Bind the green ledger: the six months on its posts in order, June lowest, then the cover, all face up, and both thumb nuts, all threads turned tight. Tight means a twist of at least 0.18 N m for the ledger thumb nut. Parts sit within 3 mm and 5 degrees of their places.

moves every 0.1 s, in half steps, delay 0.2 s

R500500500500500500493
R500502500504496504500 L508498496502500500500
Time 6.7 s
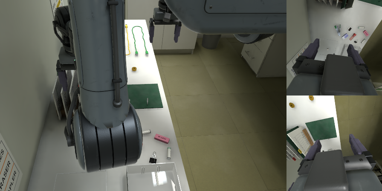C542 R531625475500600500599500511094e581566399 L463621391500600500599500510094e493572307

R498504498511490509485 L521496485506500500500
R498510494523482517500 L542496470510498501500
R494514492533474524492 L564492456514498501500
R494512492535472524500 L565490452516498501500
R494508494531476518500 L552492463514498501500
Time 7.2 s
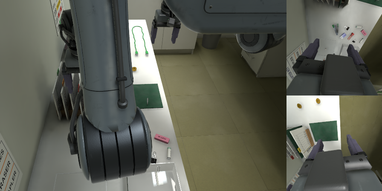C542 R530627474487598515597509524071e587573390 L472620385499600507599500511094e498564295

R494504496527482514500 L541494474510498501500
R494504496523482515500 L539494478510498501500
R496506494521484513491 L541492480510500499500e366460468
R498506496521486511500 L537494482508500500500e340478501
R498502498518488507500 L535494486508498498500e338496541
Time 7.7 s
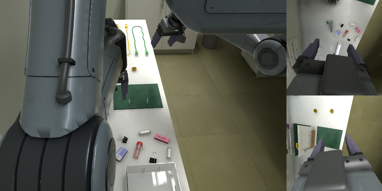C542 R528628472468588534588514545062e595579378 L484618377498598518599500513094e478549279

R498502498516490505500 L527496482506500500500e360510568
R498502496514490507500 L523498479504500500500e417514561
R500502494514488507500 L523498477504498502500e474518534
R500502494516488507500 L525498479504498500500e499518518
R498502494524484507489 L537496474508498502500e514510497
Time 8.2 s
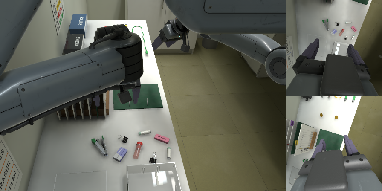C542 R528629471458580544581512557062e601580373 L492617372498597524599499514094e449551291

R493502486541472508500 L560492459514498501500e553484453
R499502476552464507474 L581488443518498501500e570462428
R502502468556460501500 L589486437520498501500e559458439
R498494464554458491460 L587484441522496501500
R500488460547458479500 L585486443522496501500
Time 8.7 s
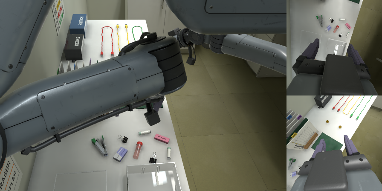C542 R527629466441557556562488577056e616581367 L509614359496593537599498515094e461546281

R507486454534458468477 L587484441522498501500
R509480449518458459500 L587484441522498501500
R509478449503458452500 L587484443522498501500
R511476449489458449500 L587484443522498499500
R513474453479462449500 L579486445520498499500
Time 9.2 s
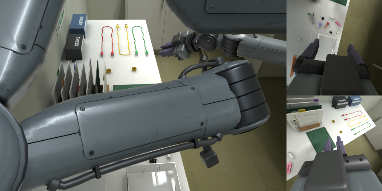C542 R529625453437563545517455587018e631578371 L533610343494583555598495517094e474538272

R514474463478468457500e469484592 L565488454518498501500
R512476467476472463500e458472611 L556490461514498501500
R514478473476476467500e450464609 L544492469510500499500
R511480477476482473500e460456604 L527496480506500500500
R505482478477484479500e483430619 L517498487504500500500
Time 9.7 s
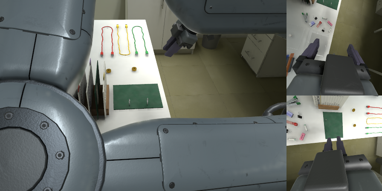C542 R532618443458590514475474593018e625572395 L551606331493573568598492518094e487534270

R509482479479484479500e499402630 L516498491504500500500
R513484483481486479500e494400613 L510498493
R511486485481488483500e485416583 L504500498
R507490490485492489500e485444549 L500500498500500500500
hold
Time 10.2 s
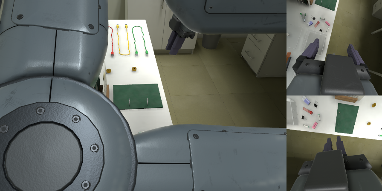C542 R535614437474596492458496591018e622550424 L554606328493572570598492518094e490534269

hold
hold
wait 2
B500500501
B502499505
B504497513
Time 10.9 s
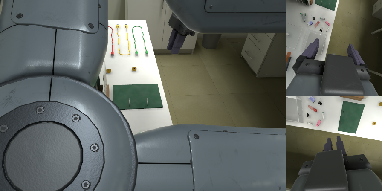C542 R535613436477597489457500590018e621547426 L554606328493571570598492518094e490534269

B506494522
B508492530
B511490537
B513489544
B515487551
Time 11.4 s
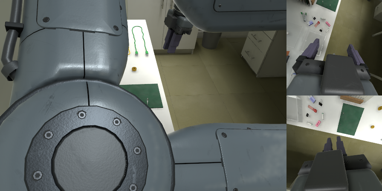C542 R530614438477597487450500587018e616547437 L558606332488571569596492525094e500534268

B517486558
B519485564
B521483568
B522482572
B522482575
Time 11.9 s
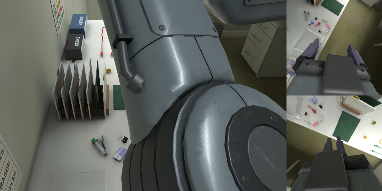C542 R518614442480597483435500576018e603547455 L565606343475571565590492543094e518534269

B523481578
B524481580
B525481581
B525481581
B524481580
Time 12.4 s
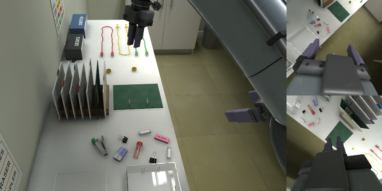C542 R496614443487597478414500551018e569547485 L572606365455571554571492570094e555534281

B523481578
B523481576
B522482573
B521483569
B519485564
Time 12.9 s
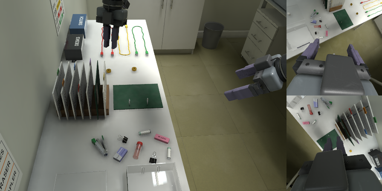C542 R476614438494597475403500523018e534547500 L572606386441571538547492588094e580534301

B517486559
B515487553
L500500500 B513488546
B512490539
B510492532
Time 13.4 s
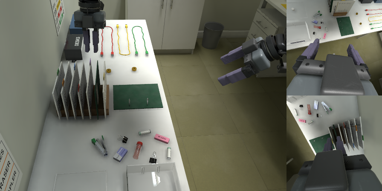C542 R462613430500597474400500500018e506547503 L568606401434571524526492596094e595534319

B507494524
B504496515
B502498507
hold
hold
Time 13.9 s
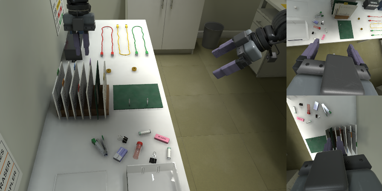C542 R457613426503597474400500490018e496547503 L565606407432571517516492598094e599534327

hold
R500506500 L500506500
R500516500e500516500 L500516500e500516500
R500530500e498532500 L500530500e500532500
R500542500e500542500 L500542500e500542500
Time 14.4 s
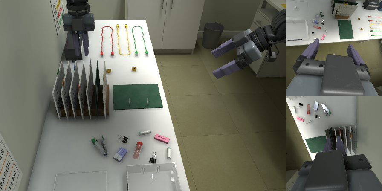C542 R457614426502597474400500490018e496548503 L565607407432571517516492598094e599535327

R500552500e502546498 L500552500e498544502
R500548500e502544500 L500548500e498544502
R500540500e500540500 L500540500e500540500
R498536500e500538500 L500538500e500538500
R500538500e500538500 L500538500e500538500
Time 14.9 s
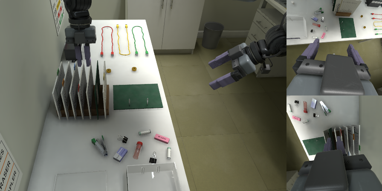C542 R457627426503597474400500490018e496560503 L565619407432571517516492598094e599547327

R500540500e500538500 L500538500e500540500
R500538500e498538500 L500536500e500538500
R500538500e500540500 L500538500e500538500
R500538500e500540500 L500538500e500538500
R500532500e498536500 L500532500e502536500
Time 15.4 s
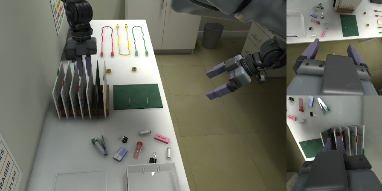C542 R457637426502597474400500490018e496571503 L565630407432571517516492598094e598558327

R500518500e496526502 L500518500e502526498
R500504500
hold
hold
hold
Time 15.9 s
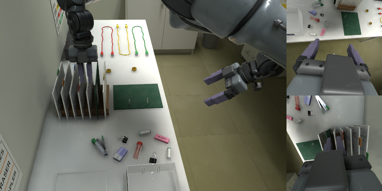C542 R457643426502597474400500490018e496576503 L565635407432571517516492598094e599563326

hold
R500508498
R500518498e496496502
R502530496500502500500e494490502
R500536496e492490500
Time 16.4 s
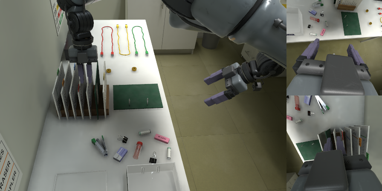C542 R457645425503597474400500490018e495576503 L565635407432571517516492598094e599563327

R500540492e492492496
R501540490
R502530492
R502520494
R500510498
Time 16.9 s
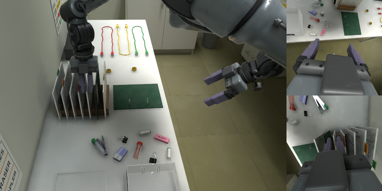C542 R457655423502597474400500491018e494576502 L565635407432571517516492598094e599563327

hold
hold
R500500500500500500482
hold
hold
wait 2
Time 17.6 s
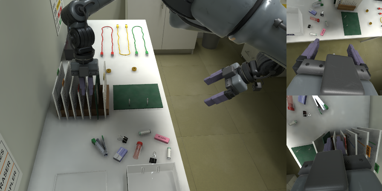C542 R457656423502597474400500491012e495576501 L565635407432571517516492598094e599563327

hold
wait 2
R500488500e492490502
R500472500e484476507
R498444500e471450514
R498418500e459422518
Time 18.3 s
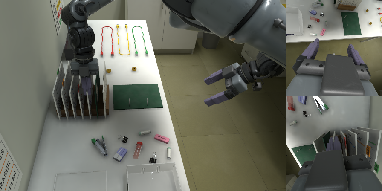C542 R457654423502597474400500491004e493574502 L565636407432571517516492598094e599563326

R498396500e451396521
R500382502e453380519
R500376502e463374516
R502378504500502498500e475372513
R509394516494510496500e502408534
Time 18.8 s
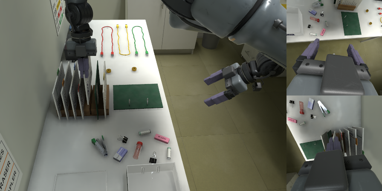C542 R457628423502597474400500491004e482546508 L565635407432571517516492598094e599563326

R518414533486524495500e536458566
R531442556473542490500e580504608
R540468576461554482500
R547484589455560477500
R548488595454562471500
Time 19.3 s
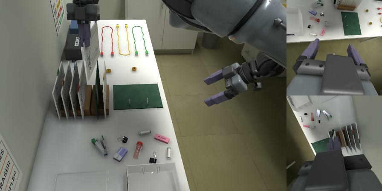C542 R462605432500591459401506515004e498537531 L565636407432571517516492598094e599563326

R545498592454558465500
R541512582454552465500 L500500500
R532542564458544464500
R521572545464536466500
R512598527466530468500
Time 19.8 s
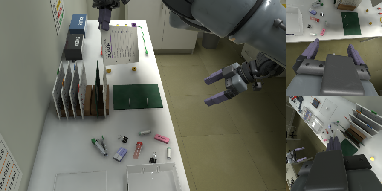C542 R474605456492566426430549552004e542542551 L565635407432572517516492598094e599563327

R509612520468526468500
R511618515468524468500
R509616516468522468500
R509616518470518466500e472572468
R509614518470516466500e468578458
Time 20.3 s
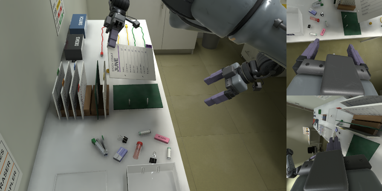C542 R478634463487542410464582544004e543557547 L565635407432571517516492598094e599563327

R507602516472514470500
R509592516477510475500
R507574516485506483500
R505556514491504488500
R505538512496502492500
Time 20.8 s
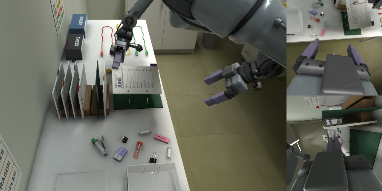C542 R480662467485521403493597523004e535577534 L565635407432571517516492598094e599563327

R502524508
R500510504
hold
R500500500498500498500
hold
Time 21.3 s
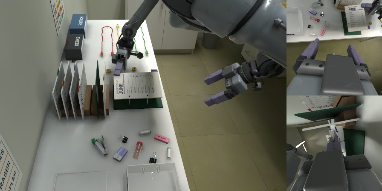C542 R481670470485519403498598520004e533581529 L565635407432571517516492598094e599563327

hold
R500502498
R498506498
R498508498
R498512498498502500500
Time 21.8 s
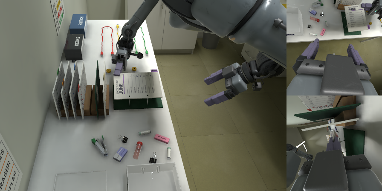C542 R481670469485519403498598519004e532582528 L565635407432571517516492598094e599563327

R500516500
R502518498500500500500
R500522498504500500500
R500526498510500501500
R502530498512500501500
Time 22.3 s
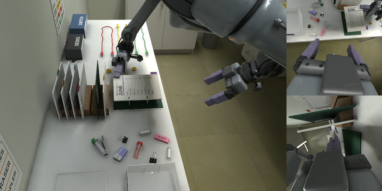C542 R481673469484516403499599517005e530585524 L565635407432571517516492598094e599563327

R502530498514500501500
R502526496512500503500
R502520500510500503500
R502514500
R502510498508500502500
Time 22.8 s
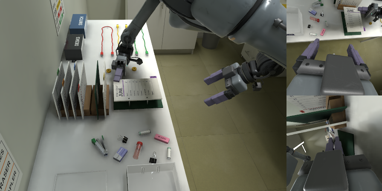C542 R481679469484521403499598521009e529587522 L565636407432571517516492598094e599563327

hold
hold
R502500500504500502500
R500494500502500502500
R500484500498500500500
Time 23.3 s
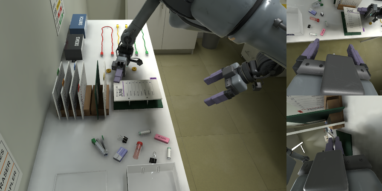C542 R481680469484522404498597523010e529587522 L565636407432571517516492598094e599563327

R500478500496500500500
R502476502498500500500
R502474502500500500500
R502476502
R502480502502500502500
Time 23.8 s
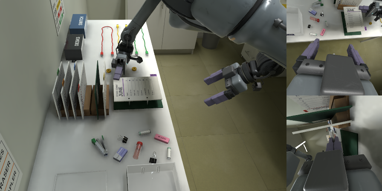C542 R481674469484517403499598518005e531584525 L565635407432571517516492598094e599563327

R502482500
R504490498
R502494500
hold
hold
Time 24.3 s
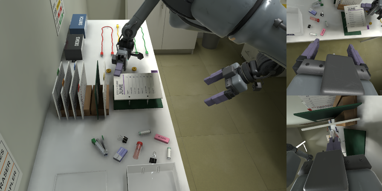C542 R481669469484518403498598519004e533581529 L565635407432571517516492598094e599563327

hold
R500502500
R500506500500500498500
R500510500
R500514500
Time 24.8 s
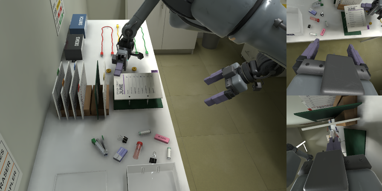C542 R481670469484518403498598519004e533582529 L565635407432571517516492598094e599563327

R500516500
R500518500
R500520500502500498500
R500520500504500500500
R500522498506500500500
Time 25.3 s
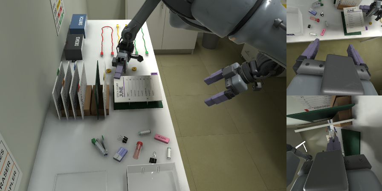C542 R481675469484519403499598519004e531585525 L565635407432571517516492598094e599563327

R502524498508500500500
R500518498506500500500
R500512498504500500500
R500506500
R500502500
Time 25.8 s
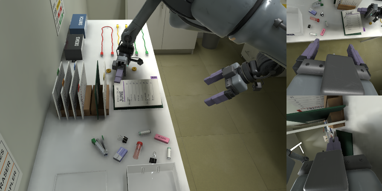C542 R481680468484524404498597525004e530586523 L565635407432571517516492598094e599563327

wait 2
R500500500500500500540
R500500500500500500540
R500500500500500500540
R500500500500500500540
R500498500500500500527
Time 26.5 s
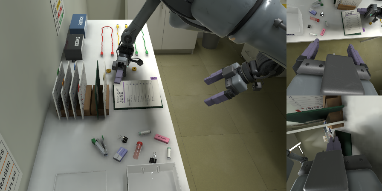C542 R481680468484525404498597525014e529586523 L565635407432571517516492598094e599563327

hold
hold
hold
R499500510
R497500522500500500496
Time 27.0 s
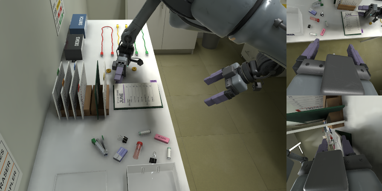C542 R481680468484525404498597525048e530586523 L565635407432571517516492598094e599563327

R496490536
R495478544502498502487
R492450539509496510500
R491424523515492517490
R492402508521488523500e533402584
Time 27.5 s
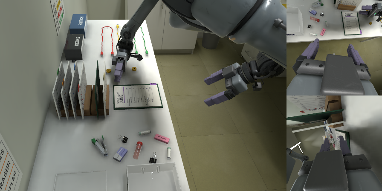C542 R480674477485527405494596528035e530581529 L565635407432571517516492598094e599563327

R490390495526484529493
R489384489528482530500
R487390483528478530500
R476412469528470536500
R457438452530464542500
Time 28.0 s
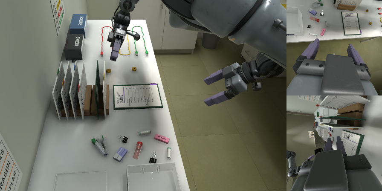C542 R477648477488544411469583546018e538559545 L565635407432571517516492598094e599563327

R438470435535456548500
R425494422537446552500
R419504417535440552500e375494451
R417506417535438550500e368486435
R421510422533440544500e373484423
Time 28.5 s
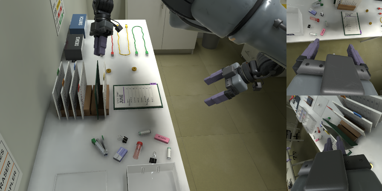C542 R460638459498570429415537539018e518550541 L565635407432571517516492598094e599563327

R430512426528442536500
R444514437522454527500
R459516450515466517500
R476516467511478509500
R483508479506488508500
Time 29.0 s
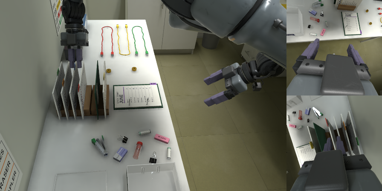C542 R443641440504585448400503497018e490546520 L565635407432571517516492598094e599563327

R491504490502494504500
hold
hold
hold
R502508496
R502518492
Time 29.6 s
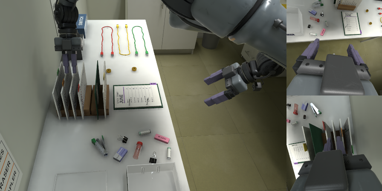C542 R440642437505587450400500491018e487546515 L565635407432571517516492598094e599563327

R503528484
R503534478
R503540478
R503538478
R501530482
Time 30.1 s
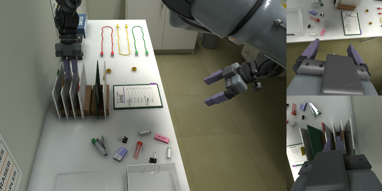C542 R441649433505587450400500491018e486551511 L565635407432571517516492598094e599563327

R499520488
R502510496
hold
R500500500
R498500500500500500482
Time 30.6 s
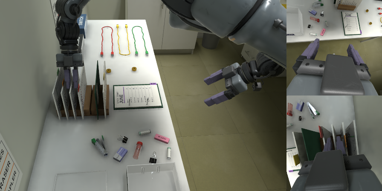C542 R441655430505586450400500491018e485555508 L565635407432571517516492598094e599563327

hold
hold
hold
hold
hold
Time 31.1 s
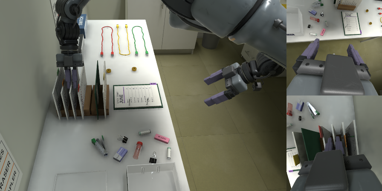C542 R441655430505586450400500491004e485555508 L565635407432571517516492598094e599563327

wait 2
R502492498
R502478498e496480506
R500450500
R500424502
R500402502
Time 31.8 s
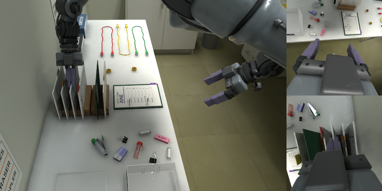C542 R441652430504586450400500491005e485551510 L565635407432571517516492598094e599563327

R500386500
R498380500e503434526
R500382500e501434520
R504388502500504498500e507444522
R512400505498512494500e520458529
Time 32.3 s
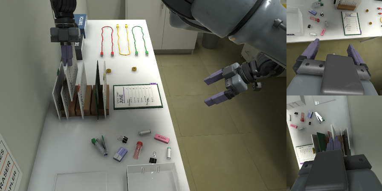C542 R441622430504587450400500491005e486535517 L565635407432571517516492598094e599563327

R531430518493528486500e539482548
R550464529489546479500e562506567
R570496540482564469500
R583516547480574461500
R587522551475576455500
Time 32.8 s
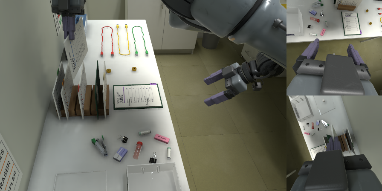C542 R450603435500583444403513518005e500533533 L565635407432571517516492598094e599563327

R585522549473576453500
R583526551471572452500
R579532550469564454500
R565548546468554462500
R548566541466542472500
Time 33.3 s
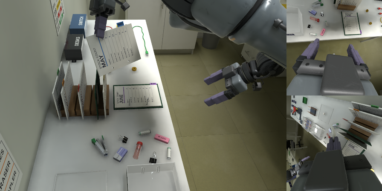C542 R473610449488569429451558565005e537541550 L565635407432572517516492598094e599563327

R530584536465532482500e550516501
R518598535465526490500
R512604533468522496500
R514606533468520496500
R514606533466518494500
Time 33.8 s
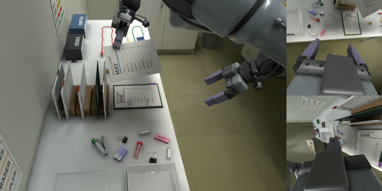C542 R483632460473547416487584552005e550549550 L565635407432571517516492598094e599563327

R514602531466516494500
R514592527472514496500
R511580523478512497500
R511566517484508499500
R509550512492504498500
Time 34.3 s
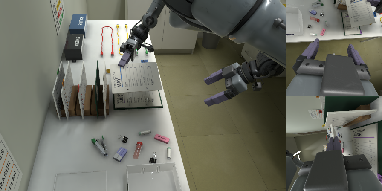C542 R487659468462523410497597526005e549571540 L565635407432571517516492598094e599563327

R506534508496502498500
R504520506
hold
R500502500
R498500500498500500500
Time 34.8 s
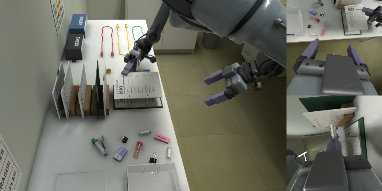C542 R489669471459517410498598520005e549579534 L565635407432571517516492598094e599563327

hold
hold
R500500498
R502504498498502498500
R502508498
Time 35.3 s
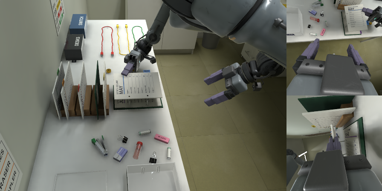C542 R489670471459517410498598519005e549580534 L565635407432571517516492598094e599563327

R502510496
R500512498
R500514500
R500518500502500500500
R500518498504500500500
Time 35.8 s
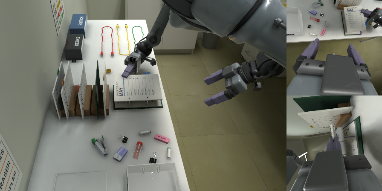C542 R490673470459516410499598518005e549583531 L565635407432571517516492598094e599563327

R500520498506500500500
R500520498508500500500
R502516498506500500500
R502510498504500500500
hold
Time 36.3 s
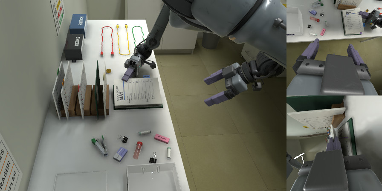C542 R490678470459521411498597524005e548584530 L565635407432571517516492598094e599563327

hold
R498500500
hold
R500500500500500500540
R500500500500500500540
R500500500500500500540
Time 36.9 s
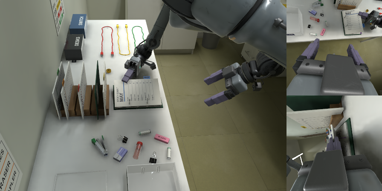C542 R490679470459522412498597525005e548584529 L565635407432571517516492598094e599563327

R500500500500500500540
R500498500500500500536
hold
hold
hold
hold
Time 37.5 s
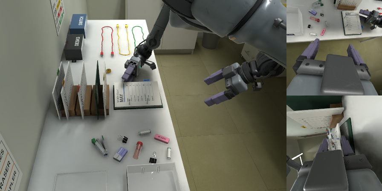C542 R490678470459522412498597525046e548584530 L565635407432571517516492598094e599563327

hold
R499500510
R497500522
R496492538
R495478546500500502494
R491454545504498506500e496456538
R484428533509496510484
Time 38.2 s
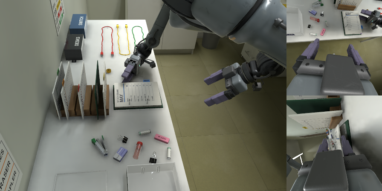C542 R489678474459522412498597525046e548583530 L565635407432571517516492598094e599563327

R463414522515492515500
R443412515519488523473
R421416513522486529500
R410424511526484533495
R408434501530480534500
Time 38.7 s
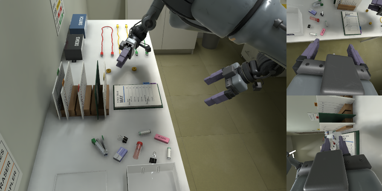C542 R479657483461528412481591537019e544563544 L565635407432571517516492598094e599563327

R411444483534474536500
R417464453542466538500e424454496
R424480428550458539500
R427490414554452539500
R429496408554446539500
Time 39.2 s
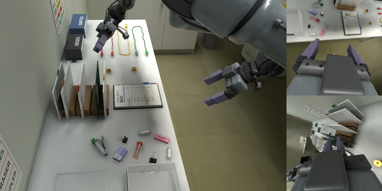C542 R455642477471545416442562553018e526550544 L565635407432571517516492598094e599563327

R430496404552438535500e364454428
R430494406548436531500e362448408
R435496414542438528500e372452391
R445502421535442520500e393462382
R454506433525454515500e420474390
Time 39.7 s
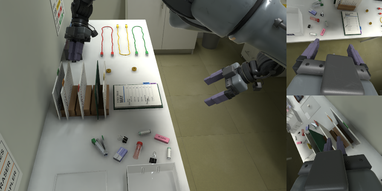C542 R435641452492575435404513526018e491538523 L565636407432571517516492598094e599563327

R465508444517466509500e447488409
R480508463512478505500e468500438
R487506475506486504500
R493504488502494502500
hold
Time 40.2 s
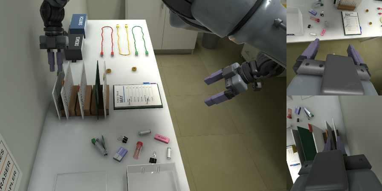C542 R425642437504586450400501493018e477536501 L565635407432571517516492598094e599563327

hold
hold
R502508494
R501516490
R503528482
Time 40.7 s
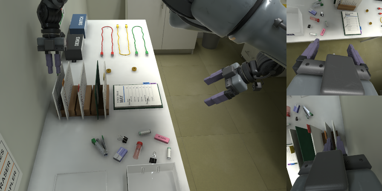C542 R425643436504587450400500491018e477536500 L565635407432571517516492598094e599563327

R501536478
R503540476
R503538478
R501530484
R499520488
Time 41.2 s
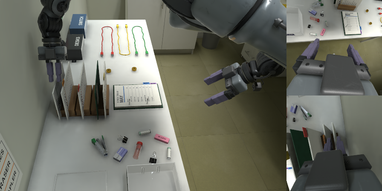C542 R426651430505587450400500491018e476544494 L565635407432571517516492598094e599563327

R500510494
hold
hold
R500500500500500500482
hold
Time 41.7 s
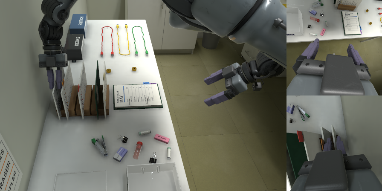C542 R426655428505587450400500491018e476546492 L565635407432571517516492598094e599563327

hold
hold
hold
hold
hold
hold
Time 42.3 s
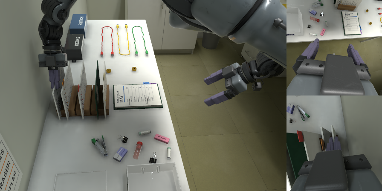C542 R425655428504587450400500491005e476546492 L565635407432571517516492598094e599563327

R502490500
R502476500
R500446500
R500418502
R498396502e498426530
R498384500e506418530
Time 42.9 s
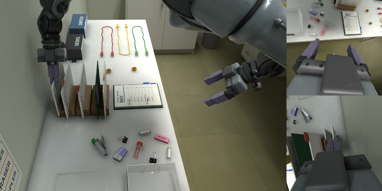C542 R426644428504587450400500491005e476538497 L565635407432571517516492598094e599563327

R498378500e510422529
R500376500e513424525
R502380502500500498500e515428521
R508392506498506496500e522438529
R529422516493520490500
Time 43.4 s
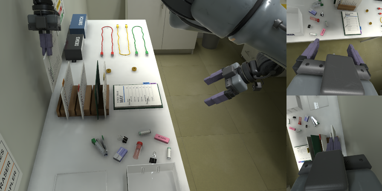C542 R426611429504587450400500492005e479517505 L565635407432571517516492598094e599563327

R550456533491536484500
R571490548487550477500
R587514557482560471500e591546613
R596528561478564467500e606552606
R596528563476564463500e618548599
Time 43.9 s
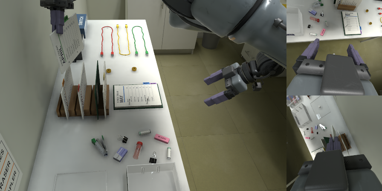C542 R441601439498581441406518529005e495518528 L565636407432571517516492598094e599563327

R596526563476562461500
R596528563476560459500
R596528563472558458500
R592530563470554458500
R583544555468546462500
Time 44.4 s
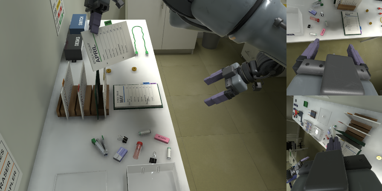C542 R468609456486568428450558564005e532530550 L565636407432571517516492598094e599563327

R569560546468540470500
R548580533467532480500
R533596522465524490500
R525608519466520496500e469556490
R523612517468518498500
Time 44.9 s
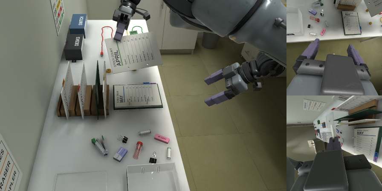C542 R484628467473547416489585551005e551539552 L565635407432572517516492598094e599563327

R521608515468516498500
R519604513468516498500
R512592507476512497500
R506580502482508499500
R496564500490504501500
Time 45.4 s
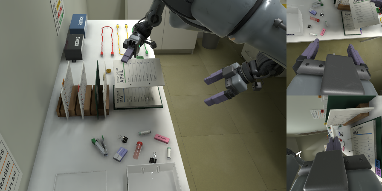C542 R490656471461522410498597525005e544564543 L565635407432572517516492598094e599563327

R494552496494502498500
R492534496
R496522496498502500500
R498510500
hold
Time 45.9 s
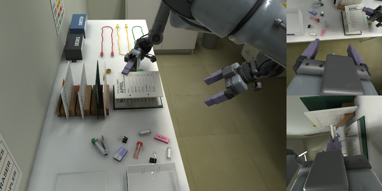C542 R489669471459517410498598519005e544579534 L565635407432571517516492598094e599563327

hold
hold
hold
R498500500
hold
hold
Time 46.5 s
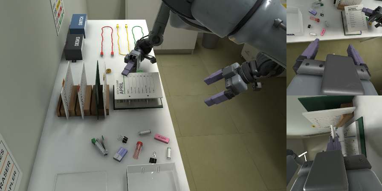C542 R489669471459517410498598519005e544579534 L565635407432571517516492598094e599563327

hold
R500502498
R500504498498500498500
R500508496
R502512496
R502516498
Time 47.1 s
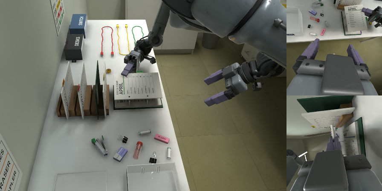C542 R489671471459516410499598519005e544581533 L565635407432571517516492598094e599563327

R500518500
R500518498504502500500
R500520498508500502500
R500518498510500501500
R500512498506500500500
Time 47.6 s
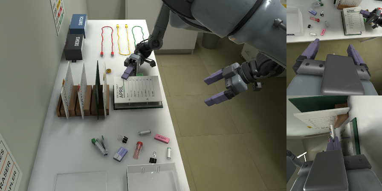C542 R489676470459519411498598522005e544584530 L565635407432571517516492598094e599563327

R500506500504500500500
R500502500
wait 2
R500500500500500500540
R500500500500500500540
R500498500498500500540
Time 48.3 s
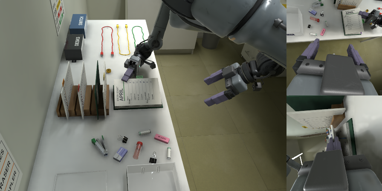C542 R489677470459522412498597525005e543583530 L565635407432571517516492598094e599563327

R500498500498500500536
hold
hold
hold
hold
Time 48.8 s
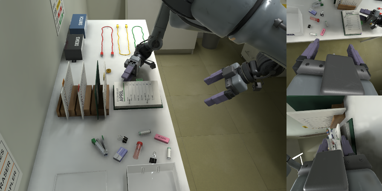C542 R489677470459521411498597525046e543584530 L565635407432571517516492598094e599563327

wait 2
R499500510
R497498522500500500497
R496492538502500500500e494490508
R495480544506498504489
R490456535519490511500
R491434519531484518491
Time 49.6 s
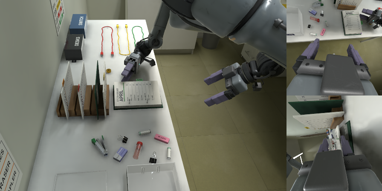C542 R489675477459523412496596527035e542581532 L565635407432571517516492598094e599563327

R492422504540476526500e480376569
R497420490546470527500e501380558
R499414478550462531492e525388547
R499404476552452533500e538406534
R494402470554444535500e525428521
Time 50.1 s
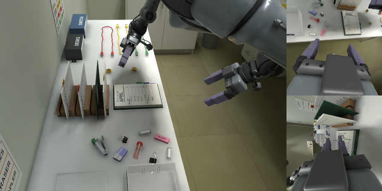C542 R486654477471548417465575556018e541550548 L565635407432571517516492598094e599563327

R488418459552438537500e488446509
R478446439546432537500
R465476416538430538500
R458498402532428536500
R456512398526430533500e346504435
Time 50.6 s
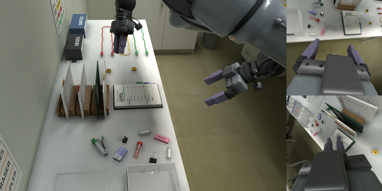C542 R482637463492576435414528543018e532538549 L565635407432571517516492598094e599563327

R458518404522438529500e357498424
R467520420515450521500
R481518441511464513500
R490514463506480508500
R495510480502492504500
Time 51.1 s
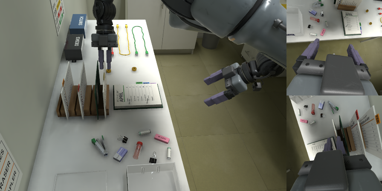C542 R472641440504586449400502495018e499540531 L565635407432571517516492598094e599563327

hold
R500500500500500500500
hold
R500500500
R500504498
R500512494
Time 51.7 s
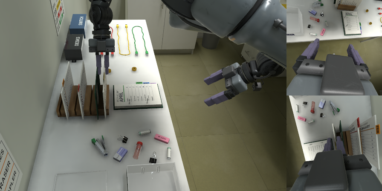C542 R471642437505587450400500491018e496540528 L565635407432571517516492598094e599563327

R501520488
R501532482
R501538478
R503540476
R503536480
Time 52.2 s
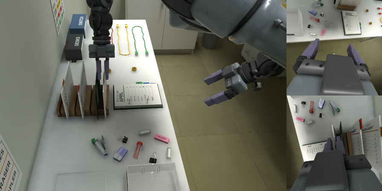C542 R472649433505587450400500491018e494546524 L565635407432571517516492598094e599563327

R501526486
R499516490
hold
hold
R500500502500500500482
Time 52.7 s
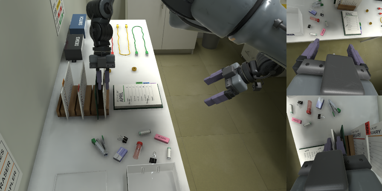C542 R472655429505587450400500491018e492551520 L565635407432571517516492598094e599563327

hold
hold
hold
hold
R502502500
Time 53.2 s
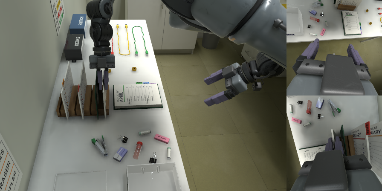C542 R472655430504587450400500491004e492550520 L565635407432571517516492598094e599563327

hold
hold
R502492500e494488498
R500478500e494478502
R498452500
R500428500
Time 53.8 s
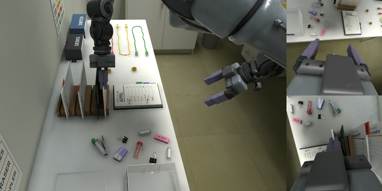C542 R472653430505587450400500491005e492548521 L565635407432571517516492598094e599563327

R500410502500502500500
R502402508498506498500
R509416525492518492500e543456552
R517438545483534489500e578474574
R526464569475552481500
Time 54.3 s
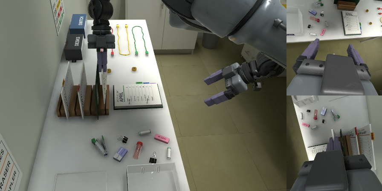C542 R473630432503585448400502498005e497536530 L565635407432571517516492598094e599563327

R533482584468562474500
R535492590462564470500
R533500586460562468500
R526522575458560464500
R519548559456556460500
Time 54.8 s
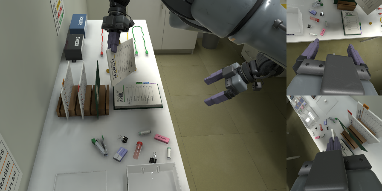C542 R481625454486567427418533546005e537538550 L565635407432572517516492598094e599563327

R512574539452550459500e520540495
R506592528449546457500e487562485
R503602522449542455500e478586473
R505604520449538455500e484606461
R507596516454530461500e491610452
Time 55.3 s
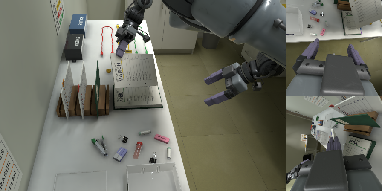C542 R484645465469538413466581547005e543552548 L565635407432571517516492598094e599563327

R505586514460522468500
R503568514473514480500
R503552510483508487500
R500536508492504492500
R500522504496502496500
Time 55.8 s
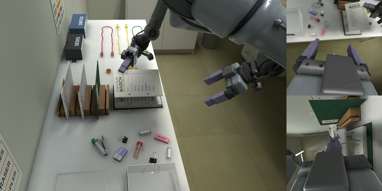C542 R486666470460518410496598521005e544577536 L565635407432572517516492598094e599563327

R500510502498502498500
R500502500
hold
hold
R498502498
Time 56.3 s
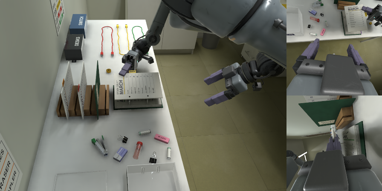C542 R486670470459517410498598519005e545580533 L565635407432571517516492598094e599563327

R500504498498500500500
R500508498
R500512498
R500514498
R500516500
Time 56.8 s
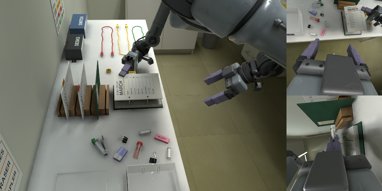C542 R486671470459516410498598519005e544582532 L565635407432571517516492598094e599563327

R500516500502500500500
R498516498506500500500
R500514498506500500500
R500510500504500500500
R500508500
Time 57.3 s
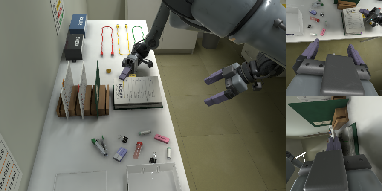C542 R486676470459519411498598522005e544584529 L565635407432571517516492598094e599563327

hold
R500500500
hold
R500498500502500500535
hold
hold
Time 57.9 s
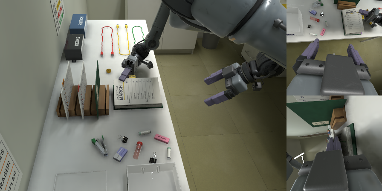C542 R486677470459520411498597523005e543584529 L565635407432571517516492598094e599563327

hold
hold
hold
hold
hold
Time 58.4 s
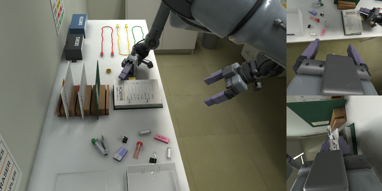C542 R486676470459521411498597524040e543584530 L565635407432571517516492598094e599563327

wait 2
R499500510
R497500522
R496492538
R495478546502500502493
R490452541508496508500
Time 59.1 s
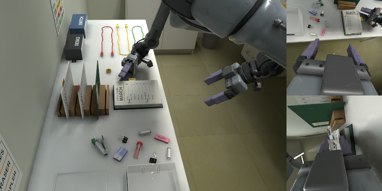C542 R486676474459521411498597523040e544583530 L565635407432571517516492598094e599563327

R485426525517492515486
R478404505527486522500
R473392488538478528478
R471388480542472532500
R467392476542468536500
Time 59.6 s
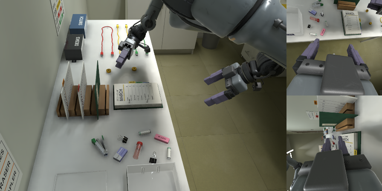C542 R481655479464533413479588542018e542559546 L565635407432571517516492598094e599563327

R456412468542464538500
R442436459544458538500
R425468450546450539500
R411496443548442539500e370478465
R400512440546436539500e346476443
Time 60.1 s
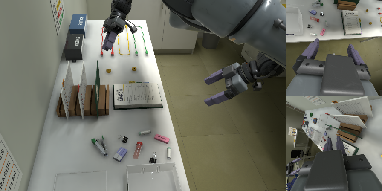C542 R467634469478558421434551555018e533541549 L565635407432571517516492598094e599563327

R398516440544434538500e339470419
R406518441540434532500e352472402
R413518443534438526500e372476391
R429520450525448519500e400484396
R446522459517460513500e427492408
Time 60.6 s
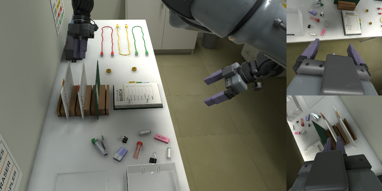C542 R440638453499581442401508513018e493534526 L565635407432571517516492598094e599563327

R466518472510476507500e456498436
R481512481506486506500e476500461
R492506492e489506485
Re496502496
hold
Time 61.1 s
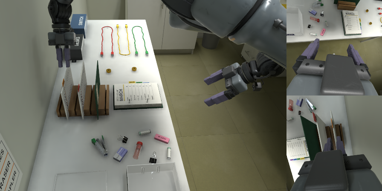C542 R431642446505587450400500490018e481534510 L565635407432571517516492598094e599563327

hold
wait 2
R502500500
R502502500
hold
hold
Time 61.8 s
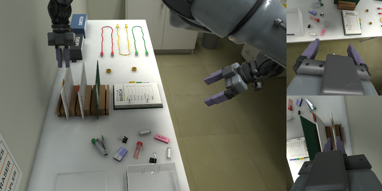C542 R432642446504587450400500491018e481534511 L565635407432571517516492598094e599563327

hold
R502508496
R502516492
R501526484e495528488
R501536480e495542484
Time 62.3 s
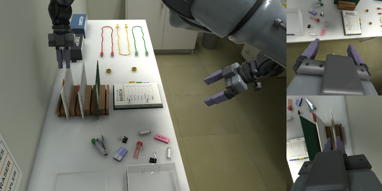C542 R432644445504586450400500491018e481535510 L565635407432571517516492598094e599563327

R503540476e495542480
R503538478
R501530482
R501520488
R500510496
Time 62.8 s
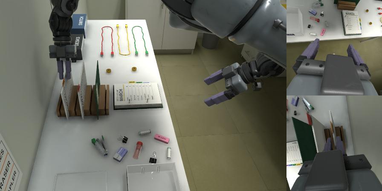C542 R432654439505586450400500491018e480544505 L565635407432571517516492598094e599563327

hold
R500500500
R500500500500500500482
hold
hold
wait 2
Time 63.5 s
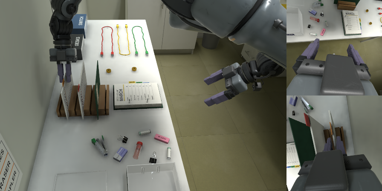C542 R432655439504587450400500491018e480545504 L565635407432571517516492598094e599563327

hold
hold
R502502498
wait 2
R502490498
R502476498
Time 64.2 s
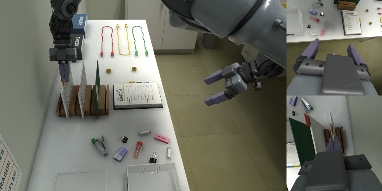C542 R432655439504586450400500491005e480545504 L565635407432571517516492598094e599563327

R500446500
R498418502
R498394502
R498382502e506422530
R498376500e511416523
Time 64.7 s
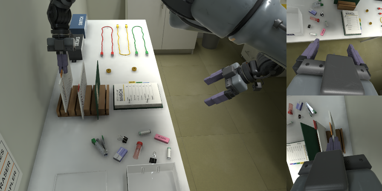C542 R432638439504587450400500491005e481535511 L565635407432571517516492598094e599563327

R502378500500500498500
R510394503498506496500
R523414511494516494500
R547454521485532489500
R572494534479546483500
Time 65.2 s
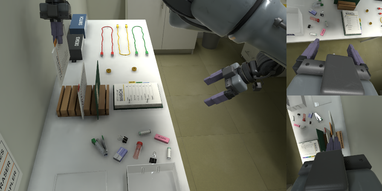C542 R435608440503586448400502497005e488517520 L565636407432571517516492598094e599563327

R591522543473556478500e612552600
R597534547468560472500e628556593
R599538546464560468500e635558578
R599538548464558466500
R599538550462554464500
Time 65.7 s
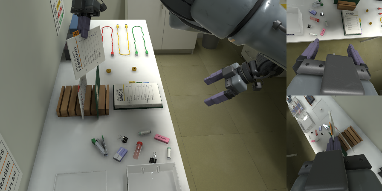C542 R458612451489570430415529543005e519530545 L565635407432571517516492598094e599563327

R599538550460550462500
R599536548456546460500
R597538549456544460500
R591542547456540460500
R579550542456534462500
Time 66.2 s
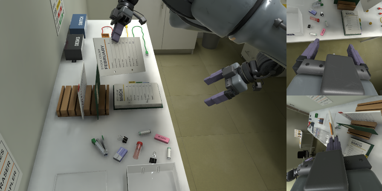C542 R486622465473546416459574554005e555537552 L565635407432571517516492598094e599563327

R552570527460524470500
R525590513469518478500
R500604500475514483500
R488610495479510489500
R490604493484508493500
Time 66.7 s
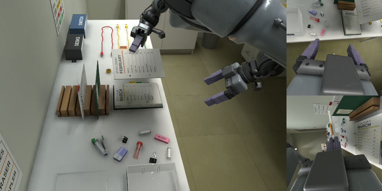C542 R498644471462525411493595530005e552552549 L565635407432571517516492598094e599563327

R496592496488506495500
R504572504492504496500
R508554508
R508536506500502500500
R506522504
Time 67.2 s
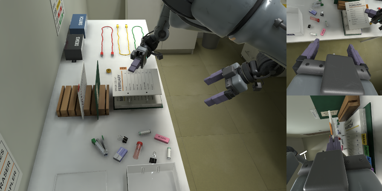C542 R498666471460517410498598520005e548575537 L565635407432571517516492598094e599563327

R502510502
R500502502498500500500
R500500500
hold
hold
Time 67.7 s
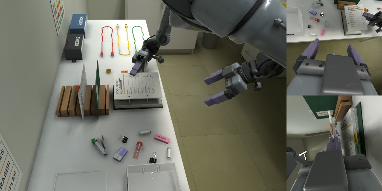C542 R499670472459517410498598519005e549578535 L565635407432571517516492598094e599563327

hold
R498498500
R496498500
hold
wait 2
R502500500
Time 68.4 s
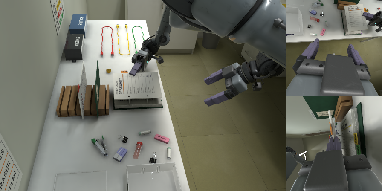C542 R498669472459517410498598519005e549578535 L565635407432571517516492598094e599563327

R504502500
R504506498498500498500
R504510498
R502514500
R502514500500502500500
R500516498502502500500
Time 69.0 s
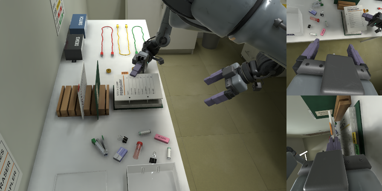C542 R499672471459516410499598518005e549580533 L565635407432571517516492598094e599563327

R500516498504500500500
R500514500504500500500
R500510500504500500500
hold
hold
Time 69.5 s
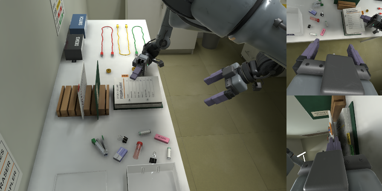C542 R499676471459519411499598522005e549582532 L565635407432571517516492598094e599563327

hold
R500500500500500500531
hold
hold
hold
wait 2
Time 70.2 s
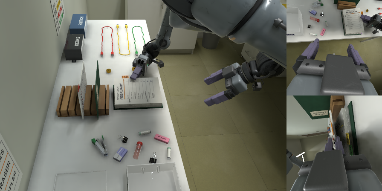C542 R499676471459520411499598522027e549582532 L565635407432571517516492598094e599563327

hold
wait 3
R499500510
R497498522
R494494536502500502500
R490486543504498504495
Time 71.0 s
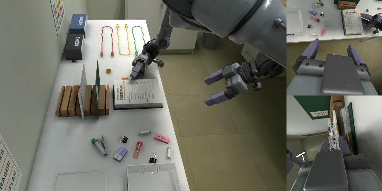C542 R499676473459519411499598522036e549582532 L565635407432571517516492598094e599563327

R478468527517492513500e470452536
R464452504529486524491e451422551
R449442479542476534500e453404553
R446440459550468539496e464404544
R443436447555460545500e462412532
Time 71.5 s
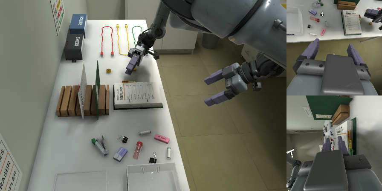C542 R491666477464532412479589541027e541566542 L565635407432571517516492598094e599563327

R439434443555452547496e459426520
R435430444555444545500e448440507
R435430446553440543500e432442496
R433438446546438539500e405446479
R429448442542436536500e384448461
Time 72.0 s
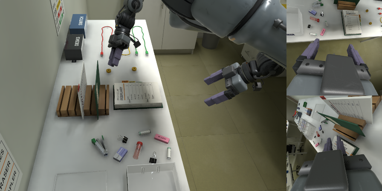C542 R474647462482563424425541552019e528547546 L565635407432571517516492598094e599563327

R424464438540434532500e372454439
R420482434534436526500e367460415
R426500436527446520500e376472403
R441512441521456515500
R462514458513470509500
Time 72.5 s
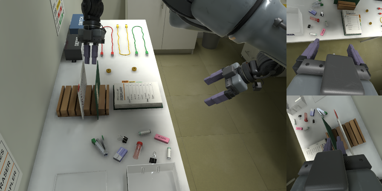C542 R453640445500583445400504506019e495535528 L565636407432571517516492598094e599563327

R479512475506486504500
R493510490502496502500
hold
R500500500500500500500
hold
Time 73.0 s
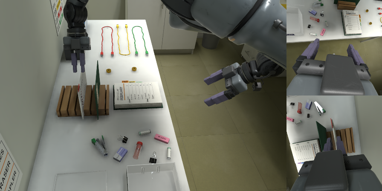C542 R448642439504587450400500491019e486535517 L565635407432571517516492598094e599563327

hold
R502506498
R502516494
R501528486
R501536480
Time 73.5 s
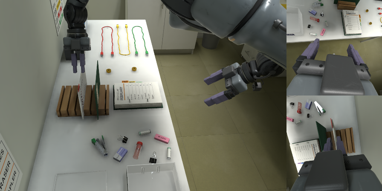C542 R448644438504587450400500491019e485536517 L565635407432571517516492598094e599563327

R501538476
R503538478
R503532482
R501522488
R500512492
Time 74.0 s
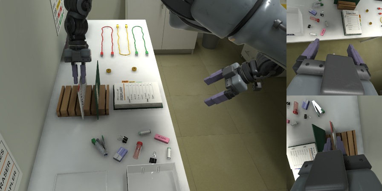C542 R448654433505587450400500491019e483544511 L565635407432571517516492598094e599563327

hold
hold
R502500502500500500481
hold
R500500500
hold
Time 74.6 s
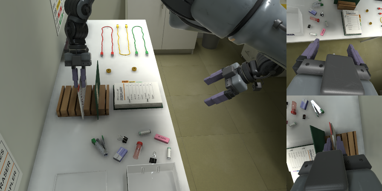C542 R448655432504587450400500491019e483545510 L565635407432571517516492598094e599563327

hold
hold
hold
hold
R500490500e496488498
R500474500
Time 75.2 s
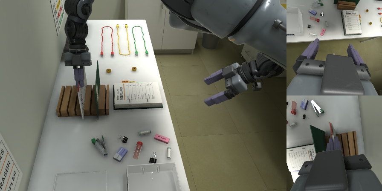C542 R448655432504587450400500491005e483545510 L565635407432571517516492598094e599563327

R498444500
R500418500
R500396500e505434526
R498382500e507424526
R500378500e514422527
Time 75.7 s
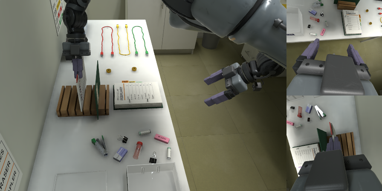C542 R448638432504587450400500491005e484533515 L565636407432571517516492598094e599563327

R504384504498504498500e524434531
R519408515492518492500e543462552
R534438530485534487500e564490572
R555474549477554479500e597524593
R570500560468568472500e628546607
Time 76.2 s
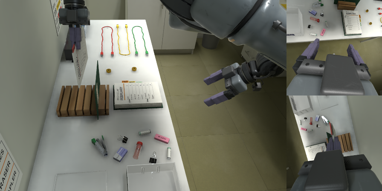C542 R452610435501584445400505505005e494520527 L565635407432571517516492598094e599563326

R578512568464570464500
R576514570460568460500
R576514572455566456500
R578514572453562455500
R574518570453556455500
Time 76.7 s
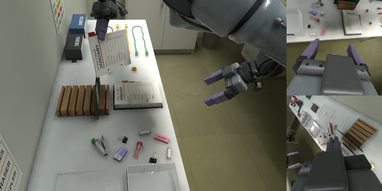C542 R473612454483562424431548554005e535533551 L565636407432571517516492598094e599563327

R568526564451550455500
R551546551456538460500
R532570534462528470500
R511594515469520480500
R500612502475514485500
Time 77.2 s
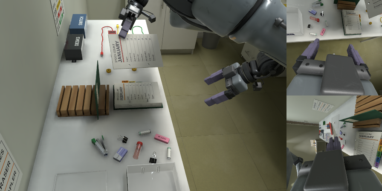C542 R488623469467537413480588544005e557537552 L565635407432572517516492598094e599563327

R496620496477512489500
R494618496479512489500
R496608498481510491500
R498596502486508493500
R502578506490506495500
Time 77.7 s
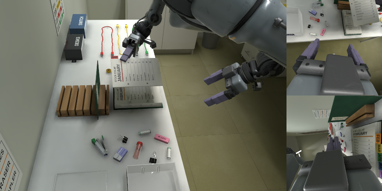C542 R488654469461521410495597525005e543564543 L565635407432571517516492598094e599563327

R506558508
R506538508498502498500
R502522506
R502510502
hold
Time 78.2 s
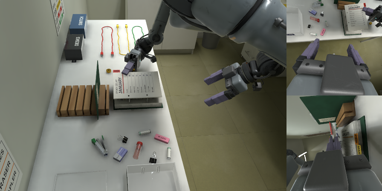C542 R490669471459517410498598519005e545579534 L565635407432571517516492598094e599563327

R498500502498500500500
hold
hold
R502500498
R504504498
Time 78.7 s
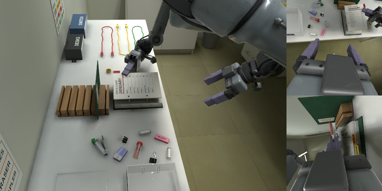C542 R490669471459517410498598519005e545579533 L565635407432571517516492598094e599563327

R504508498498500500500
R504510498
R502512498
R500514500
R500516500
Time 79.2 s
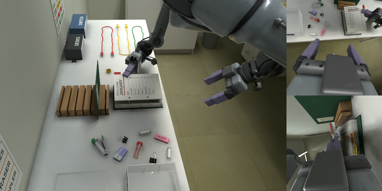C542 R491671470459516410498598518005e545581532 L565635407432571517516492598094e599563327

R500516500
R500514500
R500510500
hold
hold
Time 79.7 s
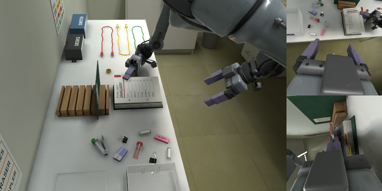C542 R491676470459516410498598518005e545585528 L565635407432571517516492598094e599563327

R500500500
hold
R500500500500500500519
hold
hold
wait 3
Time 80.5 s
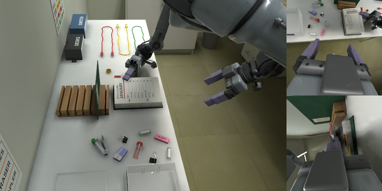C542 R491676470459516410498598519007e545585528 L565635407432571517516492598094e599563327

hold
hold
R499500510
R497498520
R496492534
R494484540504498504500
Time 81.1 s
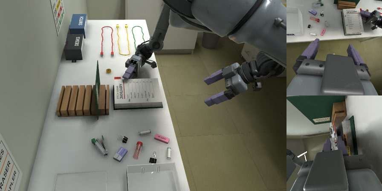C542 R490676472459516410498598518024e545585528 L565635407432571517516492598094e599563327

R493464522515492515500e476452541
R494444494528488526497
R494434466540482538500e466394566
R499430444547474545496e485394557
R502426428551466551500e501408546
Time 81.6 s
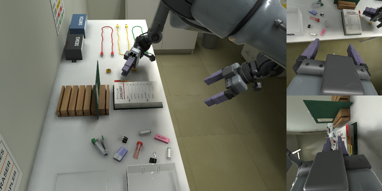C542 R489666475462524411482593533024e540569540 L565635407432571517516492598094e599563327

R501420420555458555500e504422534
R501416418553450555500e495430524
R497414420551444553500
R484430429549442547500
R464450440548440541500
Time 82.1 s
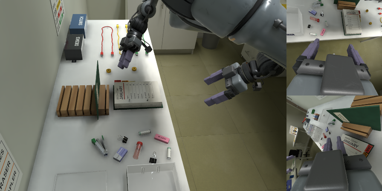C542 R489645455475551418428547551020e538548549 L565635407432571517516492598094e599563327

R437476456548438533500
R412502471545440523500e344464435
R411520481539448514500
R425526482531456508500
R451524485520470505500
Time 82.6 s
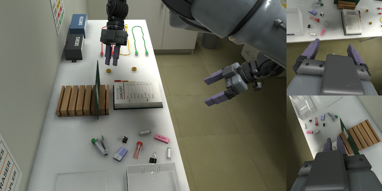C542 R476637443494577436401505515020e513540541 L565635407432571517516492598094e599563327

R471518488510486501500
R490512495504494500500
hold
R500500498
hold
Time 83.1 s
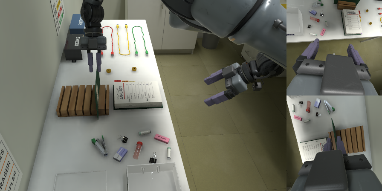C542 R463642440505586450400500491020e493538526 L565635407432571517516492598094e599563327

hold
hold
hold
R502502500
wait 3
R500508496
R499516490500498500500
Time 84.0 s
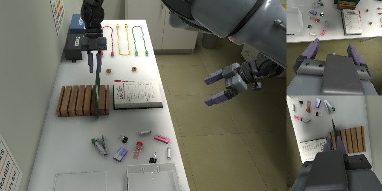C542 R464642440505586450400500491020e493538526 L565635407432571517516492598094e599563327

R499526482
R499536476500498500500
R503540474
R503538478e484522473
R501530484e489518479
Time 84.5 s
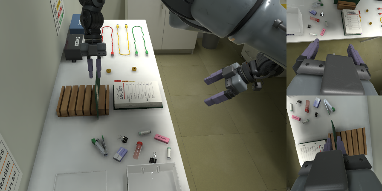C542 R463649435506586450401500489020e490544521 L565635407432571517516492598094e599563327

R501522488
hold
hold
R500500500502500500480
hold
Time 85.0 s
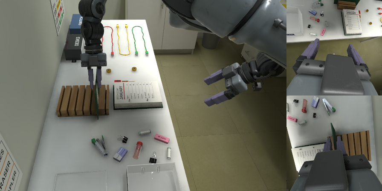C542 R464655432506586450401500489020e489547518 L565635407432571517516492598094e599563327

R500500500
hold
hold
hold
hold
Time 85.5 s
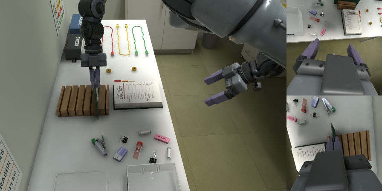C542 R464655432506587451401501490003e489547517 L565635407432571517516492598094e599563327

hold
R500490500
R500474500
R500444500
R500416500
R500396502498502500500e507436526
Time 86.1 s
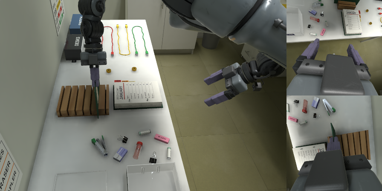C542 R464651432506587451401501490003e489544519 L565635407432571517516492598094e599563327

R504394508498506498500
R515420525495522490500
R531456544489542481500
R548496565482562471500
R557524581478576461500e629532585
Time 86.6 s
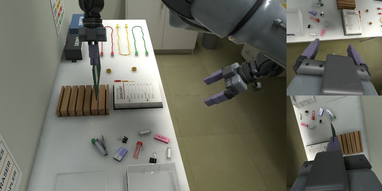C542 R466627436503585448400505502003e499532532 L565636407432571517516492598094e599563327

R561534587473580455500e640532572
R561536587471578454500e641524556
R559540585469574452500
R553544579463570452500
R538552560456560458500
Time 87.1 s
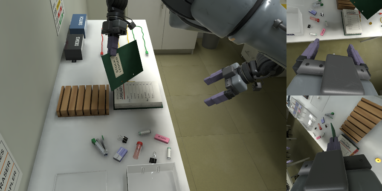C542 R482633458490571431435548559003e536539550 L565635407432572517516492598094e599563327

R524562539450552469500
R511568521447544477500
R505570512445536483500
R500570506451526489500
R498568502459520492500
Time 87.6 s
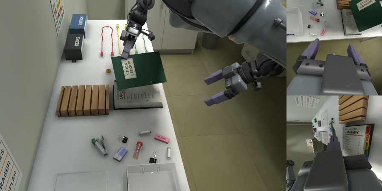C542 R490650471470541414487588546003e545555548 L565635407432572517516492598094e599563327

R498564498472514494500
R498556494484508497500
R496542494492504498500
R496528496
R496516498
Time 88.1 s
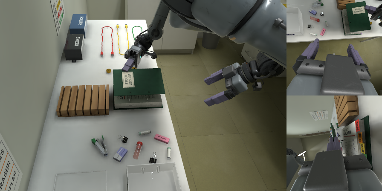C542 R490667471460517410498598520003e546577535 L565635407432572517516492598094e599563327

hold
hold
hold
hold
hold
hold
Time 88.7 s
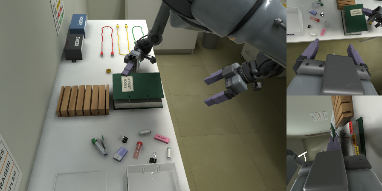C542 R489670471459517410498598520003e546579534 L565635407432571517516492598094e599563327

R498498500
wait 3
R500502498498500500500
R500504498
R502506498498502498500
R502510498498502498500
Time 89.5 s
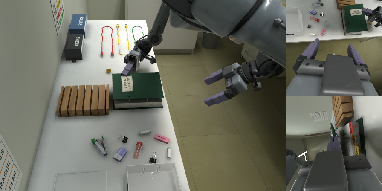C542 R489670470459516410498598519003e546580533 L565635407432571517516492598094e599563327

R502512498
R500512498
R500514500
R500514500
R500512500
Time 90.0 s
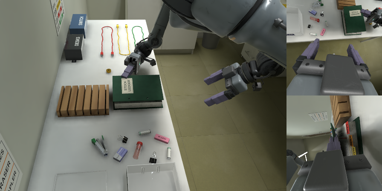C542 R489673470459516410498598518003e546583531 L565635407432571517516492598094e599563327

R500508500
hold
hold
hold
R500500500500500500520
hold
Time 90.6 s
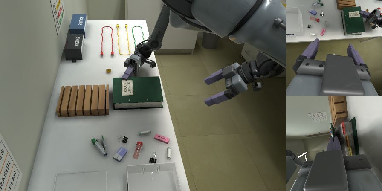C542 R489675470459516410498598518003e546585529 L565635407432571517516492598094e599563327

hold
hold
hold
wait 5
R499500510
R497498522500500500503
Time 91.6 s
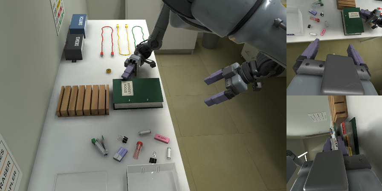C542 R489675470459516410499598518023e546585529 L565635407432571517516492598094e599563327

R496494538
R497488550504500498510
R499484552516500493500e486450543
R503484548527500486507
R509488546541500480500
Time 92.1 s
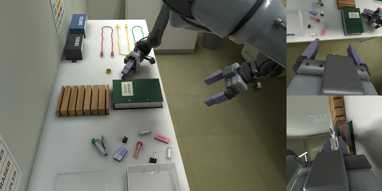C542 R489673479459519411500598521033e545579534 L565635407432571517516492598094e599563327

R517496543553500475504
R520500543557498475500
R522502543557496477500e514424531
R520504543563484486500e513442521
R521508545568468494500
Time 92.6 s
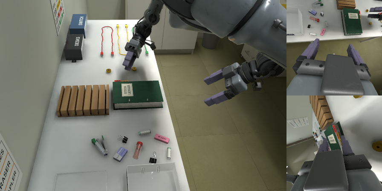C542 R492671492467563429518577561044e545553548 L565635407432571517516492598094e599563327

R519512547568458496500
R519516549566456492500e478490499
R519516547561454488500
R516512541555452487500
R510508531543452489500
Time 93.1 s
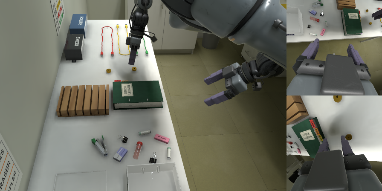C542 R498674504489596473494526596044e541547550 L565635407432571517516492598094e599563327

R505506522528456492500
R503504510514472495500
hold
hold
hold
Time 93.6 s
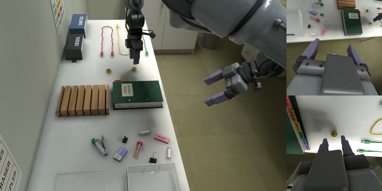C542 R501675511500600500461500592044e533548547 L565635407432571517516492598094e599563327

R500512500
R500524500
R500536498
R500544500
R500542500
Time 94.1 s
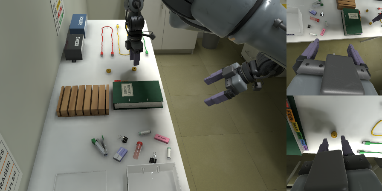C542 R501679511500600500461500592044e531551546 L565635407432571517516492598094e599563327

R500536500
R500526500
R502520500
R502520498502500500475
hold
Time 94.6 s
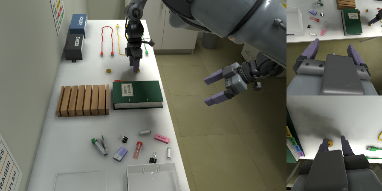C542 R501687511501600499461501592044e529555544 L565635407432571517516492598094e599563327

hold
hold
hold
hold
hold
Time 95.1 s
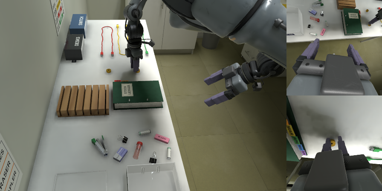C542 R502687509502600497461504592022e528555543 L565636407432572517516492598094e599563327

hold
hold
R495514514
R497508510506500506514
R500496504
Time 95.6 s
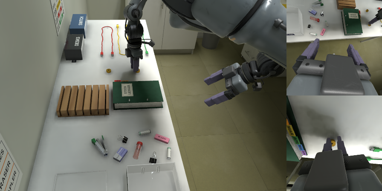C542 R501687509502600497461503592021e528555543 L565636407432571517516492598094e599563327

R506482498504500504524
R512468491
R516462491
R516468495
R510478497
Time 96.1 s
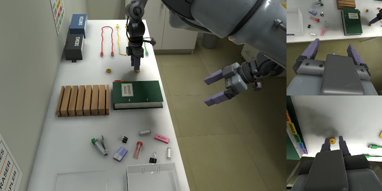C542 R503682508500600500461500592044e532552546 L565635407432571517516492598094e599563327

R504490498
hold
hold
R502514500
R502530500
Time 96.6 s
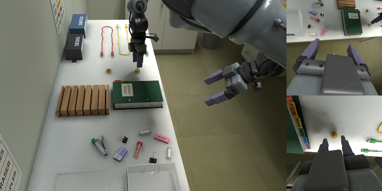C542 R505678508500600500461500592044e534550547 L565635407432571517516492598094e599563327

R502540498
R500544498e477524485
R502536500
R500524500
R500512500
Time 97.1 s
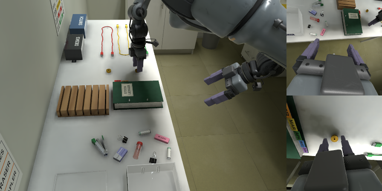C542 R505687507500600500461500592044e530556544 L565635407432571517516492598094e599563327

R500504500
hold
R500500500500500500475
hold
hold
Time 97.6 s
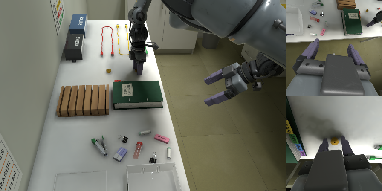C542 R505689507500600500461500592044e530557543 L565635407432571517516492598094e599563327

hold
hold
hold
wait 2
R500490500500500500490
R500478498500496500500e514492507
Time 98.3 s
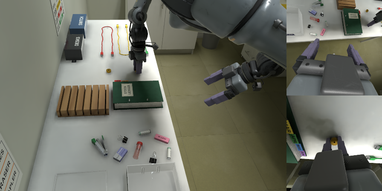C542 R505689507500600500461500592024e530557543 L565635407432571517516492598094e599563327

R497470490500472500500e517490509
R499466480500444500500e502486506
R496468468500416500500e488488501
R494472458500398500500e482496495
R493478450500390500500
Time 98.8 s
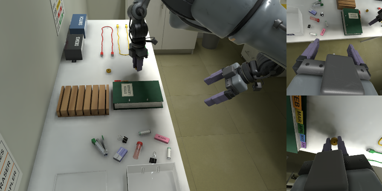C542 R505682503500600500428500569023e531554545 L565635407432571517516492598094e599563327

R493480450500388500500e475504489
R493480452500388500500e471504488
R495480452500388500500e467502486
R493478450500390500500e469506484
R493478450500390500500
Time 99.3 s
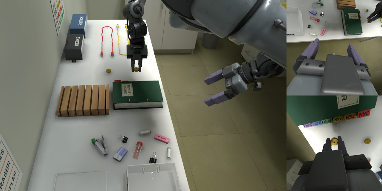C542 R503676490500600500404500471023e523554542 L565635407432571517516492598094e599563327

R495480450500388500500e459502478
R493482452500388500500e463506478
R493484452500388500500
R493488450500388500500e456506470
R493494448500390500500e456512464
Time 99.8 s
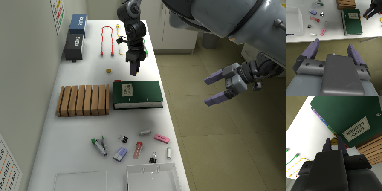C542 R501670476500600500479500402023e513555536 L565636407432571517516492598094e599563327

R495498446500390500500
R493500448500388500500e455512456
R491502448500388500500e459514456
R495502446500388498500
R495502448500390500500e459510450
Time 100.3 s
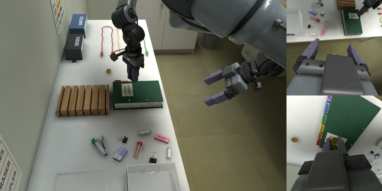C542 R499670462500600500576500435023e500558525 L565635407432571517516492598094e599563327

R491502448498390500500e463506450
R495502448500388500500e457500442
R493500448500388500500e467508446
R493502452500392500500e471506452
R498502466500408500500
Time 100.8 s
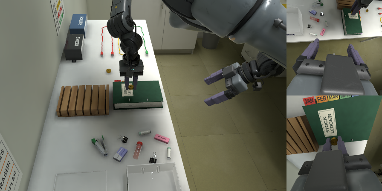C542 R498670447500600500594500535023e489560510 L565635407432571517516492598094e599563327

R497500480500428500500
R497498490500460500500
hold
hold
R500500502500500500500
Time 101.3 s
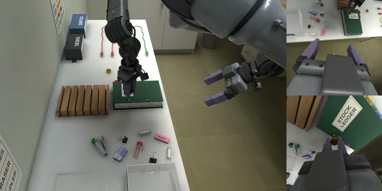C542 R497670442500600500562500578023e484558502 L565635407432571517516492598094e599563327

hold
R500502500
R500506500
R500510498
R500516498
R500522498
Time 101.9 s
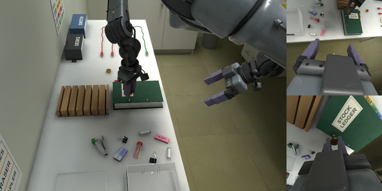C542 R497672442500600500562500579023e484559502 L565635407432571517516492598094e599563327

R500522500
R500520498
R500516498
R500514500
R498512500
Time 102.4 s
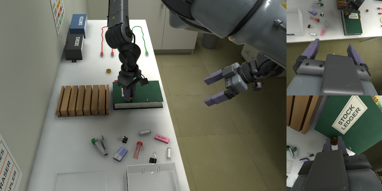C542 R497677441500600500562500578023e485562501 L565635407432571517516492598094e599563327

R500512500
R500510500
R500506500
R500506500
hold
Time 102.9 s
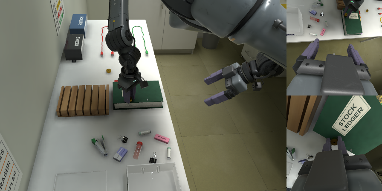C542 R497680441500600500562500578023e485564500 L565635407432571517516492598094e599563327

hold
R500506500500548500500
R500506500500596500500
R500506500500614500500
R502506500500616500500
R502506500500616500500
R502506500500614500500
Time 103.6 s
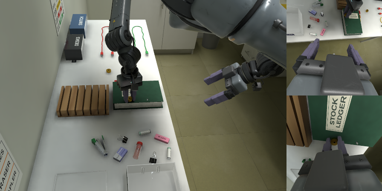C542 R497680441500600500597500522023e493571506 L565636407432571517516492598094e599563327

R502506500500614500500
R502506500500616500500
R502506500500616500500
R502506500500616500500
R502506500500616500500
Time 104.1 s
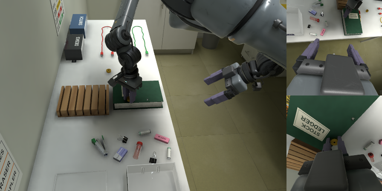C542 R497680441500600500573500432023e502579510 L565635407432571517516492598094e599563327

R502506500500616500500
R502506500500616500500
R502506498500616500500
R502506498500614500500
R502506498500614500500
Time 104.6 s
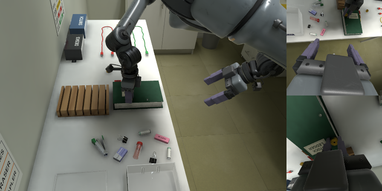C542 R497680441500600500463500407023e516589511 L565635407432571517516492598094e599563327

R500506498500616500500
R500506498500616500500
R500506498500616500500
R500506498500616500500
R500506498500616500500
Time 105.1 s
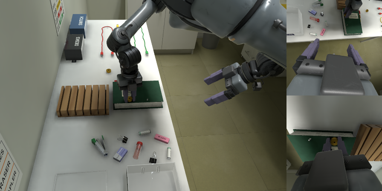C542 R497680441500600500401500489023e528596508 L565635407432571517516492598094e599563327

R500506498500616500500e541520484
R500506500500616500500
R500506500500616500500
R500506500500614500500
R500506500500616500500
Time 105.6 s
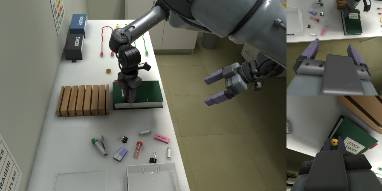C542 R497680441500600500444500583023e540602502 L565635407432571517516492598094e599563327

R500506500500616500500
R500506500500616500500
R498506500500616500500e577518445
R500506500500616500500
R500506502500616500500
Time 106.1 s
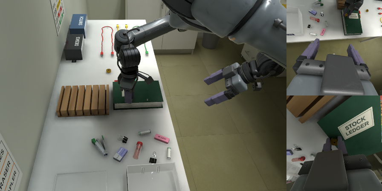C542 R497680441500600500547500588023e557608489 L565635407432571517516492598094e599563327

R500506502500608500511
R502504502500566500500
R502502502500524500500
hold
hold
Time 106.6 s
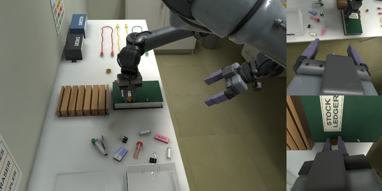C542 R497680441500600500597500525027e568609483 L565636407432571517516492598094e599563327

hold
hold
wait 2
R498498500500450500500
R498498500500400500500
R498498500500384500500
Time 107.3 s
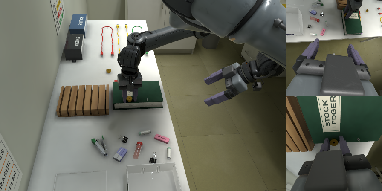C542 R497680442500600500596500529034e567609484 L565635407432571517516492598094e599563327

R500498500500384498500
R500498498500384498500
R500500498500384500500
R500500500500384500500
R500498502500384498500
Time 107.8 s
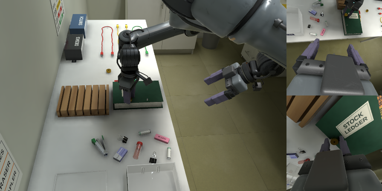C542 R497679441500600500517500599034e554608492 L565635407432571517516492598094e599563327

R500500498500384498500
R500500498500384500500
R502500500500382500500
R502500500500382498500
R500500498500384498500
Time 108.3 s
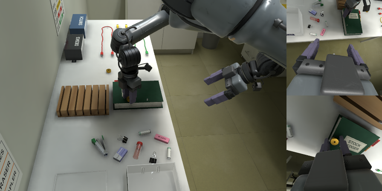C542 R497679441500600500419500558034e539602503 L565635407432571517516492598094e599563327

R498500500498384500500
R500500500498384500500
R500500500500384500500
R500500500500382500500
R500500500500382500500
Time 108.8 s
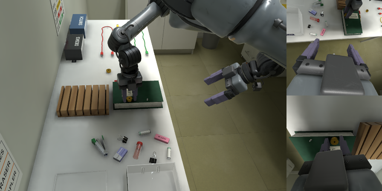C542 R497679441500600500412500452034e526595509 L565635407432571517516492598094e599563327

R500500502500384500500
R500500500500384500500
R500500500500382500500
R500498498500382498500
R500498498500382498500
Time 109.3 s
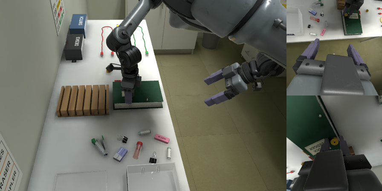C542 R497679442500600500504500400034e515588511 L565635407432571517516492598094e599563327

R500500500500382500500e470478502
R500500500498384500500
R500500500500384500500
R498500500500382500500
R500500500500390498466
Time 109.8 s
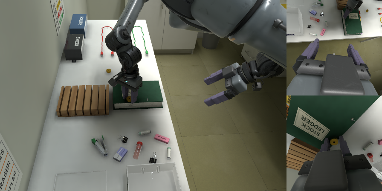C542 R497679441500600500592500461034e505581510 L565635407432571517516492598094e599563327

R500500500500432498500
hold
hold
hold
R502500500500500500500
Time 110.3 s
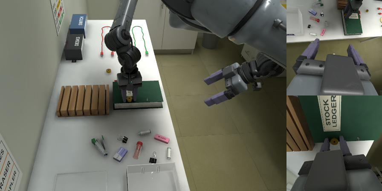C542 R497679441500600500597499523024e500577509 L565635407432571517516492598094e599563327

hold
hold
R500502500500548500500
R500502500500596500500
R502504500500614500500
R502504500500614500500
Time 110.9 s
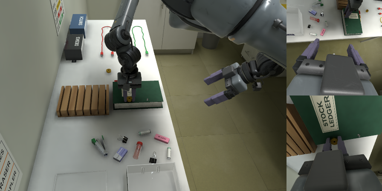C542 R497679441501600500599499488023e503579510 L565635407432571517516492598094e599563327

R502504500500614500500
R502504500500616500500
R502504500500616500500
R502504500502614500500
R502504500502614500500
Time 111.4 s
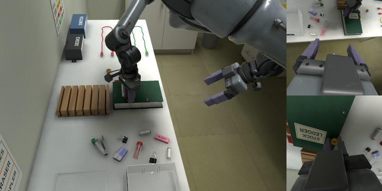C542 R497679441500600500536500407023e514587511 L565636407432571517516492598094e599563327

R502504500500616500500
R502504500500616500500
R502504500500614500500
R502504500500614500500
R502504500500616500500
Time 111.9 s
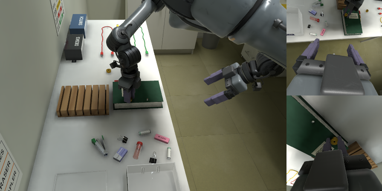C542 R497679441500600500434500424023e525595509 L565635407432571517516492598094e599563327

R502504500500616500500
R502504500500614500500
R502504500500614500500e553528473
R500504498500616500500
R500504498500616500500
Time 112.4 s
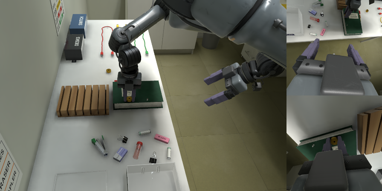C542 R497679441500600500403500522023e538602504 L565636407432571517516492598094e599563327

R500504500500614500500
R500504500500614500500
R500504498500616500500e567518448
R498504498500616500500e590518433
R500504500500616500500
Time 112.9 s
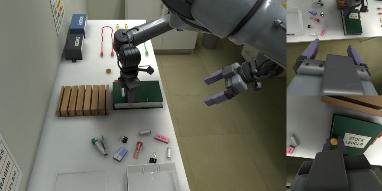C542 R497679441500600500474500597023e553608492 L565635407432571517516492598094e599563327

R502504500500616500500
R502504500500614500500
R502504500500614500500
R502504500498616498500
R502504502498616500500
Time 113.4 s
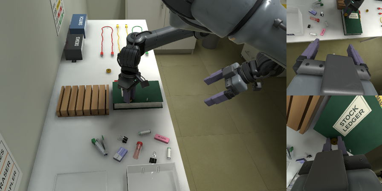C542 R497679441500600501573500568023e570608482 L565636407432571517516492598094e599563327

R502504502500614500500
R502504502500616500500
R502504502500608500511
R502502502500566498500
R502500502500524498500
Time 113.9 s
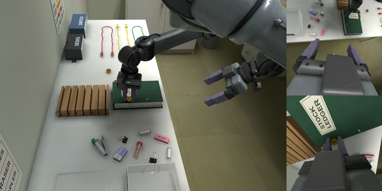C542 R497679441500600500595500468023e577607480 L565635407432571517516492598094e599563327

hold
hold
hold
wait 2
R500500500500450500500
R500500500500400500500
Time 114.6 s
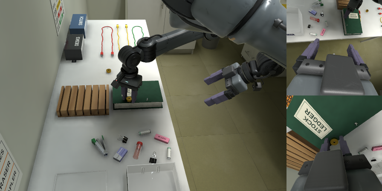C542 R497679441501600500591500459034e577607479 L565635407432571517516492598094e599563327

R500500500500384500500
R500500500500384500500e478504507
R500500500498384500500
R500500500498384500500
R500500500500384498500e464506506
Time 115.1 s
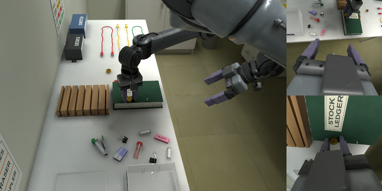C542 R497679441500600500581500558034e573608482 L565635407432571517516492598094e599563327

R500500500500382498500
R498500500500382500500
R500502500500384500500e467502514
R502502502500384498500e482502503
R502500498500384498500e496502494
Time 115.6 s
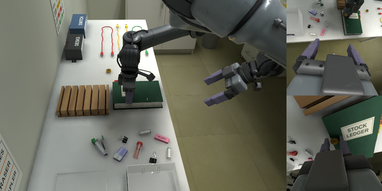C542 R497679442500600500483500598034e563609486 L565636407432571517516492598094e599563327

R500500498500384500500e502500496
R500500500500384500500e504502496
R500500500500384500500e500500498
R500500500500382500500e496500502
R500500500500382500500e498500502
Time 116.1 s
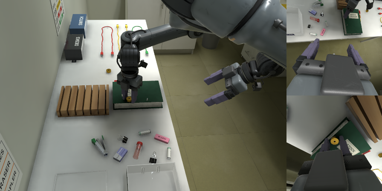C542 R497679441500600500408500539034e562609485 L565635407432571517516492598094e599563327

R500500502500382500500e502500500
R500500500500382500500e502500500
R500500500500382500500e502500500
R500500500500384500500e498500502
R500500500500384500500e496500504
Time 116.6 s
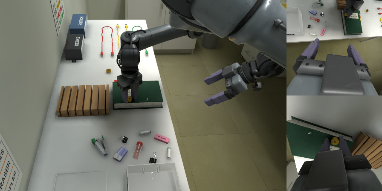C542 R497679441500600500433500425034e562609485 L565635407432571517516492598094e599563327

R500500500500382500500e500500502
R500500500500382500500e502500500
R500500500500382500500e504500500
R500500500500382500500e500500500
R500500500498382500500e488498507
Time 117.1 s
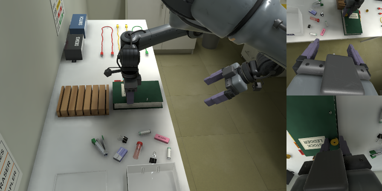C542 R497679441500600501538500407034e562609485 L565635407432571517516492598094e599563327

R498500500498390500466
R498500500500432500500e473496520
hold
hold
R502500500500500500500
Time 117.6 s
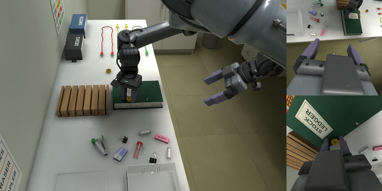C542 R497679441500600500591500458028e558609489 L565635407432571517516492598094e599563327

hold
hold
hold
R500502500500548500500
R500502500500596500500
R500504500500614500500
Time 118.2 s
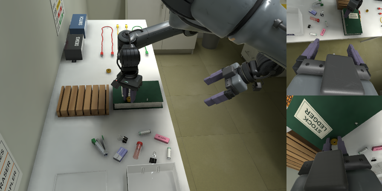C542 R497679441500600500589500454023e559609487 L565635407432571517516492598094e599563327

R500504500500616500500
R500504500500616500500
R500504500500616500500
R500504500500616500500
R500504502500616500500
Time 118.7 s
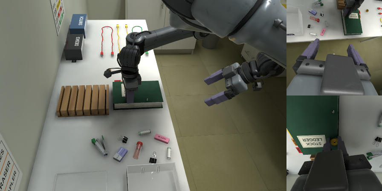C542 R497679441500600500514500401023e569609482 L565636407432571517516492598094e599563327

R500504502500616500500
R500504502500616500500
R500504502500616500500
R502504502500614500500
R502504502500616500500
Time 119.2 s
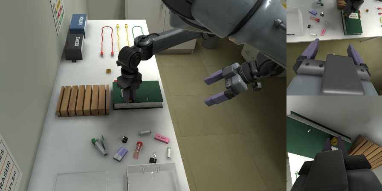C542 R497679441500600500413500451023e576608480 L565636407432571517516492598094e599563327

R502504502500616500500
R502504502500616500500
R502504502500616500500
R502504502500616500500
R502504502500614500500e497502476
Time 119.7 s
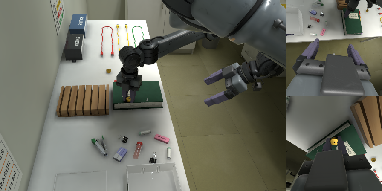C542 R497679441500600500416500554023e577608478 L565635407432571517516492598094e599563327

R502504502500616500500
R504504502500616500500
R504504502500616500500
R504504500500616500500
R502504500500616500500
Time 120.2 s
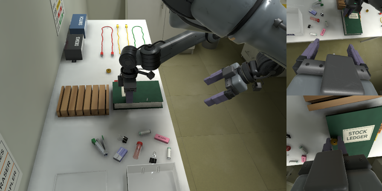C542 R497680441500600500508500600023e575608472 L565636407432571517516492598094e599563327

R502504500500614500500
R502504500500614500500
R504504500500616500500e499498444
R502504500498616500500e504498462
R502504498498616500500e505498480
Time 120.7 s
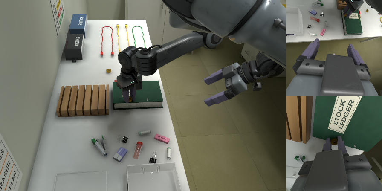C542 R497680442500600501592500539023e572609461 L565635407432571517516492598094e599563327

R502504498500616500500e503498490
R502504498500616500500e504498496
R502504500500616500500e504498492
R502504500500606500511e501498490
R502502500500566500500e502498500
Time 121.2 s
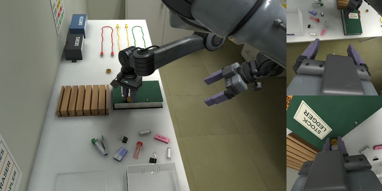C542 R497680442500600500577500437023e573609459 L565636407432571517516492598094e599563327

R502500500500524500500
hold
hold
hold
hold
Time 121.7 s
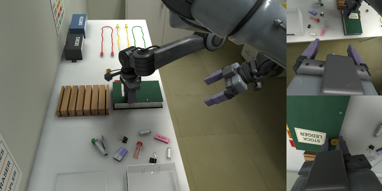C542 R497680441500600500546500411034e573609459 L565635407432571517516492598094e599563327

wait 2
R498500500500452500500
R498500500500402500500
R500498504500384500500
R500498500500382500500
R500500498500382500500
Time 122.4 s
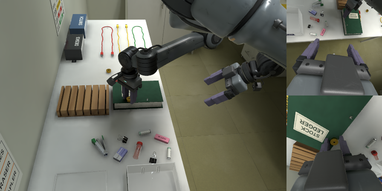C542 R497680442500600500588500452034e574609468 L565635407432571517516492598094e599563327

R500500498498384500500
R500500500498384500500
R500500500498384500500
R500500500500384500500
R500500500500384500500
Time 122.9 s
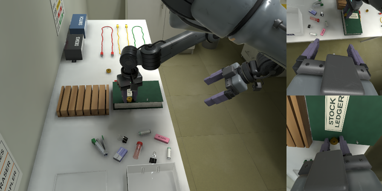C542 R497679441500600500581500559034e577608476 L565635407432571517516492598094e599563327

R500500500498384500500
R500500498498384500500
R500500498500384500500
R498500502500384500500
R500500500500382500500
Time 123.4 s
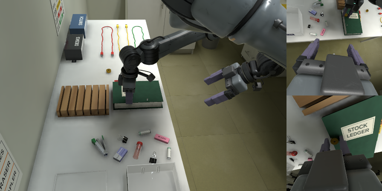C542 R497680441500600500483500599034e578607479 L565635407432571517516492598094e599563327

R502500498500382500500
R500500500500384498500
R498500500500384498500
R500500498500384500500e470504506
R502500500500384500500
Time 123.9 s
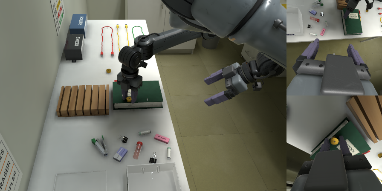C542 R497679441500600500404500527034e574608481 L565635407432571517516492598094e599563327

R500500502500384500500
R500500498498382498500
R500500500500384498500
R500500500500384500500e461500520
R500502502500384500500e483498511
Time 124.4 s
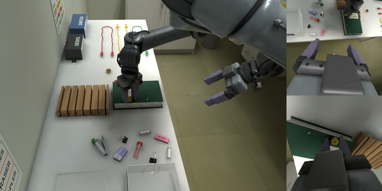C542 R497679441500600500434500425034e563609485 L565635407432571517516492598094e599563327

R502502500500384498500e500500496
R502500496500384498500e504500494
R500500498500390500466e502500498
R498500500500432500500
R500500502500478500500
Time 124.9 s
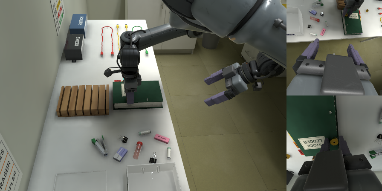C542 R497680441500600500536500407034e561609486 L565636407432571517516492598094e599563327

hold
R500500500500500500500
hold
hold
hold
R500502500500550500500
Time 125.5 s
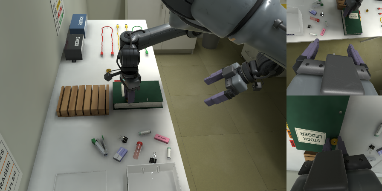C542 R497679441500600500546500411023e561609486 L565635407432571517516492598094e599563327

R500504500500600500500
R502504500500616500500
R502506500500618500500
R502506500500620500500
R502508500500620500500
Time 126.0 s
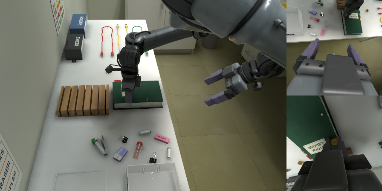C542 R497680441500600500467500405023e569609482 L565636407432571517516492598094e599563327

R502508500500620500500
R502510500500620500500
R502510500500618500500
R502512502498618500500
R502512502498620500500
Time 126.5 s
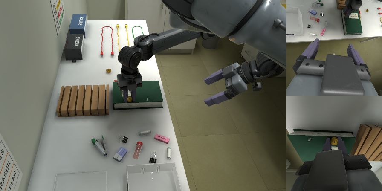C542 R497680441500600501401500488023e575608480 L565636407432571517516492598094e599563327

R502512502500620500500
R502510502500618498500
R502510500500618498500
R502510500500620500500
R502510500500620500500e497502474
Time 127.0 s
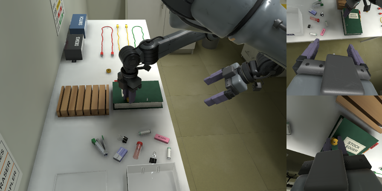C542 R497680441500600500446500584023e578608478 L565636407432571517516492598094e599563327

R502510500500620498500e492504466
R504510500500616498500e492504464
R504510500500598500500
R504510500500578500500
R504510500500570500500
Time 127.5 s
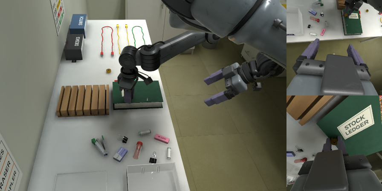C542 R497680441500600500546500589023e576608472 L565636407432571517516492598094e599563327

R504510500500568500500
R504510500500568498500
R502510500500570498500
R502510500500570500500
R504508500500570500500
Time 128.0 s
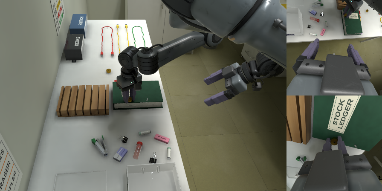C542 R497680442500600500590500544025e574609465 L565636407432571517516492598094e599563327

R502504500500570500500
R502504500500564500500
R502504500500540500500
hold
R502502500
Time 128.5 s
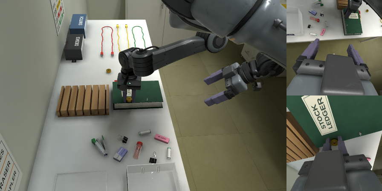C542 R497681441500600500600500491024e574608453 L565635407432571517516492598094e599563327

hold
R502502500500504498500
R502502500500522498500
R502502500500540500500
R502502500500548500500e502492466
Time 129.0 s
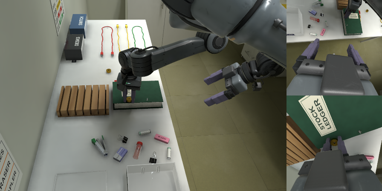C542 R497681442500600500599500483024e573607451 L565635407432571517516492598094e599563327

R502502500500548500500e499496484
R502502502500532500500
hold
R504502500500504500500
hold
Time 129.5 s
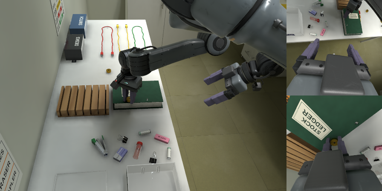C542 R497681441500600500589500454024e573606446 L565635407432571517516492598094e599563327

R504502500500504500500e500500508
R502502500500522500500e498502508
R502502500500540500500e500500504
R502502500500550500500e500498496
R504502502500548500500e499496490
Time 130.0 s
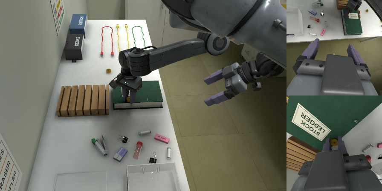C542 R497681441500600500580500440024e573607447 L565635407432571517516492598094e599563327

R504502500500530500500
hold
hold
R502502500500522500500e500500506
R502502500500544500500e500502508
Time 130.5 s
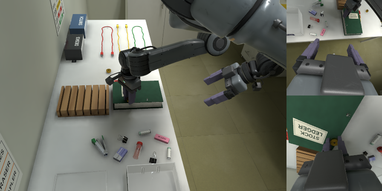C542 R497681441500600500565500424024e573606446 L565635407432571517516492598094e599563327

R502502500500550500500e500500506
R504502500500548500500e502500504
R502502500500530500500
R502502500500512500500
hold
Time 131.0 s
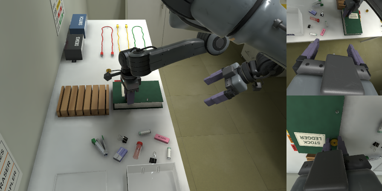C542 R497681441500600500533500405024e573607447 L565636407432571517516492598094e599563327

hold
R502500500
R502500500500500500516
hold
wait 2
R500498502500494500504
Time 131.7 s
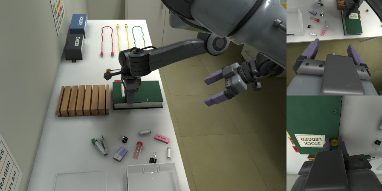C542 R497681441500600500531500405036e573607447 L565635407432571517516492598094e599563327

R498488502500470500500e493514558
R492476506500444500500e483522623
R488466527500422500500e483514653
R484462543500404498500e491502625
R474468566500394498500e507496560
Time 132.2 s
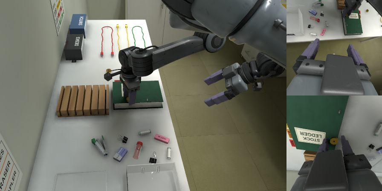C542 R496677442500600500558501418044e570610469 L565635407432571517516492598094e599563327

R457478587498390500500e518498503
R452492603498390500500e514502469
R450502609500388500500e497504456
R448508611500388500500
R448510611500388500500
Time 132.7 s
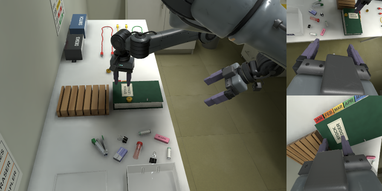C542 R486672465500600500600500506044e571610472 L565635407432571517516492598094e599563327

R448510609500388500500
R450512605500388500500
R457510593500388502500
R466508576500390502500
R477506551500404500500
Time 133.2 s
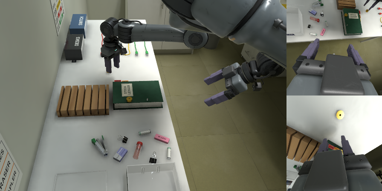C542 R472675494501600500543500590044e556611467 L565635407432571517516492598094e599563327

R486502531502422500500
R493500514502454502500
R498500504500484500500
hold
hold
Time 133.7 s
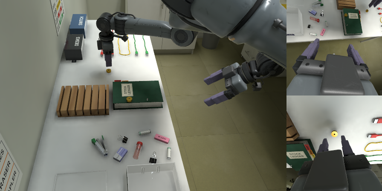C542 R468676505500600500475500597044e550611471 L565635407432571517516492598094e599563327

R502510500
R502524500
R500536500
R500542500
R500542500
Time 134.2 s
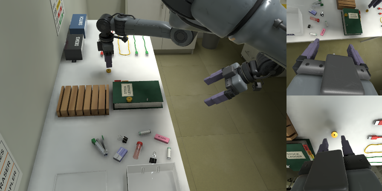C542 R468679505501600500475500597044e550611472 L565635407432571517516492598094e599563327

R500538500
R500528500
R500516500
R500508500
hold
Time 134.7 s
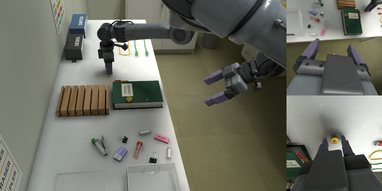C542 R468689505501600500475500597044e549611474 L565635407432571517516492598094e599563327

hold
R498498500500500502475
hold
R500500500500500500500
hold
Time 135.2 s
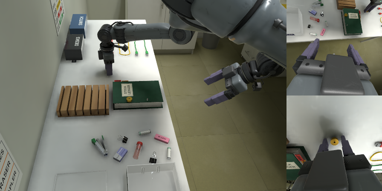C542 R467689505500600500475500597044e549611474 L565635407432571517516492598094e599563327

hold
hold
hold
hold
R500500500500500500495
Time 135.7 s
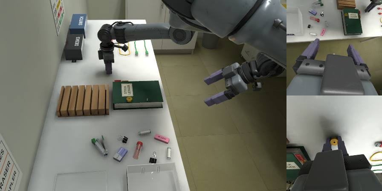C542 R467690505500600500475500597024e549611474 L565635407432571517516492598094e599563327

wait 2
R500490500500500500490
R504478498500496500500
R511468485500472500500
R520462473500442500500
R534464458500416498500
R545468445500398498500
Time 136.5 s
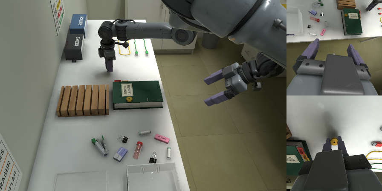C542 R470683502500600500454499589023e553611472 L565635407432571517516492598094e599563327

R551470439498390500500
R552470437498388500500
R550472437500388498500
R550472435500390498500
R550476435498390498500
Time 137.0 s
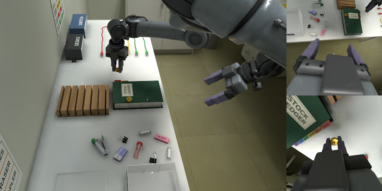C542 R483674485500600501400500506023e566610465 L565635407432571517516492598094e599563327

R552480435498390498500
R552488435500388500500e545488481
R552496433500388500500e561486513
R554502433500390498500e562484534
R554502433498390498500e557486551
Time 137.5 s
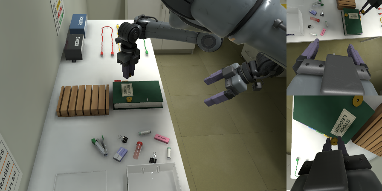C542 R498669467500600501447501415023e577608459 L565636407432571517516492598094e599563327

R554504433498388500500e542486564
R554504433498388500500e524490575
R547504439498390500500e508492570
R539504450498394498500e495494556
R526502464500408498500e490498535
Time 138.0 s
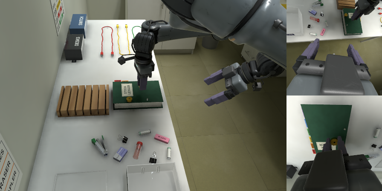C542 R513670449500600501548501413023e587604478 L565635407432571517516492598094e599563327

R515502479500428500500e487502515
R506502492498460500500e492504502
Re500500496
R502500500
hold
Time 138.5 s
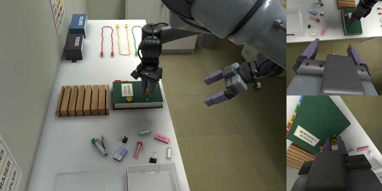C542 R517670444500600500587500450023e585604483 L565635407432571517516492598094e599563327

hold
R498504500
R498510498
R498516496
R500522498
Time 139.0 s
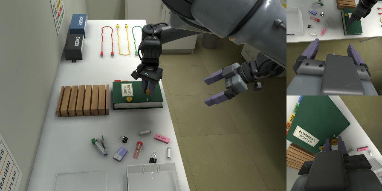C542 R517672444500600500587500450023e583604486 L565635407432571517516492598094e599563327

R502522500
R502520502
R500516500
R500514500
R500512498
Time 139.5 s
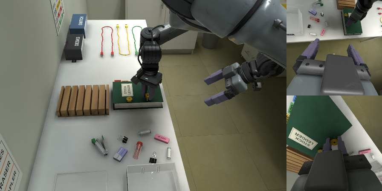C542 R517677444500600500586500450023e574603499 L565635407432571517516492598094e599563327

R500512500
R500510500
R500506500
hold
hold
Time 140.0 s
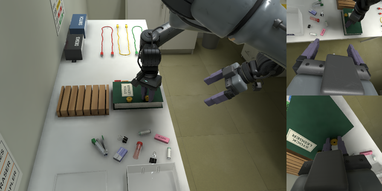C542 R517680443500600500586500450023e571602502 L565635407432571517516492598094e599563327

R500504500500548500500
R500504500500596500500
R500504500500614500500
R500504498500616500500
R500504498500614500500
R500504498500614500500
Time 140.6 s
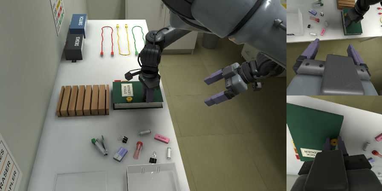C542 R517680443500600500526500403023e581601498 L565636407432571517516492598094e599563327

R500504498500616498500
R500504498500616498500
R500504498500616500500
R500504498500616500500
R498504498500616500500e516500473
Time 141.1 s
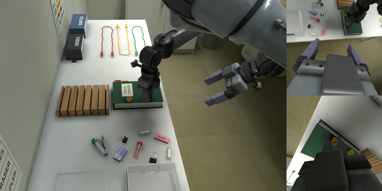C542 R517680443500600500427500432023e588600493 L565635407432571517516492598094e599563327

R498504498500616500500
R498504498500616500500
R498504498500614500500
R498504498500614500500
R498504500500616500500e507506452
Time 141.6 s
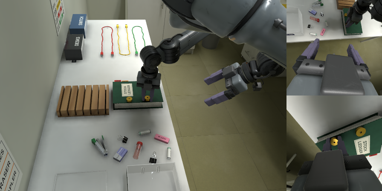C542 R517680443500600500406500533023e591601486 L565635407432571517516492598094e599563327

R498504500500616500500
R498504500500616500500
R498504500500616500500
R498504500500616500500e507500413
R498504500500616500500
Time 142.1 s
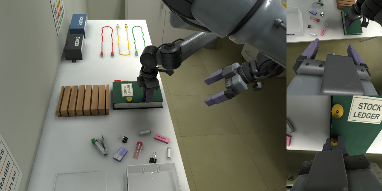C542 R517680443500600500485500599023e592602473 L565635407432571517516492598094e599563327

R498504500500616500500
R498504500500616500500
R500504500500616500500e500476398
R500504500500614500500e501484444
R500504500502614500500e501496484
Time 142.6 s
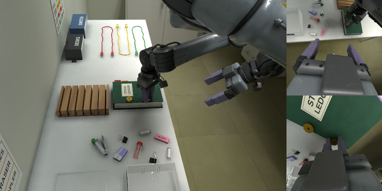C542 R517680443500600500581500559023e593599446 L565635407432571517516492598094e599563327

R502504500502616500500e500500498
R502504500500616500500e502500500
R502504500500616500500e502498496
R502504500500616500500e502498500
R502504500500616500500e502498500
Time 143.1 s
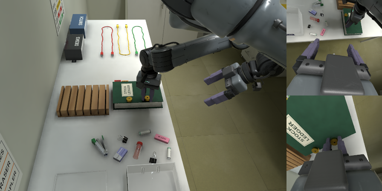C542 R517680443500600500590500456023e593598444 L565635407432571517516492598094e599563327

R502504500500606500511e502496492
R502502500500566500500e501496490
R502500498500526500500
hold
hold
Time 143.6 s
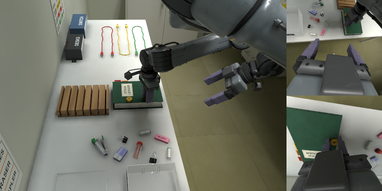C542 R517680443500600500538500407034e593598443 L565636407432571517516492598094e599563327

hold
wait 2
R500498500500450500500
R500498502500400500500e502524602
R498498506500384500500
R498498502500382500500
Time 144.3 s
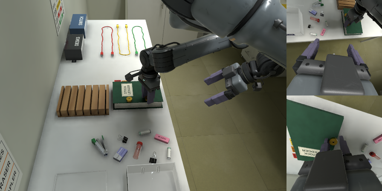C542 R517680443500600500568500427034e593601454 L565635407432571517516492598094e599563326

R500498498500382500500
R500498500498384500500
R500496500498384498500
R500496498500384498500
R498498500498384500500
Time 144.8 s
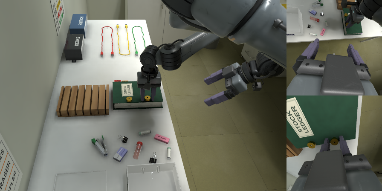C542 R517679443501600500595499530034e592602479 L565635407432571517516492598094e599563327

R498500500498384500500
R500500498498384500500
R498500500498384500500
R500500498498384500500
R502500498500384500500
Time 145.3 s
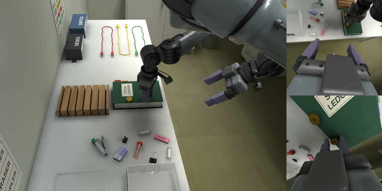C542 R516679444500600500514500599034e591600488 L565635407432571517516492598094e599563327

R500500500500384500500
R498500500500384500500
R500500498498384500500
R500500498498384498500
R502500500500384498500
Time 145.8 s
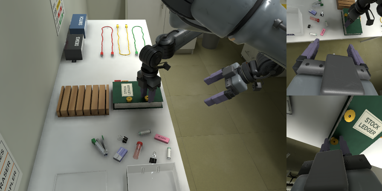C542 R516679443500600500417500556034e587600494 L565635407432571517516492598094e599563327

R502500498500384500500
R500500500500382500500
R500500500500382500500e451508521
R500502498500384500500
R500502500500384498500
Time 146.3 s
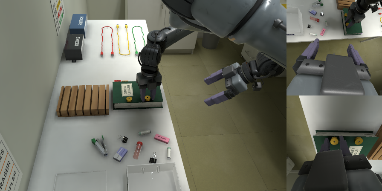C542 R517679443500600500414500449034e578602499 L565635407432571517516492598094e599563327

R500500500500384498500
R500500498498384498500
R500502502500384498500
R500502502500392500466
R502500500500434500500
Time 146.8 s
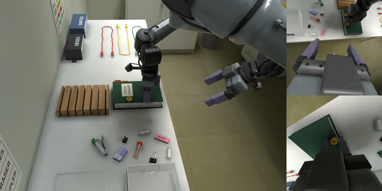C542 R516679443500600500509500400034e559601508 L565635407432571517516492598094e599563327

R502500500
hold
hold
R498500500500500500500
hold
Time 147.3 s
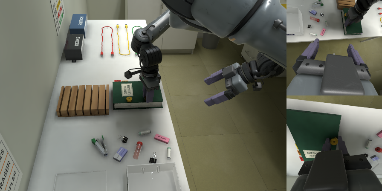C542 R517679443500600500537500407024e553600511 L565635407432571517516492598094e599563327

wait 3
R500500500500548500500e535506486
R498502498500596500500
R500504500500614500500
R500504500500614500500e572508468
R500504500500614500500
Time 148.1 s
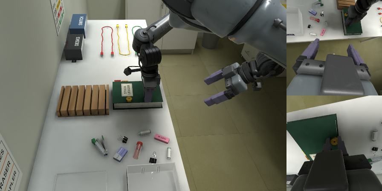C542 R517679443500600500492500400023e563602505 L565635407432572517516492598094e599563327

R500504500500614500500
R502504500500614500500
R502504500500614500500
R502504500500616500500
R502504500500614500500
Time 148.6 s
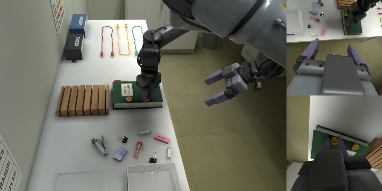C542 R516679443500600500408500461023e580602498 L565636407432571517516492598094e599563327

R502504500500614500500
R502504500500614500500
R502504500500614500500
R502504500500614500500
R502504500500614500500
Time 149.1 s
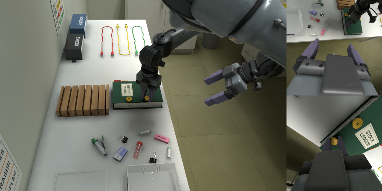C542 R516679443500600500422500563023e588600494 L565636407432571517516492598094e599563327

R502504500500614500500
R502504500500614500500
R502504500498614500500
R502504500498616500500
R502504500500614500500
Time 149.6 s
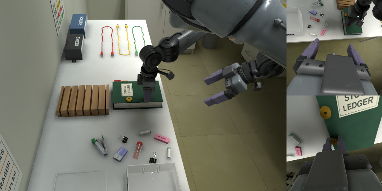C542 R516679443500600500519500598023e591600487 L565635407432571517516492598094e599563327

R502504500500614500500
R502504500500614500500
R502504500500614500500
R502504500500614500500
R502504498500614500500
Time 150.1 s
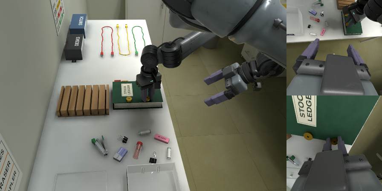C542 R516679443500600500596500529023e592602476 L565635407432571517516492598094e599563327

R500504498500614500500
R500504498500616500500e508486389
R500504498500616500500
R502504498500614500500e503478406
R502504498500614500500e501488454
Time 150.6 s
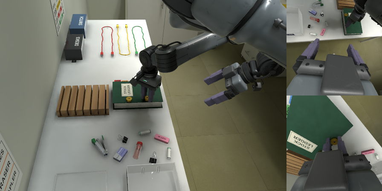C542 R516679443500600500577500436023e593601457 L565635407432571517516492598094e599563327

R502504500500614500500e501496490
R502504500500606500511e502498498
R502502500500566500500e502500500
R502500500
R502500500500504500500
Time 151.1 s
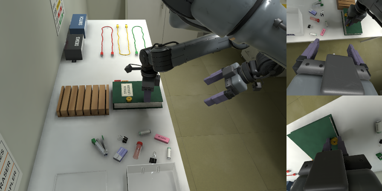C542 R516679443500600500476500403023e593598445 L565636407432571517516492598094e599563327

hold
hold
hold
hold
hold
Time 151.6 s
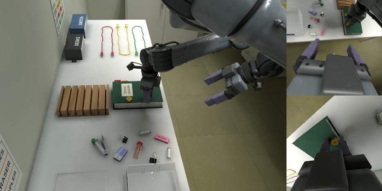C542 R517679443500600500472500404034e593598444 L565635407432571517516492598094e599563327

R498500498500450500500e501514552
R498498498500400500500
R500500504500384500500e498520612
R500500502498382500500
R500500500500382500500
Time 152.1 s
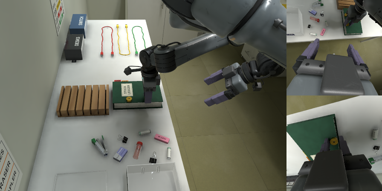C542 R517679443500600500530500405034e593602461 L565635407432571517516492598094e599563327

R500498498500382500500
R500500500498384500500
R500500500498384500500
R500498498498384500500
R498498500500384500500
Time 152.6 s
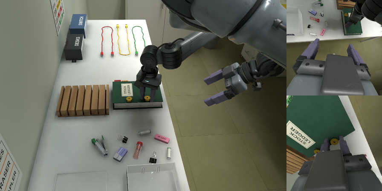C542 R517679443500600500599500487034e592602481 L565635407432571517516492598094e599563327

R500500500500384500500
R500500498498384498500
R500500498498384498500
R500500498498384500500
R500500500500384500500
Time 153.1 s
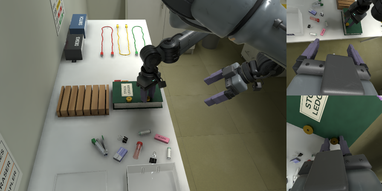C542 R517679443500600500555500584034e591600489 L565635407432571517516492598094e599563327

R500500500500384500500
R500500500500384500500
R500500500500384500500
R500500500500384498500e473508512
R500500498498384498500
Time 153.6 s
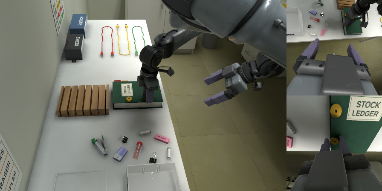C542 R517679443500600501449499586034e586600495 L565635407432571517516492598094e599563327

R500500498498384498500
R502502500500384500500
R500502500500382500500
R498500502500384498500
R500500498500384498500
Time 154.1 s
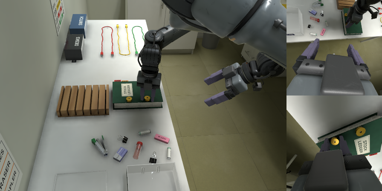C542 R517679443500600500400500491034e574602501 L565635407432571517516492598094e599563327

R502502498500384500500
R500502502500384500500
R500500502500392498466
R500500498500434498500
R502500500500478500500
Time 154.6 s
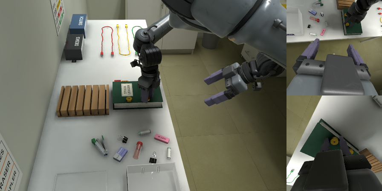C542 R516679443500600500463500407034e555600510 L565635407432571517516492598094e599563327

hold
R500500500
hold
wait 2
R498502498500548500500
R498502498500596500500
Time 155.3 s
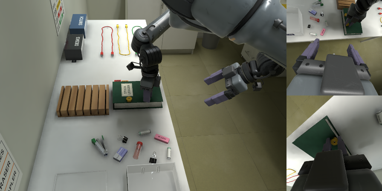C542 R517679443500600500472500404023e554600511 L565635407432571517516492598094e599563327

R500504498500614500500
R500504500500616500500
R500504500500616500500
R500504500500616500500
R500504500500616500500
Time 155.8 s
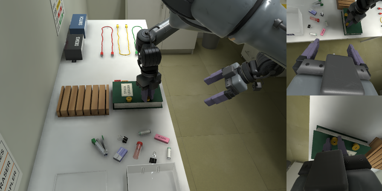C542 R517679443500600500408500462023e571603502 L565636407432571517516492598094e599563327

R502504500500616500500
R502504502500614500500
R502504500500614500500
R504504500500616500500
R504504500500616500500
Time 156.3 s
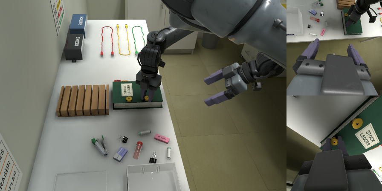C542 R516679443500600500423500564023e583601496 L565636407432571517516492598094e599563327

R504504500500616498500
R504504500500616498500
R504504500500614500500
R504504498500614500500
R504504498498616500500
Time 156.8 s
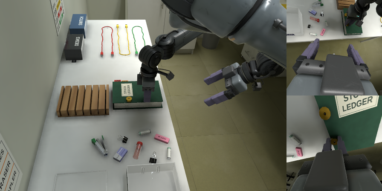C542 R516679444500600501521499598023e589600491 L565635407432571517516492598094e599563327

R504504498498616500500
R504504496500616500500
R504504496500614500500
R502504496498614500500
R502504496498616500500
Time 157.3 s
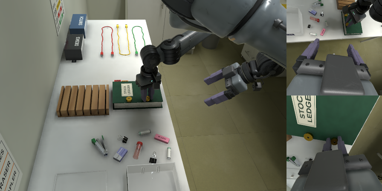C542 R516679444500600501596500527023e591601484 L565635407432571517516492598094e599563327

R502504496500616500500
R502504496500614500500e506502432
R500504496500614500500
R500504496500616500500e510492399
R500504496500616502500e512484387
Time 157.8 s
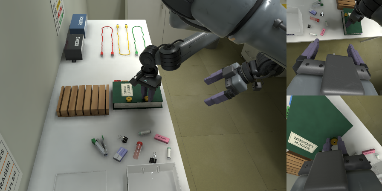C542 R517679444500600500569500428023e592602468 L565635407432571517516492598094e599563327

R500504498500616502500
R500504498500614500500e501478408
R500504498500614500500e500488458
R500504500500614500500e499496488
R500504500500586500500e499498490
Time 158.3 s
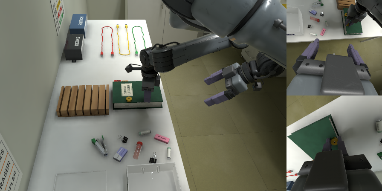C542 R517679443500600500468500405023e593598445 L565635407432571517516492598094e599563327

R500504500500540500500
hold
R500504500500502500500
hold
hold
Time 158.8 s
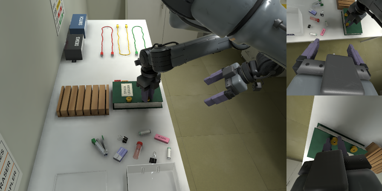C542 R517679443500600500427500432023e593598443 L565635407432571517516492598094e599563327

Re505500510
R500504500498500500511
R500502500
R500500500
hold
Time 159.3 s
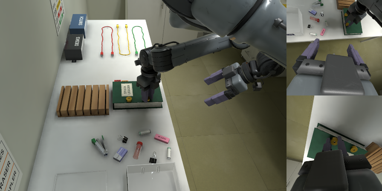C542 R517679443500600500426500432023e593598444 L565636407432571517516492598094e599563327

hold
hold
hold
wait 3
R500502500500450500500e502500498
R500502500500400502500e503506522
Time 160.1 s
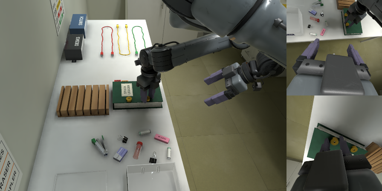C542 R517679443500600499426500432034e593598444 L565635407432571517516492598094e599563327

R500502500500384502500
R500500502500382500500
R500500502500384500500e496516610
R498500500500384500500
R500500500500384500500
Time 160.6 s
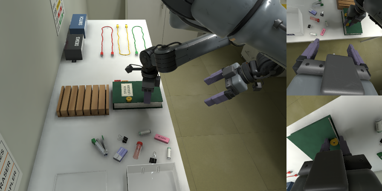C542 R517680443500600500500500400034e594601457 L565635407432571517516492598094e599563327

R500500500498384500500
R500500498498384500500
R500498498498384500500
R500498500500384500500
R500500500500384500500
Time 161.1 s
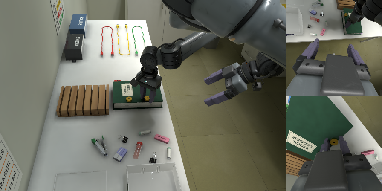C542 R517680443500600500594500467034e592601482 L565635407432571517516492598094e599563327

R500500500498384500500
R500500498498384500500
R500500498500384500500
R498500500500384500500
R498500500498384500500
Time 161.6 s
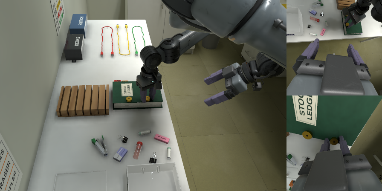C542 R517680443500600500571500570034e590600491 L565635407432571517516492598094e599563327

R502500498498384498500e481502517
R502500498500384500500
R498500502500384500500
R500500500500382498500
R502500498500382500500
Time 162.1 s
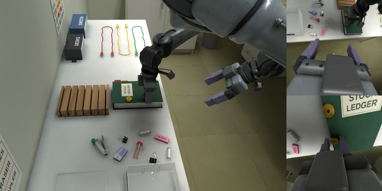C542 R517680443499600500468500595034e583601497 L565635407432571517516492598094e599563327

R500502500500384500500
R498502502500386500500
R500500498500384498500e447504521
R500500498500384498500
R502500498500384500500
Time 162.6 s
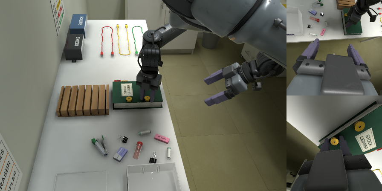C542 R516680443499600500401499512034e569601504 L565635407432571517516492598094e599563327

R500500502500392500466
R500502502500434500500
R500502498500478500500
hold
hold
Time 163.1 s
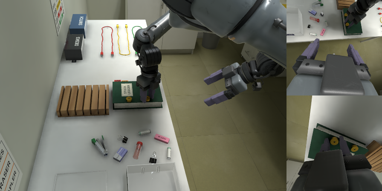C542 R516680444499600500426500432033e556599511 L565635407432571517516492598094e599563327

hold
hold
hold
R500502500500546500500
R500502500500592500500
R500504500500608500500
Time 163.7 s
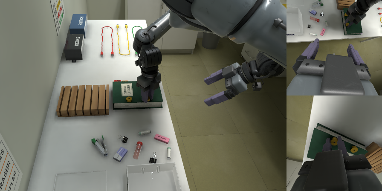C542 R517680443500600500418500443023e558600510 L565635407432571517516492598094e599563327

R500504500500610500500
R502506500498610500500
R502508500498610500500
R502508500500610498500
R502510500500610498500
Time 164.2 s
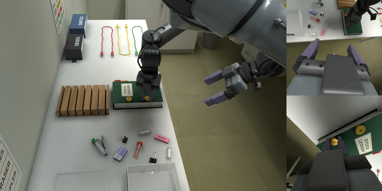C542 R516680443499600500409499541023e575601501 L565636407432571517516492598094e599563327

R502510500500610498500
R502510500498610500500
R504510500498612500500
R504510500498610498500
R504510498500610498500
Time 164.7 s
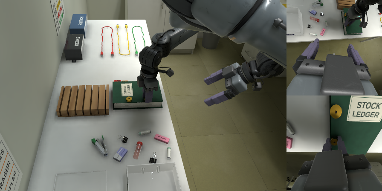C542 R516680443499600500490500599023e586600495 L565636407432571517516492598094e599563327

R504510498500610498500
R504510498498610500500
R504510498498610500500
R504510498500610498500e510504469
R502510498500610498500
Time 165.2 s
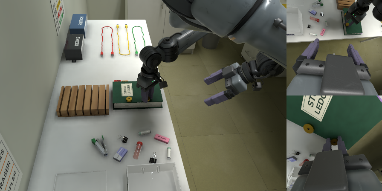C542 R516680444499600500580501560023e591600488 L565636407432571517516492598094e599563327

R502510498500610500500
R502510498500608500500
R502510498500592500500
R502510498500574500500
R502510498498568500500
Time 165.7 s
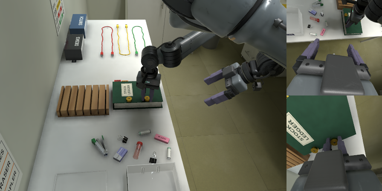C542 R516680444500600500594500466023e592601479 L565635407432571517516492598094e599563327

R502510498498566500500e509500449
R502510498500566500500e503502456
R502510498500566500500e503498446
R500510498500568500500
R500508498500568498500
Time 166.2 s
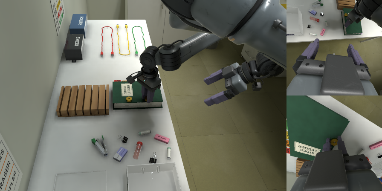C542 R517680444499600500557500418023e594602469 L565635407432571517516492598094e599563327

R500508498500568498500
R502508498500564500500e504488430
R502506498500542500500e505490456
hold
hold
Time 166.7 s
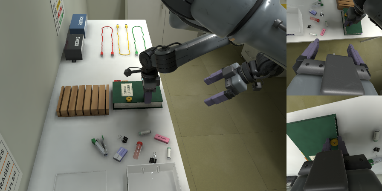C542 R516681443500600500506500400025e594600454 L565635407432571517516492598094e599563327

hold
hold
R502502498500500500515
hold
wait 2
R500500506500496500504
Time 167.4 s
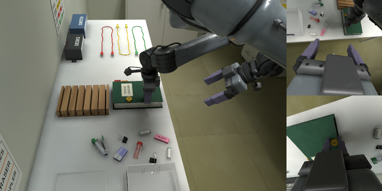C542 R516681443500600500505500400038e594600453 L565635407432571517516492598094e599563327

R500492504500476500500
R498482500500450500500
R488472499500426500500e466524610
R476470499500410500500e445524627
R464478500500402500500
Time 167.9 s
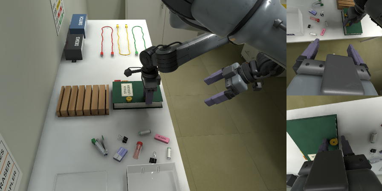C542 R516678443500600500531500405044e591603468 L565635407432571517516492598094e599563327

R452486497500400500500
R443492491500402498500
R442498493500402498497
R450506495498402500500
R464514496498406500496
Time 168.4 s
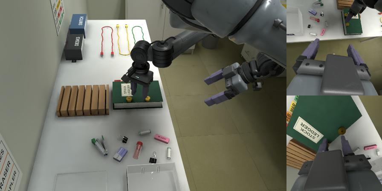C542 R504674442500600501595500468044e577607482 L565635407432571517516492598094e599563327

R480522497498420500500
R488524499500438500500
R496520500500466500500
R498514500498488502460
hold
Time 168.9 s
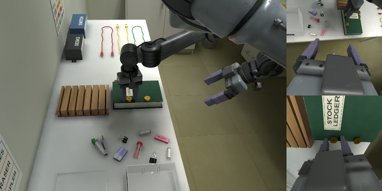C542 R497679442501600500591499540040e577608476 L565635407432571517516492598094e599563327

R502502500500502500500
hold
hold
hold
R502504500
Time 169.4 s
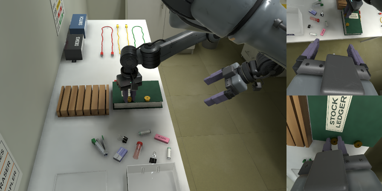C542 R497680442500600500590500543023e578608475 L565635407432571517516492598094e599563327

R502508500
R502510500500508500500
R502512500500516500500
R502512500500530500500
R502510500500540500500
R502508500500546498500
R502506500500546498500
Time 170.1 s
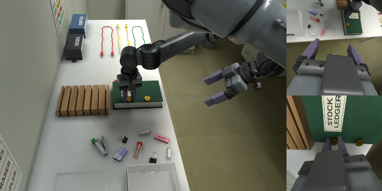C542 R497681442499600500597501525025e578608473 L565636407432571517516492598094e599563327

R502504500500530500500
hold
hold
hold
R502502500500502500515
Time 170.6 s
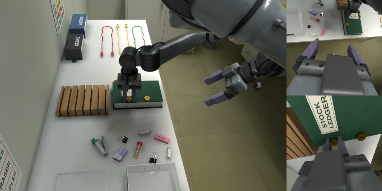C542 R497681442500600500600500503025e577608471 L565635407432571517516492598094e599563327

hold
hold
hold
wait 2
R502500500500498500505
R502492500500488500500
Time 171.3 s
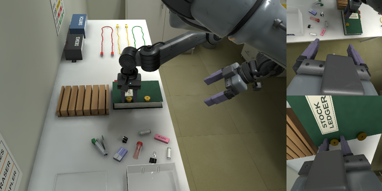C542 R496681442500600500600500503040e577608471 L565635407432571517516492598094e599563327

R500478502500478500500
R492456508500468500500
R487440517500460500500
R480432527500458500500
R474430534500456500500
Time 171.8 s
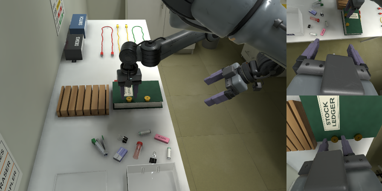C542 R495672443500600500596501527044e575608479 L565635407432571517516492598094e599563327

R472434536500456500500
R474440534500458498500
R481456525500466498500
R487472517500474500500
R494488508500486500500
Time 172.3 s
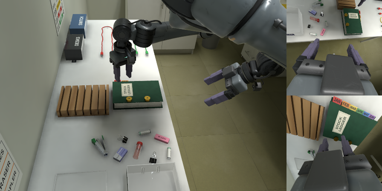C542 R489655452500600500579500562044e572608483 L565635407432571517516492598094e599563327

hold
hold
hold
hold
hold
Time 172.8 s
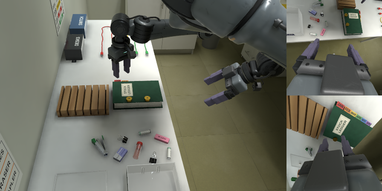C542 R488654453500600500575500566044e572608482 L565635407432571517516492598094e599563327

hold
hold
hold
hold
hold
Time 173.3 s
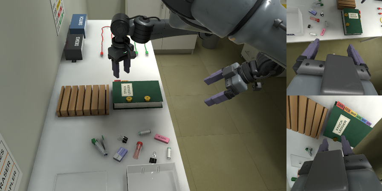C542 R488654453500600500575500566044e572608483 L565635407432571517516492598094e599563327

done
